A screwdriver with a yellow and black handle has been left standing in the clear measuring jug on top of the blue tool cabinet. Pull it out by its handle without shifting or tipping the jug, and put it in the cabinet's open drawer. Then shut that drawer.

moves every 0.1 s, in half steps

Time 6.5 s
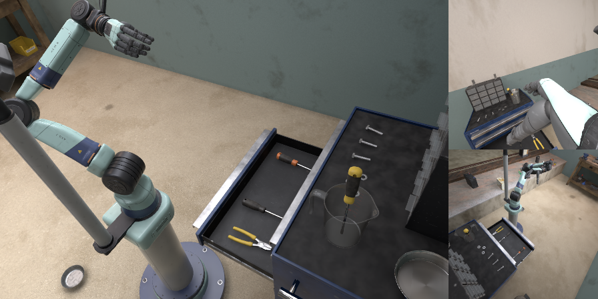C546 R426618482586552495516465408096t515488623i521606624m504606625r487607622l472604602e313650455

Rt500501500i500499500m500499500r500499500l500499500
R509502493500502500500t500512501i500488501m500488500r500488500l500491505
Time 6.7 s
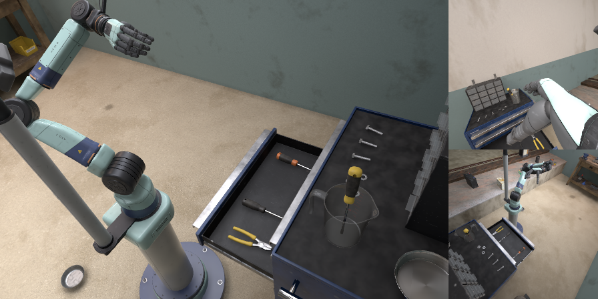C546 R426618482586552495516465408096t515489623i521604625m504606625r487606622l472603603e313650455

R521508481498506501500t500511501i500487501l500492504
R541514462498510501500i500494501m500489500r500490500
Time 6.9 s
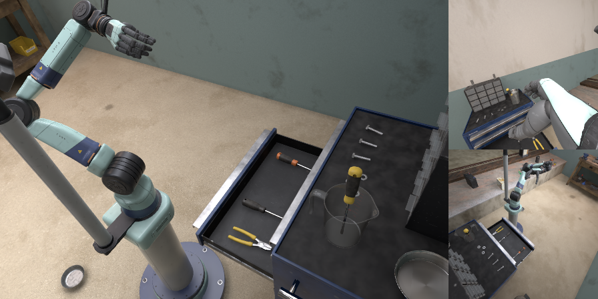C546 R428618480585552493514464408081t515498624i521594625m504596625r487596622l472596607e313650455

R560520444498514501500t500504500i500497500r500496500l501496502
R578526428498518504500t500510501i500495500m500498500
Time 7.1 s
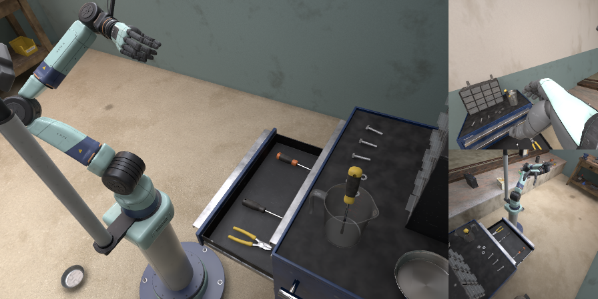C546 R433620475585552490511464407078t515500624i521593626m504593625r488593622l473593608e314649456

R590532418498522504500t500502500i500498500
R597534410498524504500
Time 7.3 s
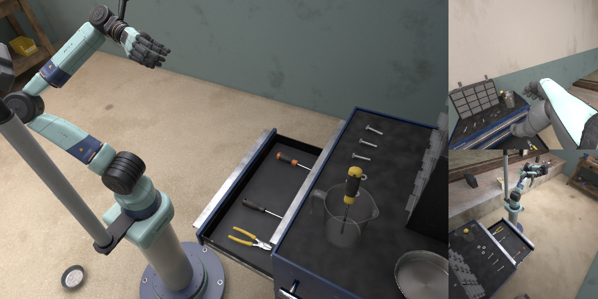C546 R441623468583553484506464407073t515504625i521591626m504593625r488593622l473594608e317647458

R600536410498524504500i500502500
R600534407498524504500t500498500
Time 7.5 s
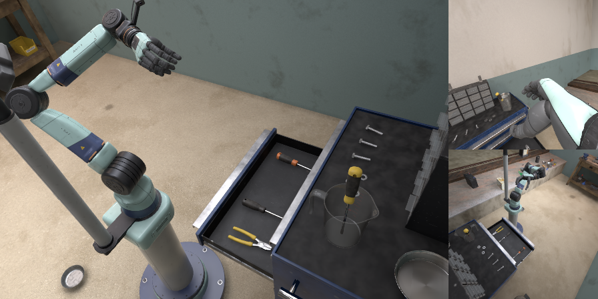C546 R449625461581554478500463407075t515502624i521592626m504593625r488593622l473594608e321644461

R600536407498522504500
R600534407498520504500
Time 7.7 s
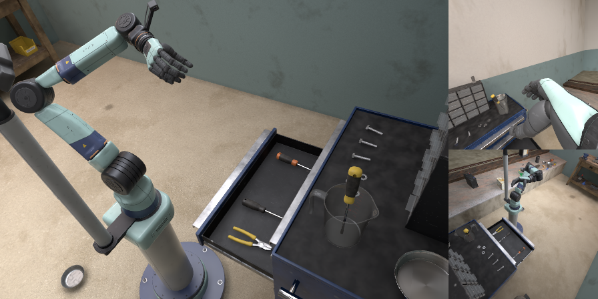C546 R457628453579555473495463407076t515501624i521592626m504593625r488593622l473594608e327641464

R600536407497518502500
R600536407497512502500
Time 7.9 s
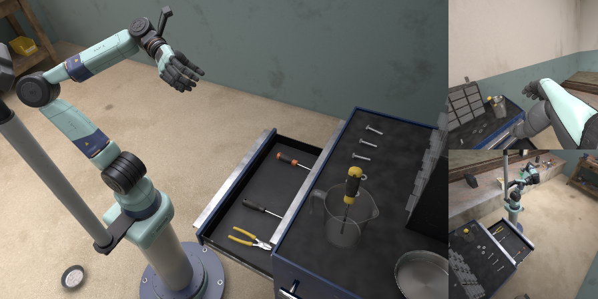C546 R465631446577556469490462408076t515501624i521592626m504593625r488593622l473594608e333637466

R599536406497508502500
R600534404
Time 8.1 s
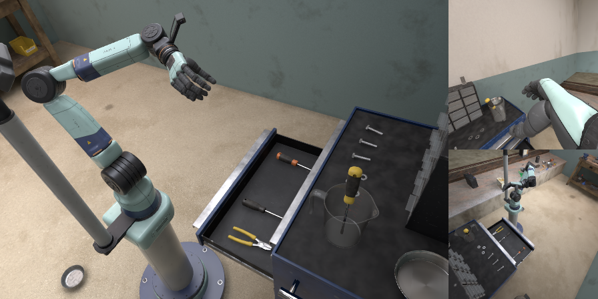C546 R473634438576556467489461409076t515501624i521592626m504593625r488593622l473594608e340634466

R600534404498500501500
R599534403498496501500
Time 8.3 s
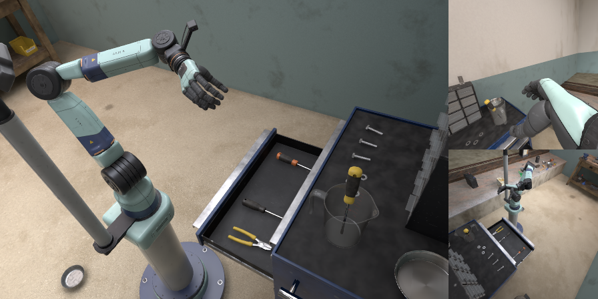C546 R481637430576556467489461409076t515501624i521592626m504593625r488593622l473594608e347630465

R597536404498492501500
R597536404498488501500
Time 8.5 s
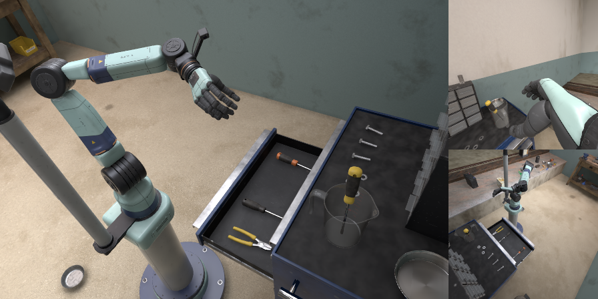C546 R489639423576557468491460409076t515501624i521592626m504593625r488593622l473594608e353627462

R597536404498488501500
R599536403498486501500
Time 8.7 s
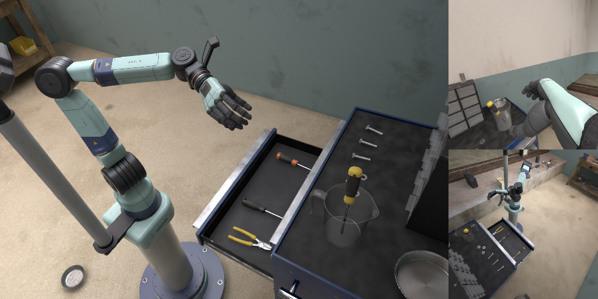C546 R497642415577557470495460409076t515501624i521592626m504593625r488593622l473594608e360624457

R599536403496486501500
R600536404496486501500
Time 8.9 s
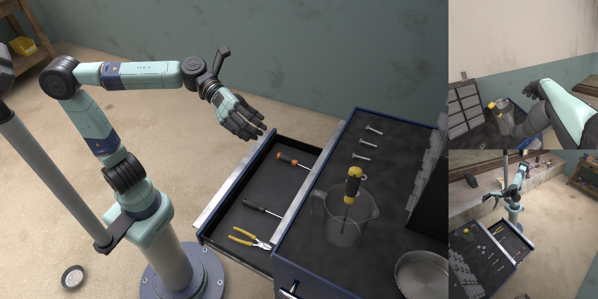C546 R505645407577557473498459409076t515501624i521592626m504593625r488593622l473594607e367621452

R600538407497486500500
R604542412497486500500
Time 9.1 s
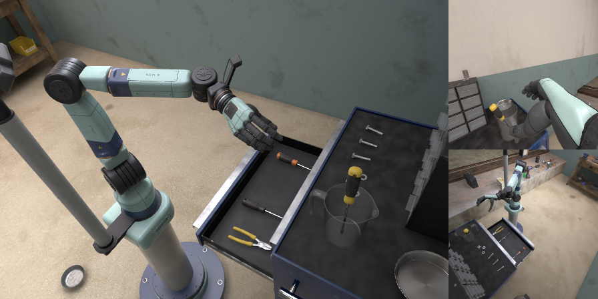C546 R513648400578557475502458409076t515501624i521592626m504593625r488593622l473594607e374620444

R605546416497486500500
R608552424498486501500
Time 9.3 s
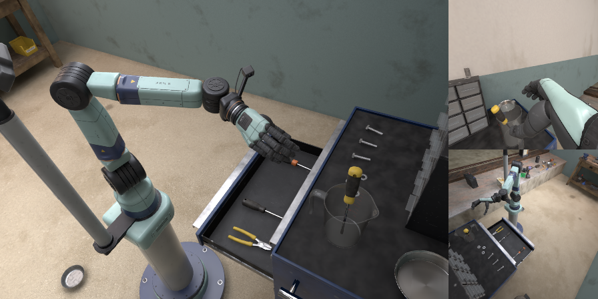C546 R522652393579557478506458410076t515501624i521592626m504593625r488593622l473594607e382619436

R607558432498488501500e601518389
R602558444497490500500e595524398
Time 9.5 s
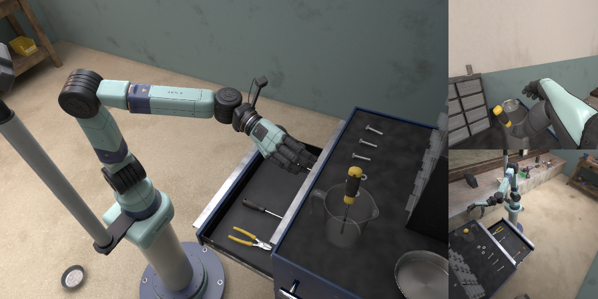C546 R531657388579558481509457410076t515501624i521592626m504593625r488593622l473594607e390620427

R587554458497492500500e585528414
R567542472499494498500
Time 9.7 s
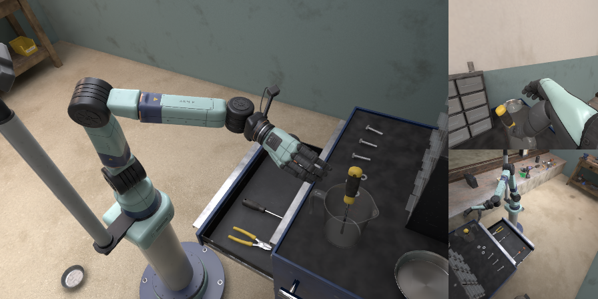C546 R538661385580558482511457411076t515501624i521592626m504593625r488593622l473594607e397623419

R546532484
R528518493
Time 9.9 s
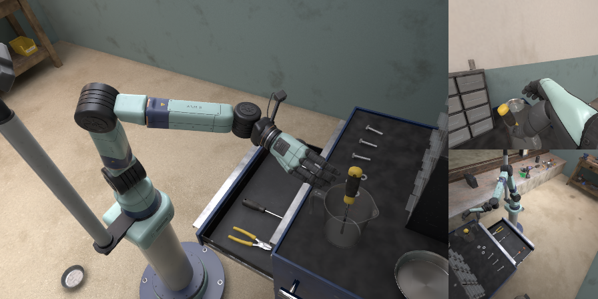C546 R541664383580558483512457411076t515501624i521592626m504593625r488593622l473594607e402624415

R513510497500498500500
hold
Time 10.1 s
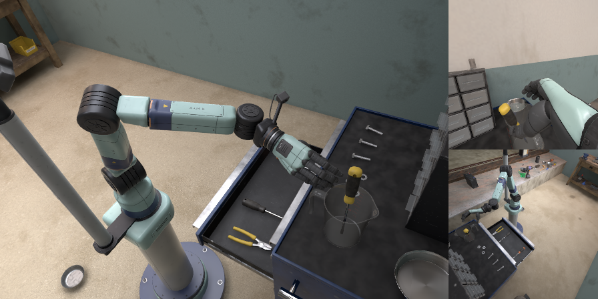C546 R542664383580558483512457411076t515501624i521592626m504593625r488593622l473594607e404625414

hold
R500500500
hold
R503500500t500505500i500496500m500495500r500495500l500496501
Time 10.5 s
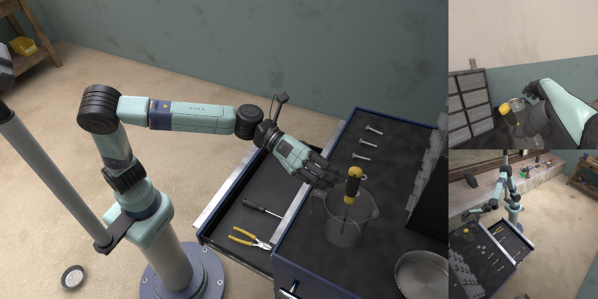C546 R542664383580558484513457411076t515501624i521592626m504593625r488593622l473594608e404625414

R513508497
R528516493502502499500i500496500m500495500r500495500l500495501
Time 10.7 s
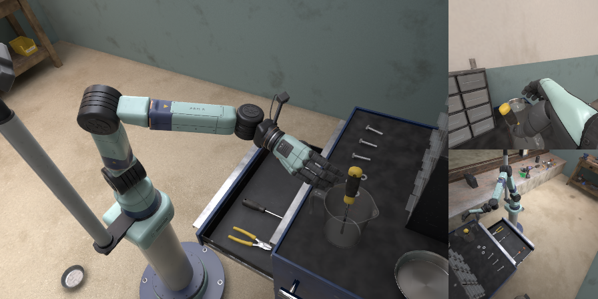C546 R543665383580558483513457411070t515505624i521589626m504589625r488589622l473590608e404625414

R544528491t500504500i500496500m500495500r500495500l500493501
R555536489t500504500i500496500m500495500r500495500l500493501
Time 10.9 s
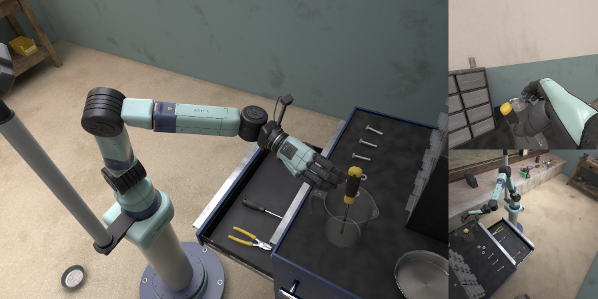C546 R546666382580557483512457410066t515506624i521588626m504587625r488587622l473587609e407627412

R558540489t500504500i500496500m500495500r500495500l500494500
R555538489t500504500i500496500m500495500r500495500l500496500
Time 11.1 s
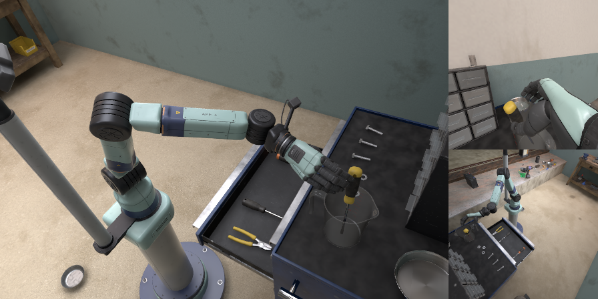C546 R551669381580557483512457410060t515509624i521585626m504583625r488584622l473582609e412629409

R544530491t500504500i500496500m500495500r500495500l500496500
R532522495t500504500i500496500m500495500r500495500l500495500
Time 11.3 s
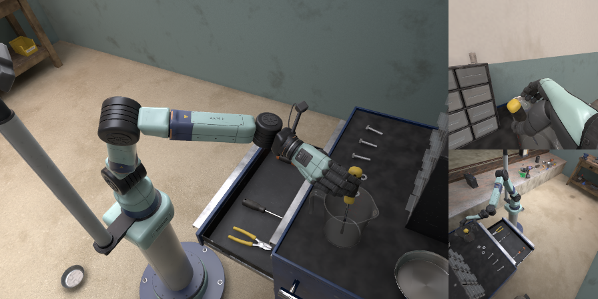C546 R555672381580557483512457410055t515511624i521582626m504580625r488581622l473580609e417631407

Rt500504500i500495500m500495500r500495500
Rt500504500i500495500m500495500r500495500l500496500
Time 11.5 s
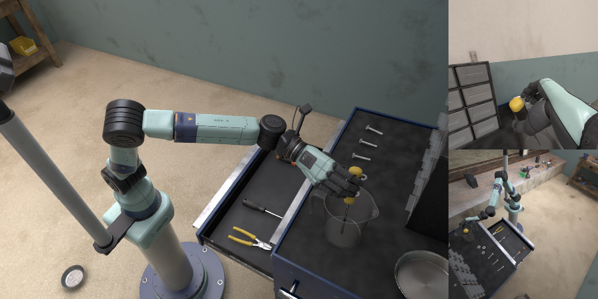C546 R557674380580557483512457410050t515513624i521580626m504577625r488578622l473577609e419633407

Rt500504500i500495500m500495500r500495500l500496500
Rt500504500i500494500m500495500r500495500l500495500
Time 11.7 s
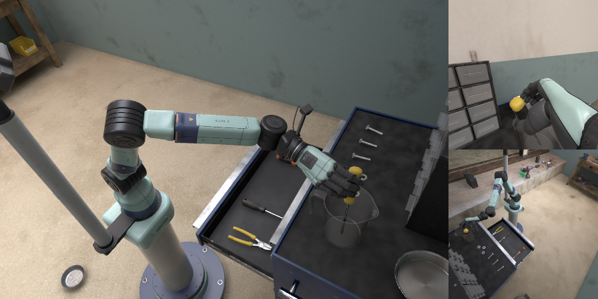C546 R557674380580557483512457410044t515516624i521577626m504574625r488574622l473575609e419633407

Rt500505500i500494500m500495500r500495500l500496500
Rt500505500i500494500m500495500r500495500l500495500
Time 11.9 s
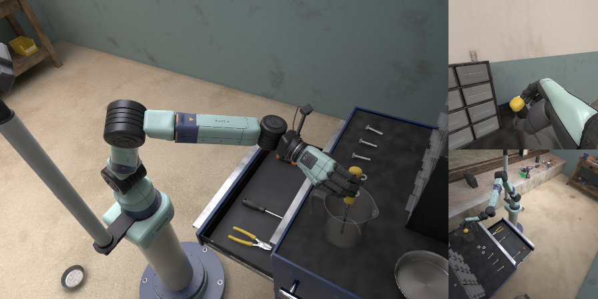C546 R557674380580557483512457410038t515518624i521573626m504571625r488571622l473572609e419633407

Rt500505500i500494500m500495500r500495500l500495500
R500498500t500505500i500494500m500495500r500495500l500495500
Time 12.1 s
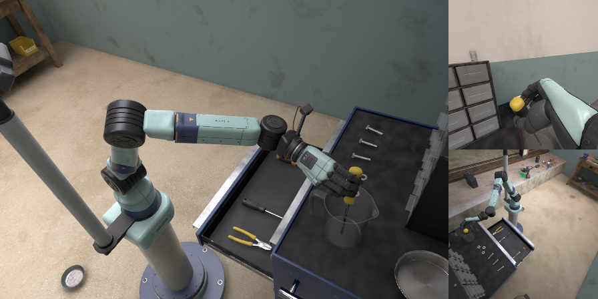C546 R557674380580557483512457410032t515521625i521569626m504568625r488568622l473568609e419633407

R500496500t500505500i500494500m500495500r500495500l500495500
R500494500t500505500m500495500r500495500l500495500
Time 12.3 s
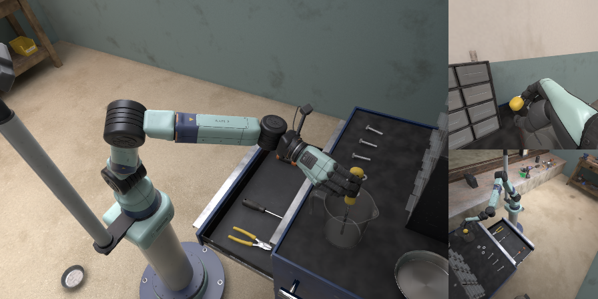C546 R557674380580557483512457410027t515523625i521567626m504565626r488565622l472565609e419633407

Rt500501500i500499500m500494500r500495500l500495500
Rt501511498i500493498m500497499r500494500l500496500
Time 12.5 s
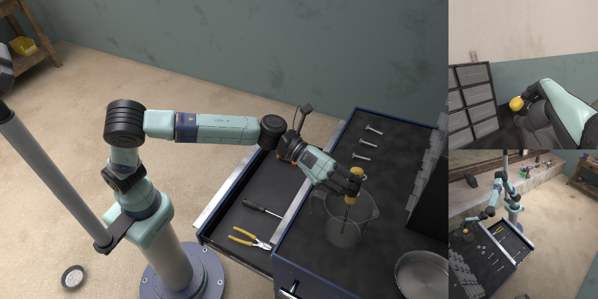C546 R557673380580557483512457410026t515523625i521566626m504563626r488562622l472562609e419633407

Rt503527491i499485495m500494497r500496500
Rt504539484i499479492m500491495
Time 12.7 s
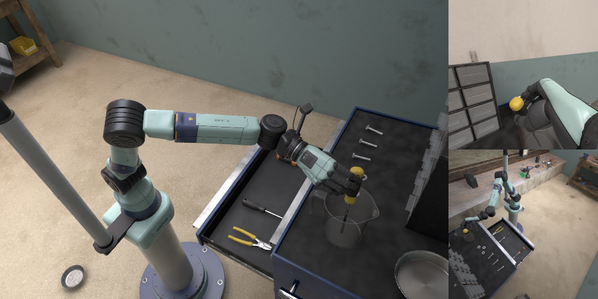C546 R557673380580557483512457410024t515525624i521565626m504563626r488558622l472560609e419633407

Rm501490495
Rt505537484i499476491m501485493r500494498l500499500
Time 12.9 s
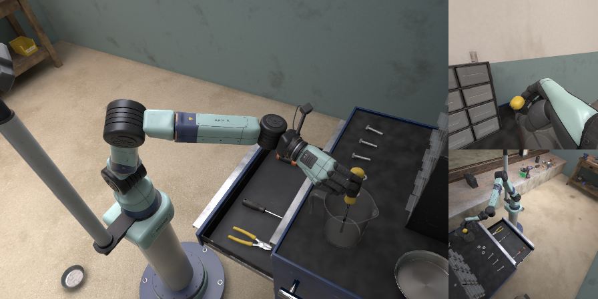C546 R557673380580557483512457410021t514529623i521564626m503565626r488559622l472560609e419633407

Rt506538482i499475490m501483492r501493497
hold
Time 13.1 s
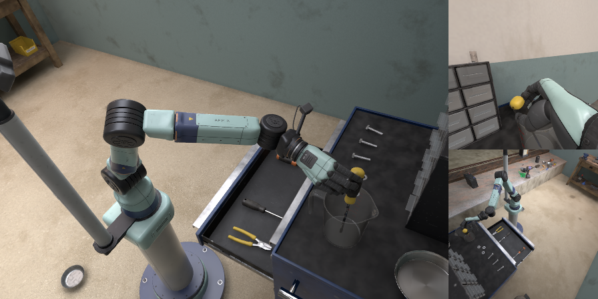C546 R557673380580557483512457410020t515528624i522564626m504564626r487557621l472559609e419633407

R500488500t505539482
R500470500t504536484i497478491m501486493r500496499e493498498
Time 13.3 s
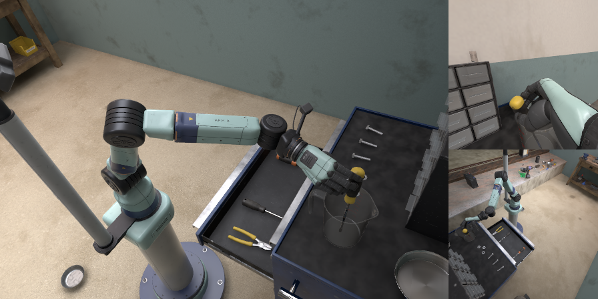C546 R557673380580557483512457410020t516528624i523563626m503564626r488556621l472559609e419633407

R500440503t502529489i497482493m501488495r500498499e487494503
R499414506497498500500t502528489e482490507
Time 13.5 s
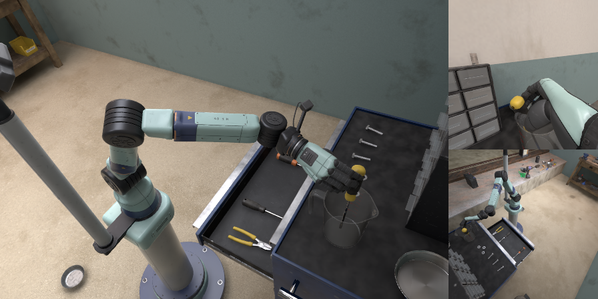C546 R557669380580557483512457410020t516528624i520564626m503563626r488555621l472559609e418632407

R497392515496496501500t503530488i500480493e478486515
R496376524493496501500t503534486i500478492m501486494r500498500e478484517
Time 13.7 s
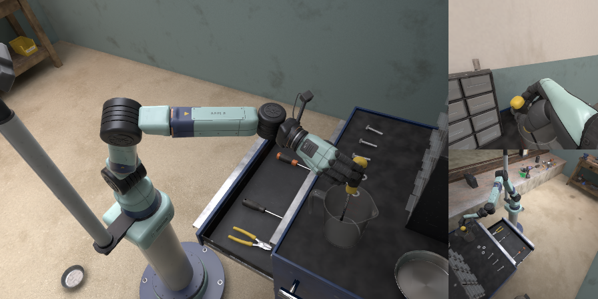C546 R557661381580557483512456411021t516528624i520564626m503563626r488555621l472559609e416631408

R495368535491494502500t504538483i500476490m501485493r500498499e479484519
R493364542488494502500t504539482i499475490r500497499e482486522
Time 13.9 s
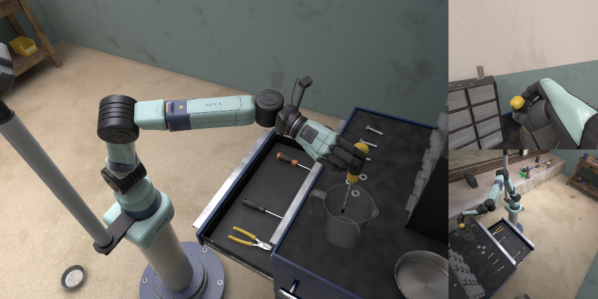C546 R556651383580557483514454412020t516528624i522564626m503563626r488555621l472559609e414630409

R477386557481492505500e471480531
R453416576471492508500e451470544
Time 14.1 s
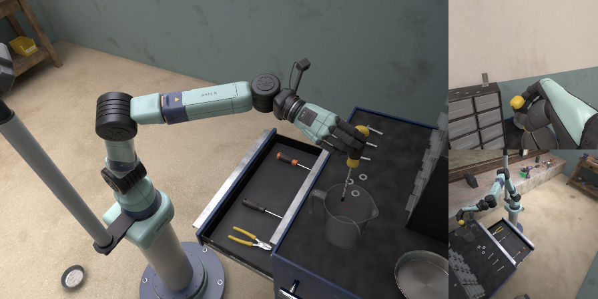C546 R555641387580557482516451414020t516529624i519564626m503563626r487555621l472559609e413629411

R433456592462492510500e431464558
R421484599456492512500e419462565
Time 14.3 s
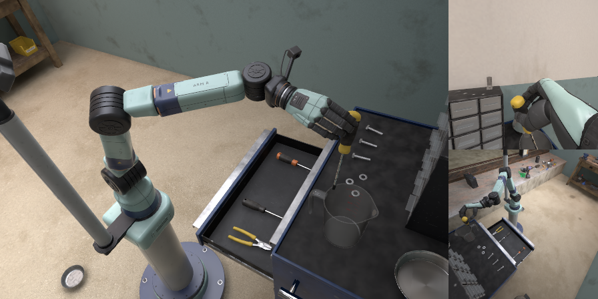C546 R551636394579557479519444420020t517529624i519564626m502563626r487554621l472559609e408626415

R415508602453492515500t502538482i501474489m502484493r501500500e417466569
R412526601453492517500e418472568
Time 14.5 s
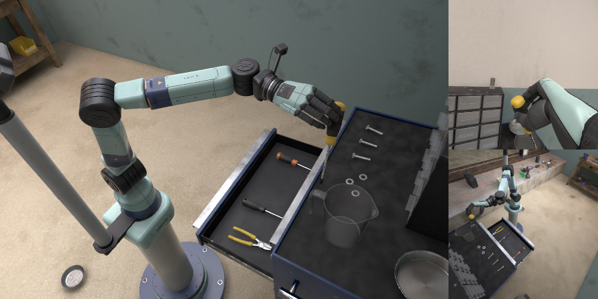C546 R544635402577557473523434428020t517529624i518564626m502563626r488554621l472559609e401623421

R412542601454494519500
R413554600455494521500t501539481r500499500
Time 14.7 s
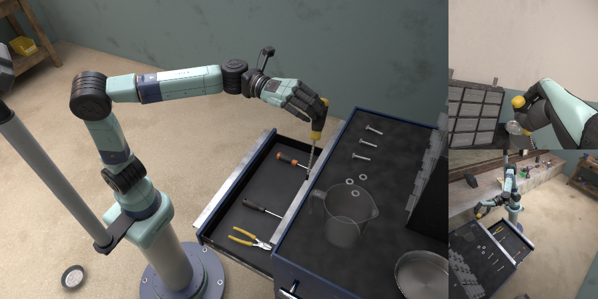C546 R536638410575557467528427438020t517529624i516564626m502563626r488554621l472559609e394621426

R414564597458494524500
R417572595459494525500
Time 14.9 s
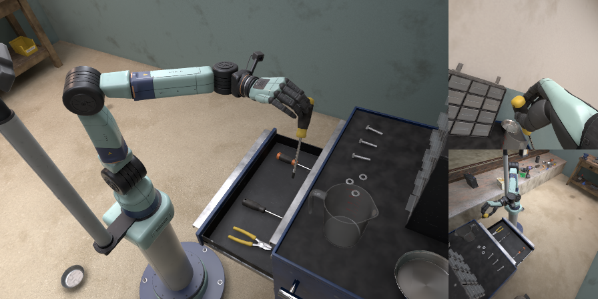C546 R529643418572557461533421448020t516529624i516564626m502563626r488554621l472559609e389620431

R418578593460492527500t500538482i503473489m503485492r500501500
R422584591463492527500
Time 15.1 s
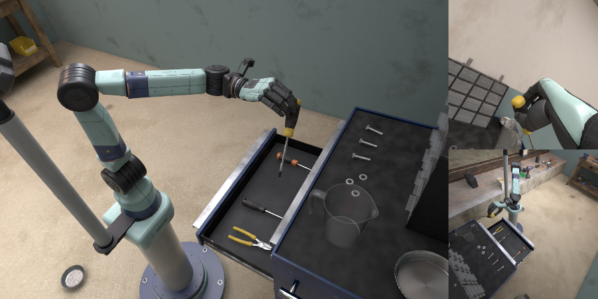C546 R523649425569557456540419458020t516529624i519564626m503563626r488555621l472559609e384619435

R425588588464490529500
R429594585467488532500i493479491r500496498
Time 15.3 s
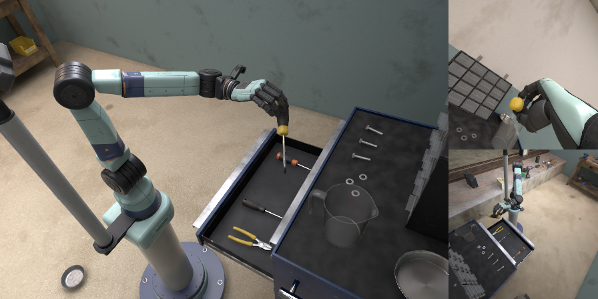C546 R516656432566557452547418467018t510528623i528559625m505564626r488557621l472559609e381619437

R437600578469486535500t508539482i492483493m500482492r500494498
R445606572470482537500
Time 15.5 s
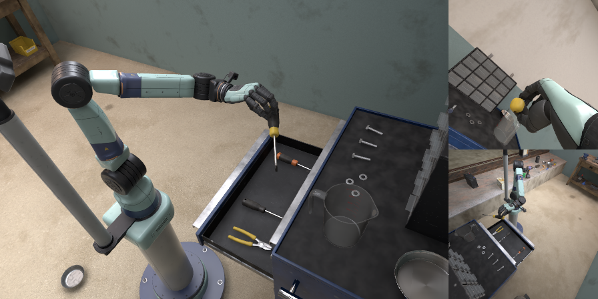C546 R511664439563559449555420476019t509529623i524561625m505565626r487556621l472559609e378619438

R453610563474480538500t510539482i496480491m500482491r501495498
R461612557477476539500
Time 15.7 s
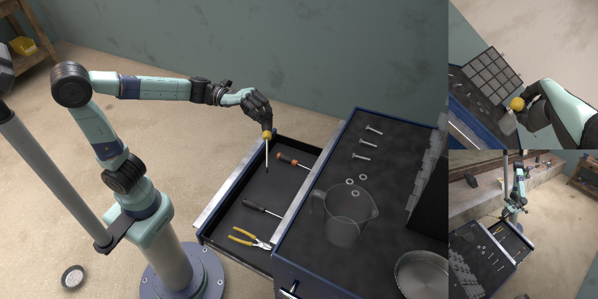C546 R507673444559561447564425486019t511529623i523561626m504564626r487555621l472559609e378619438

R469614551481474541500t509539482i497478490r501497499
R475614546484472538500
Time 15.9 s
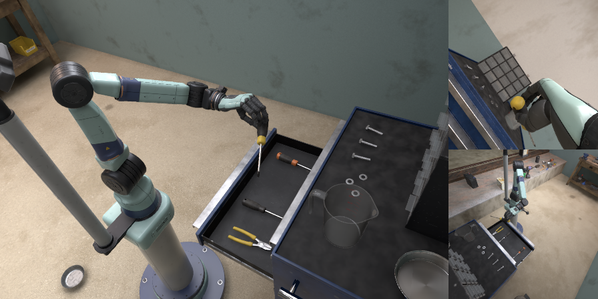C546 R504682449556564448573432495019t514529624i521563626m503563625r488553620l472559609e379619438

R480614539487470538500i499476489r500501501
R483614537489468537500
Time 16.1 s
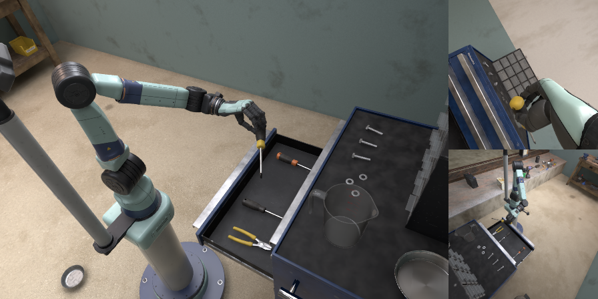C546 R502692452553568449580440503019t514528624i524562626m504563625r488553620l472559609e381619437

R487614531492466537500e541502478
R491614527493464536500
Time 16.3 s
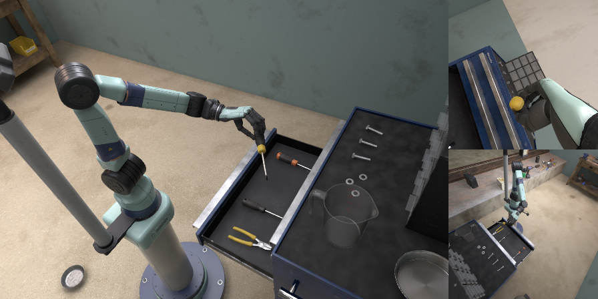C546 R501701455550572452585449513019t514528624i525562625m504563625r488554621l472559609e384619436

R496612524495464535500
R498612522495462535500
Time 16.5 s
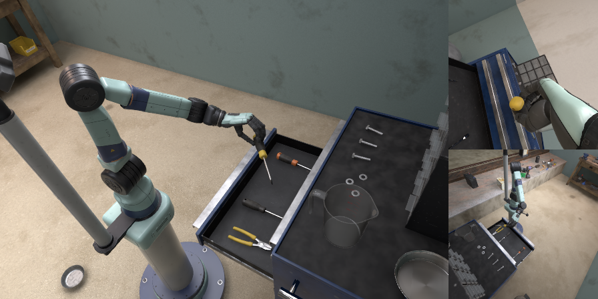C546 R500710457548576455588458522019t514528624i525562625m504563625r488554621l472559609e389620433

R498614522496462534500
R499614521496462534500
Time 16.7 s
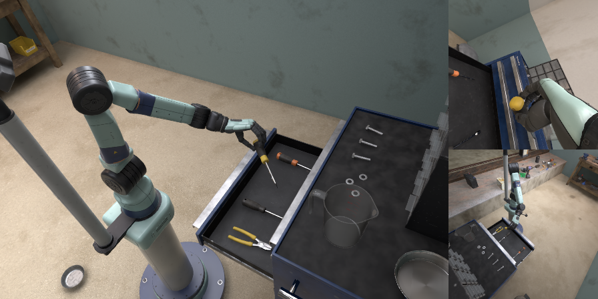C546 R500720459545580459589467532019t514528624i526561625m504563625r488554621l472559609e395621429

R501614520498460532500t508539482i494477490
R501612520498460532500e598536437
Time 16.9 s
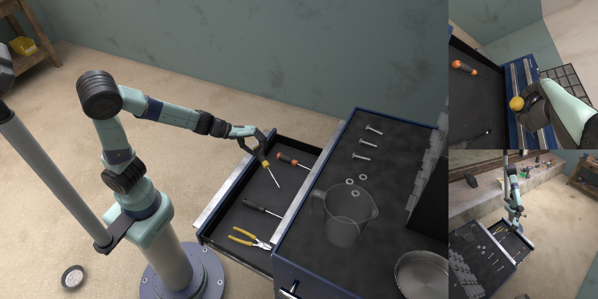C546 R500729461541583463587475542019t514528624i523562625m504563625r488554621l472559609e402623425

R501612520499460531500
R501612520500460528500t504539481i503477490m502486493
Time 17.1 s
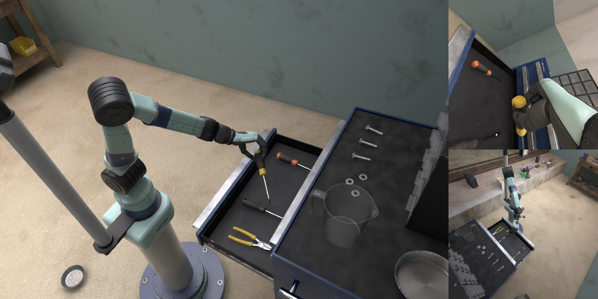C546 R500738463538587467584483552019t521528624i515563625m503561624r488554621l472559609e411626420

R508616514501460527500t499539482
R521620504500460526500
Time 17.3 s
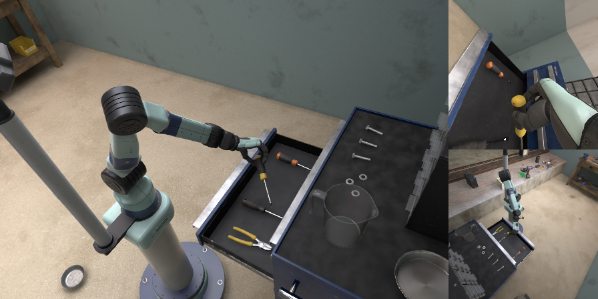C546 R500748464534589471579490561019t522529624i518564625m504561625r488554621l472559609e419631414

R543616486501468520500t496538482i502475490
R565608466500478513500
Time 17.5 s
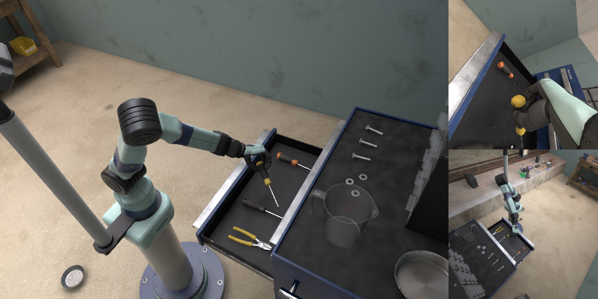C546 R502757464531592474573495569019t520529624i518564625m504562625r488554621l472559609e429637409

R577592452
R577576449
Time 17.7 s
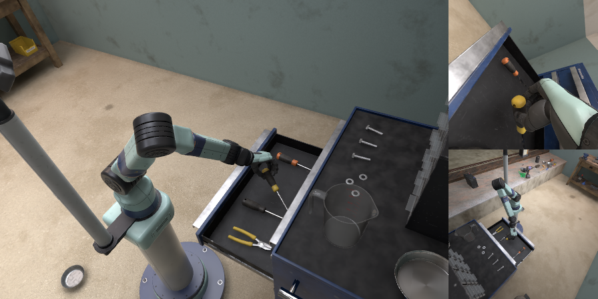C546 R508766461530592476570496572019t518529624i518564626m504563625r488554621l472559609e436645404

R563556457t499537483
R546538468500500500500
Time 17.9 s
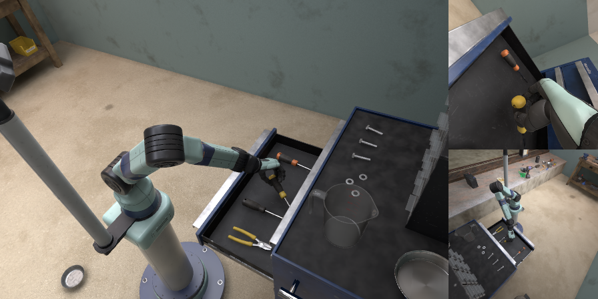C546 R514771457529593476569497572020t517529624i518564626m504563625r488554621l472559609e441651400

R527522483
R514510492
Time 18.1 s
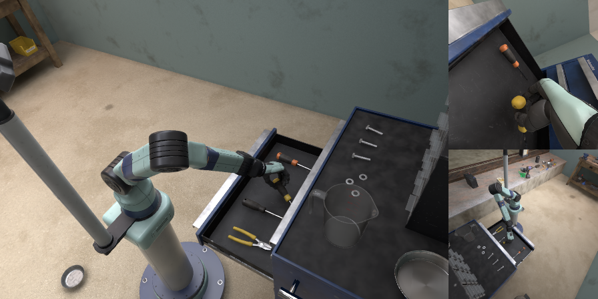C546 R517773455529593476569497572020t515529624i518564626m504564625r488554621l472559609e442653398

hold
hold
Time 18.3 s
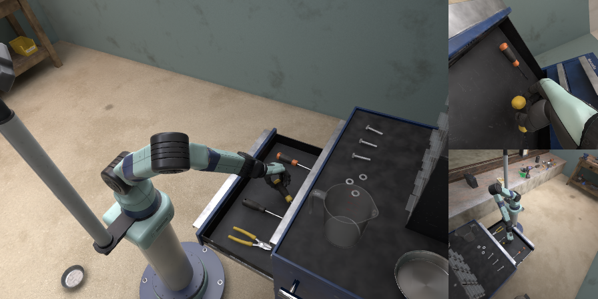C546 R518774455529593476569497572020t515529624i518564626m504564625r488554621l472559609e443654398

hold
R500502500
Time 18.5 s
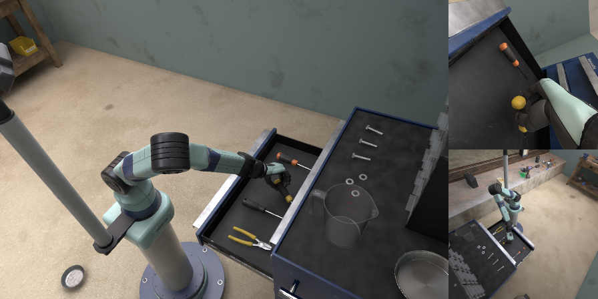C546 R518774455529593476569497572020t515529624i518564625m504564625r488554621l472559609e443654398

R500516500e510512497
R502532499
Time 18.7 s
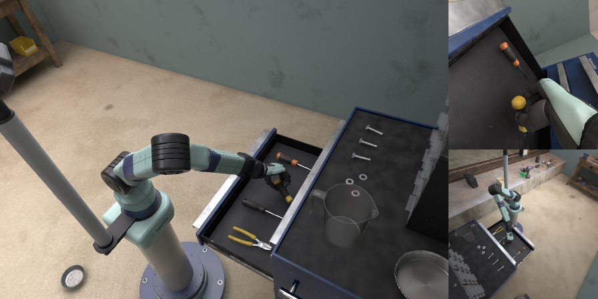C546 R518775455530593476569497572020t515529624i518564625m504564625r488554621l472559609e443655398

R502548499
R500554500
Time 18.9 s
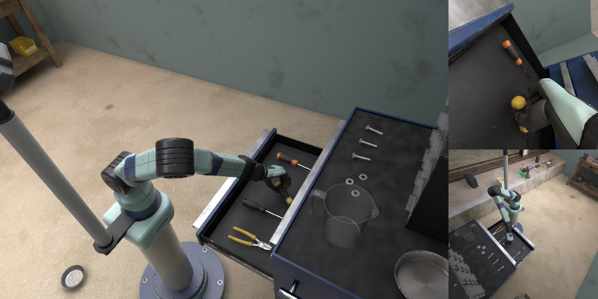C546 R518779454529593476569497572020t514529624i518564626m504564625r488554621l472559609e445658396

R500552500e528562465
R500546500t501537483i502474489m501483492e521560465
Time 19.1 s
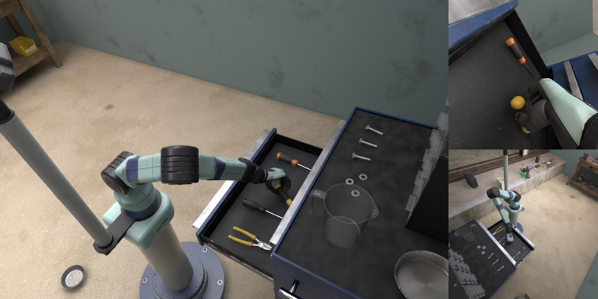C546 R518783455530592476569497572020t514529624i518563625m504564625r488554620l472559609e448662394

R500536500r500499500e515548470
R500526500i503475490m500483492r501498499e511534481
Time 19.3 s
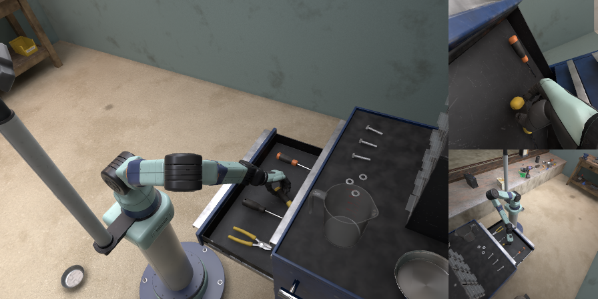C546 R518786455530592476569497572020t514528624i517563625m505563625r487554620l472559609e449667392

R500516500e506520488
Rt502539482i500477490r501497499
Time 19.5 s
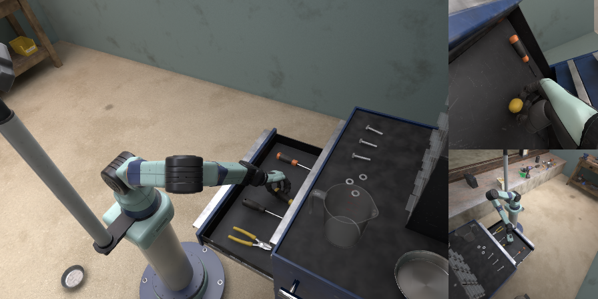C546 R518786454530592475569497572018t509525624i529555624m504561624r488556620l472559609e450668391

Rt506541481i491488494m500486493
Rt510542482i492491496
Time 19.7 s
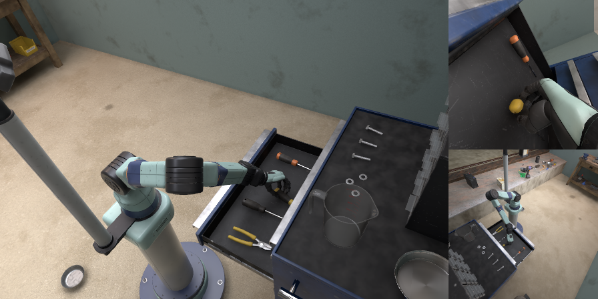C546 R518786455530592475569496572019t509527623i524559625m503562625r487557621l472559609e450668391

Rt510542481i494487494
Rt510540482i497481492m502485493
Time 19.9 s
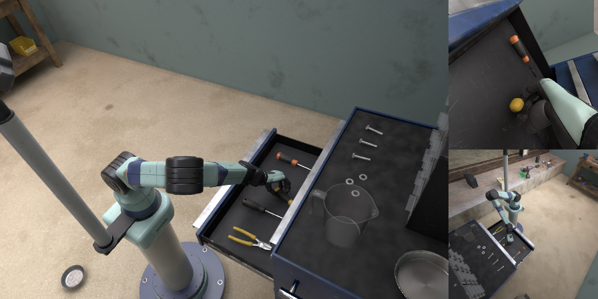C546 R518786455530592475569496572019t510527623i522561625m503562625r487557621l472559609e450669391

Rt504522494i499490497m501492497r501497499
R500508497t499500500i501499500m499500500r499500500
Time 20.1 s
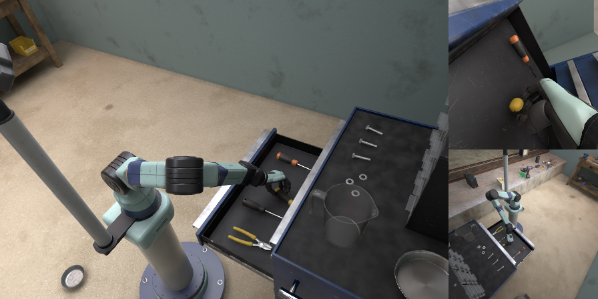C546 R518786455530592476569496572020t510527624i522561625m504563625r488556621l472559609e450669391

Rt499498500i501502500m499502500r499502500l500502500
Rt499496500i501504500m500504500r500505500l500505500
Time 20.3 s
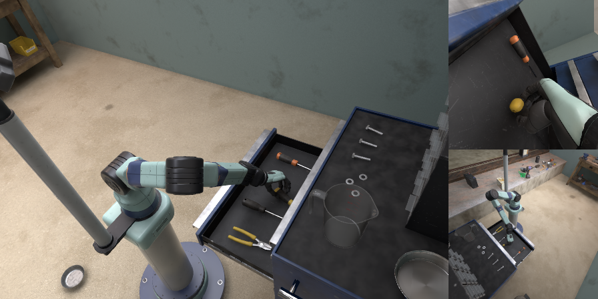C546 R518787455530592476569496572024t509524624i523562625m503564625r487557620l472560609e450669391

Rt502492500i500511500m500510500r500512501l500514500
Rt504487500i499517500m501517500r501519501l500519500
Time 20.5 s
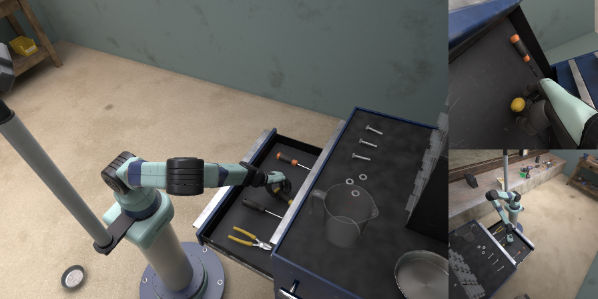C546 R518787454530592476569497572034t510520624i523569625m503570625r487565621l472568610e450669390

Rt505491500i499513500m501512500r501513501l500516500
Rt503497500i499506500m501505500r500511500
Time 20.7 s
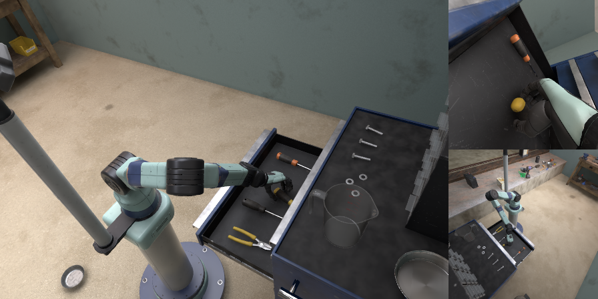C546 R518787454530592476569497572050t513513624i522578625m504579625r488575621l472579610e450669390

R500498500t502501500i499501500r500505500
R500496500
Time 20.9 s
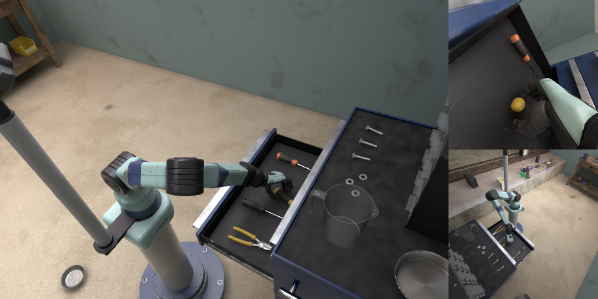C546 R518787454530592476569497572049t514515624i521578625m504579625r488578621l472581610e450669390

R498484501
R494468505
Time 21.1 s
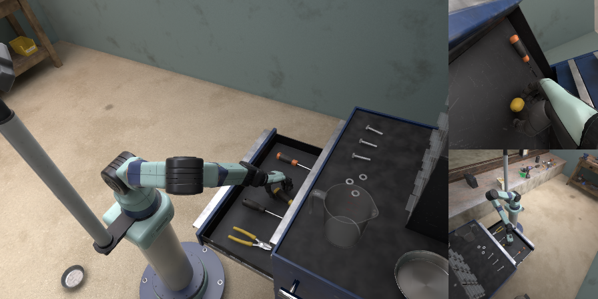C546 R518786455530592476569497572049t515515624i521578625m504579625r488579621l472581610e450669390

R486446514499502498500
R472428525496504495500
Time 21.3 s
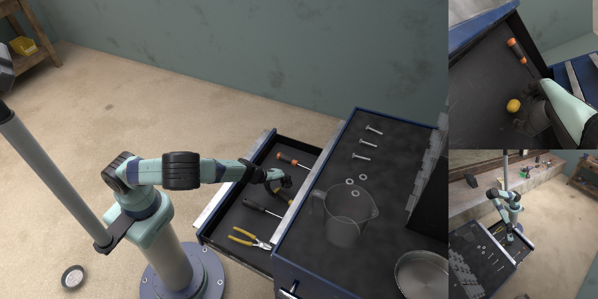C546 R517782455530592476570496572049t515515624i521578625m504578625r488579621l472581610e448665392

R454414545494508492500
R439408559490512488500
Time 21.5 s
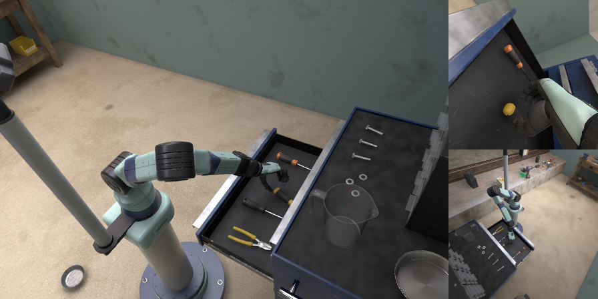C546 R513775459532591473571496570049t515515624i521578625m504578625r488579621l472581609e445659395

R427408572488514484500
R420410579486516483500e465416597
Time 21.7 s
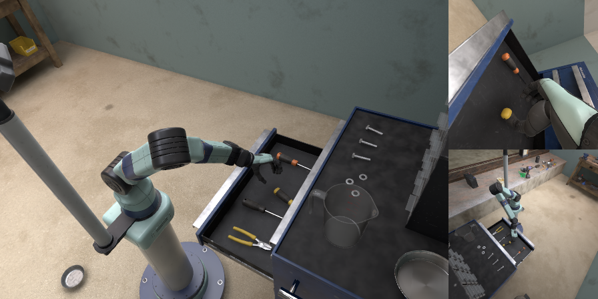C546 R507767465534589469574495567049t515515624i521578625m504578625r488579621l472581609e442652400

R413422587483518483500
R408438594482520481500
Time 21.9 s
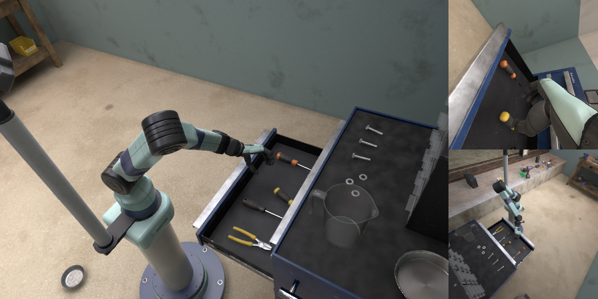C546 R501760472537585464577494564049t515515624i521578625m504578625r488579621l472581609e440646409

R403460600482520481500
R399478604481520479500
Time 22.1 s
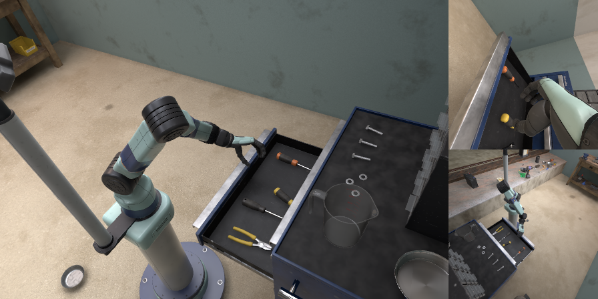C546 R493757479539581457580492560049t515515624i521578625m504578625r488579621l472581609e440643419

R397490608479520481500e552526651
R397500608479520481500e554546664
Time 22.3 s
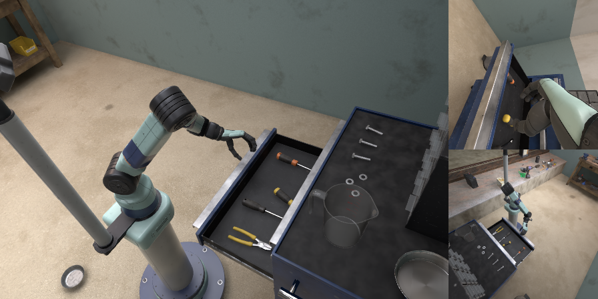C546 R485756488541577451583491555049t515515624i521578625m504578625r488579621l472581609e444644430

R400514606477522480500e553564675
R406530601477520480500e546580686
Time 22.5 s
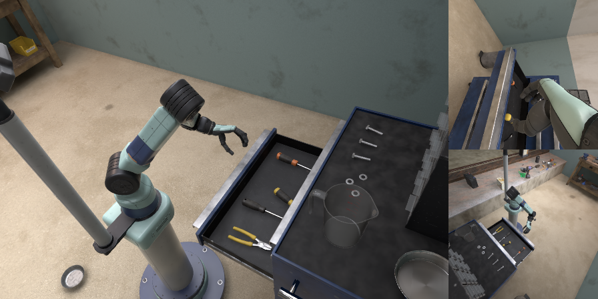C546 R477757496542571444585490551049t515515624i521578625m504578625r488579621l472581609e449648443

R421558584478518482500e540598681
R439582564480516485500e532612664
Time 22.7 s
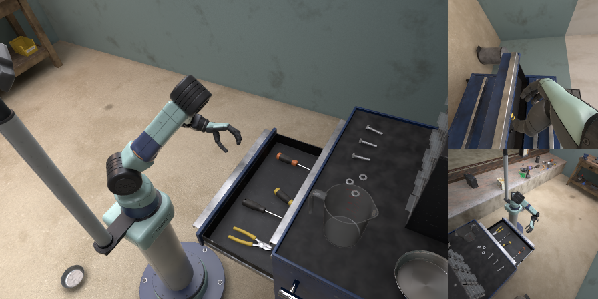C546 R470761503542566438587488547049t515515624i521578625m504578625r488579621l472581609e452655458

R460602540484514487500e514604645
R481610521487510490500e502592624
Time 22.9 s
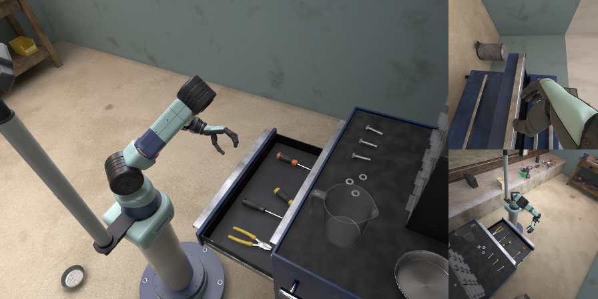C546 R467770506542561433589487544049t515515624i521578625m504578625r488579621l472581609e454664471

R504602502491508492500
R521586488493506495500
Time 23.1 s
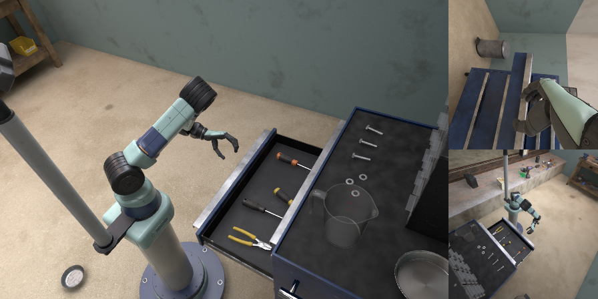C546 R468778506542559431589486543049t515515624i521578625m504578625r488579621l472581609e454671480

R537556476
R547530470
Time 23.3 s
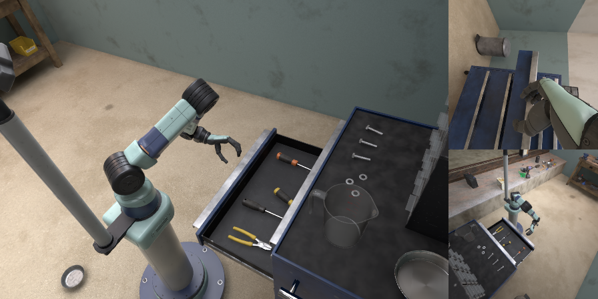C546 R471782504542557429590486542049t515515624i521578625m504578625r488579621l472581609e455675482

R554510465
R558502461e517488458
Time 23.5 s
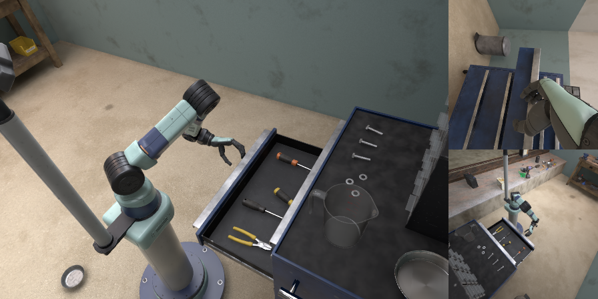C546 R475783501542558430590486542049t515515624i521578625m504578625r488578621l472581609e456675480

R569500455e520486448
R583500441r499503501e521484440
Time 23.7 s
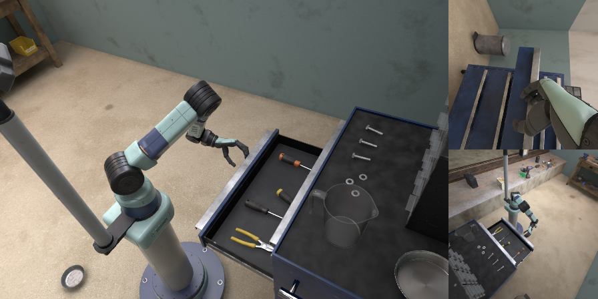C546 R480783498542557430590486542049t515515624i521578625m504578625r488575620l472581609e457674477

R600500430e522480431
R607500425r499505502e519480428
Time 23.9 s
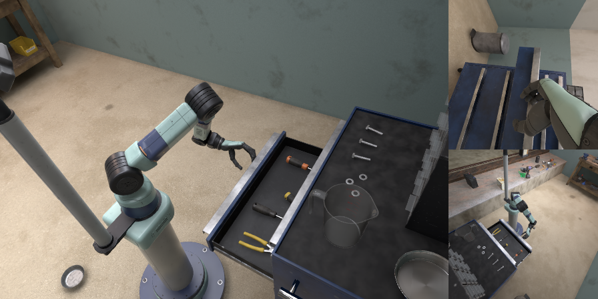C546 R488783493542557430590486542049t515515624i521578625m504578625r488576621l472581609e459673472

R612500423e518482427
R612500423r498505501e515484429
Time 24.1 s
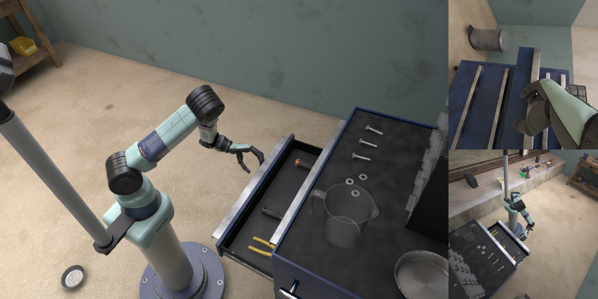C546 R496783487542557429590486542049t515515624i521578625m504578625r488577622l472581609e460671466

R614500422r499505501e515486432
R614500422r499505501e513490433
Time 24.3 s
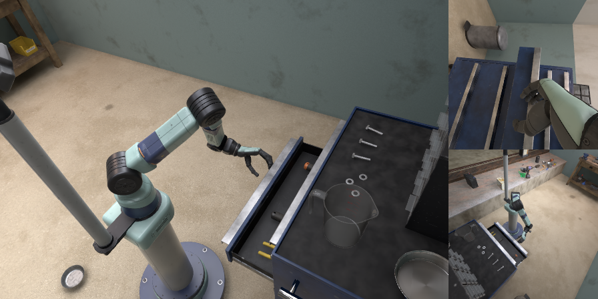C546 R505783481542557429590486542049t515515624i521578625m504578625r487578622l472581609e461670461

R614500422e513494436
R615500423e512498439
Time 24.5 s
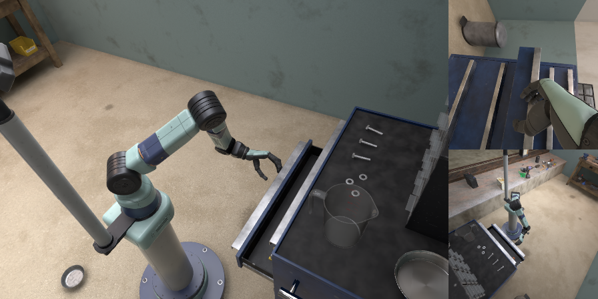C546 R514783475542557429590486542049t515515624i521578625m504578625r487578622l472581609e462670456

R614498424r499505500e511500443
R611498424e510504446
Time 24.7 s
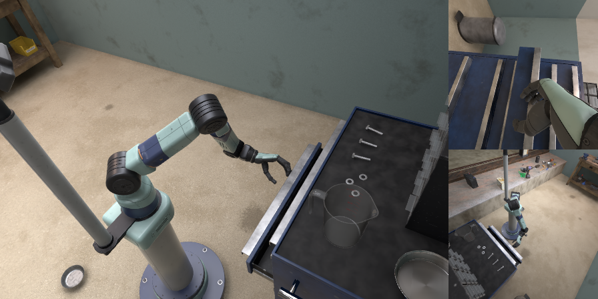C546 R523783470542557429590486542049t515515624i521578625m504578625r487578622l472581609e463670452

R606498428e511506450
R596498434r499506500
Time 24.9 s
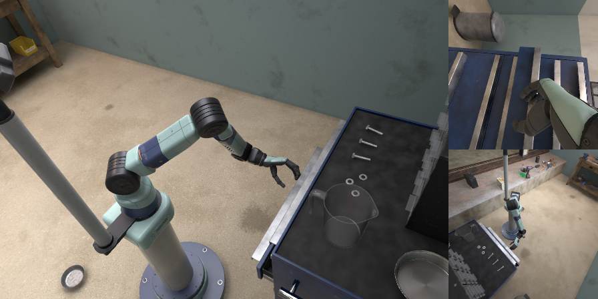C546 R531783464541557429590487542049t515515624i521578625m504578625r487579621l472581609e464670448

R580498446
R562498458
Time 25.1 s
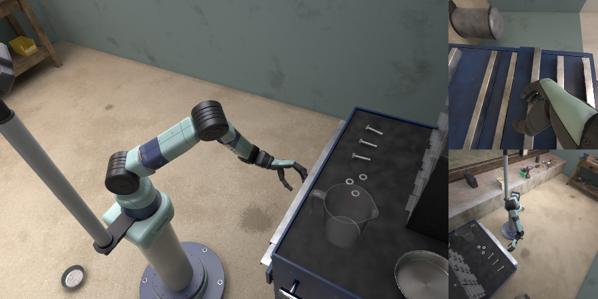C546 R538783460541557429590487542049t515515624i521578625m504578625r487580621l472581609e465671445

R546498471r500504501
R537500476
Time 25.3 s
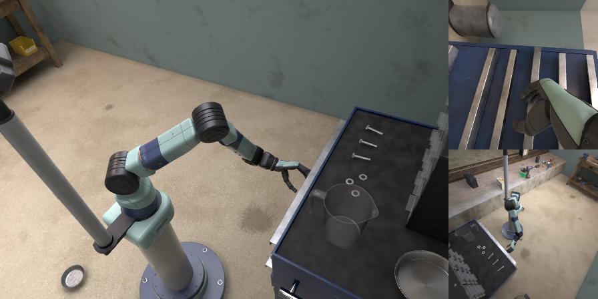C546 R541783457541558429590486542049t515515624i521578625m504578625r487580621l472581609e465671443

R531500481r500503501
R525500483
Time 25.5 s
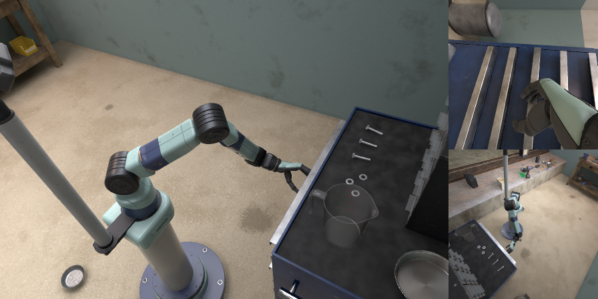C546 R544783456542557429590486542049t515515624i521578625m504578625r487582622l472581609e466672443

R515500490r500501500
Rr500497499
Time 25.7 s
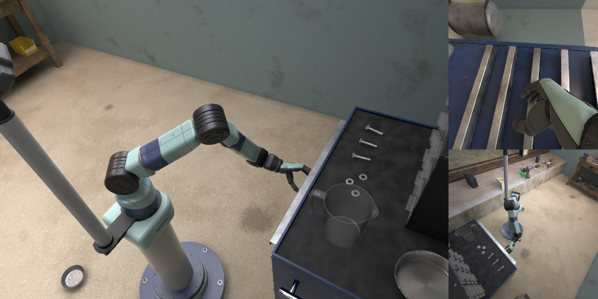C546 R545783455542558430590486542049t515515624i521578625m504578625r487583622l472581609e466672442

Rr500496499
hold
hold
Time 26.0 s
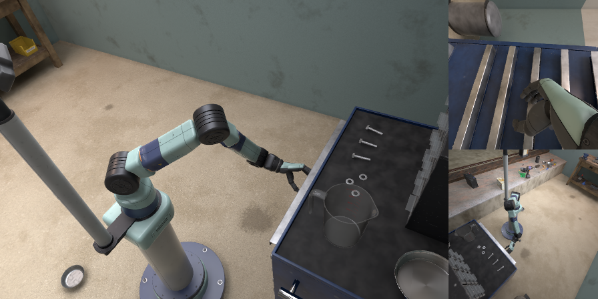C546 R545783455542558430590486542049t515515624i521578625m504578625r487579621l472581609e466672442

R488496507t500488500i500512500m500512500r500512500l501509499
R473490517t500487500i500514500m500513500r500513500l501511499
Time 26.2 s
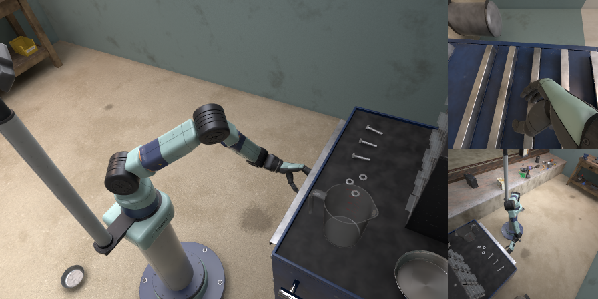C546 R544783455542558430590486542060t515509624i521585626m504584625r487585622l473586609e466672442

R449480533i500511500m500511500
R432472547e481468518
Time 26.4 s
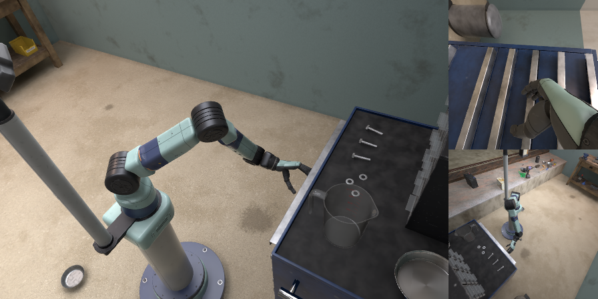C546 R540781458542558430590486542073t515503624i521591626m504591625r487592621l473592608e465670443

R417466556l499502499e478462523
R409464560e474462526
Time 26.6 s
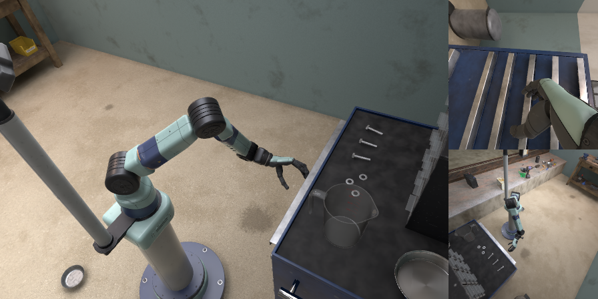C546 R533778463542558430590486542075t515502624i521592626m504592625r487592621l473591608e463667445

R414466556
R425470550
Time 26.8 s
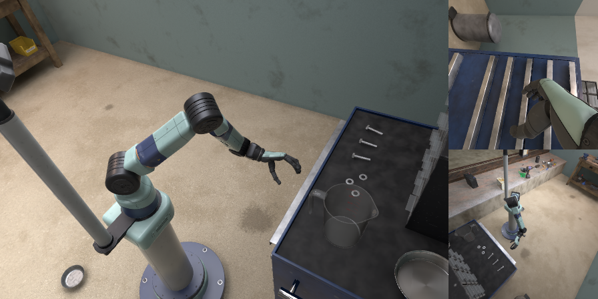C546 R526776467542558430590486542075t515502624i521592626m504592625r487592621l473590609e461664447

R445478537
R463484524
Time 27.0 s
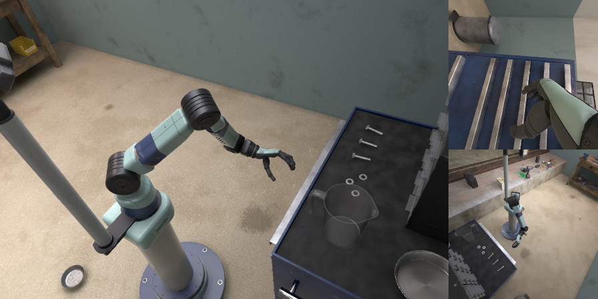C546 R522774470542558430590486542075t515502624i521592626m504592625r487592621l473590609e459662449

R480492513
hold
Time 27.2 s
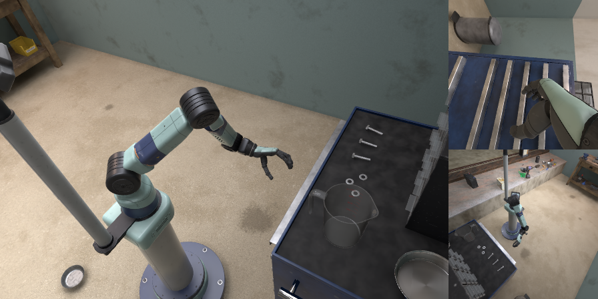C546 R520773471542558430590486542075t515502624i521592626m504592625r487592621l473590609e458661450

hold
hold
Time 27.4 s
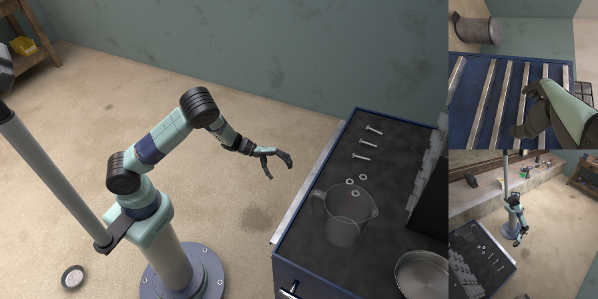C546 R520773471542558430590486542075t515502624i521592626m504592625r487592621l473590609e458661450

R500500500
hold
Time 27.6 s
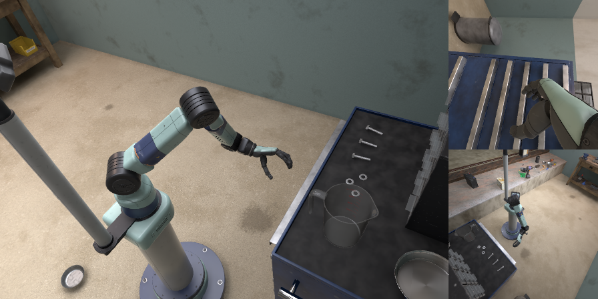C546 R520773471542558430590486542075t515502624i521592626m504592625r487592621l473590609e458661450

hold
hold
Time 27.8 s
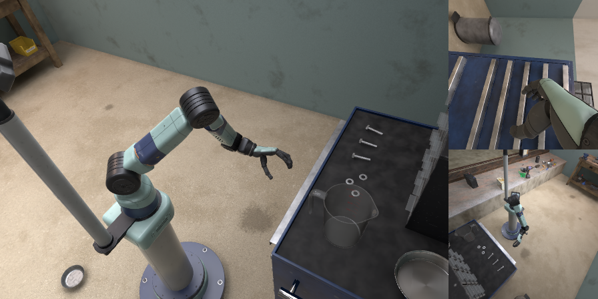C546 R520773471542558430590486542075t515502624i521592626m504592625r487592621l473590609e458661450

hold
hold
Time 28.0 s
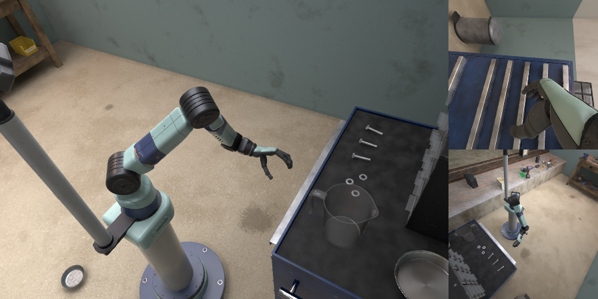C546 R520773471542558430590486542075t515502624i521592626m504592625r487592621l473590609e458661450

done
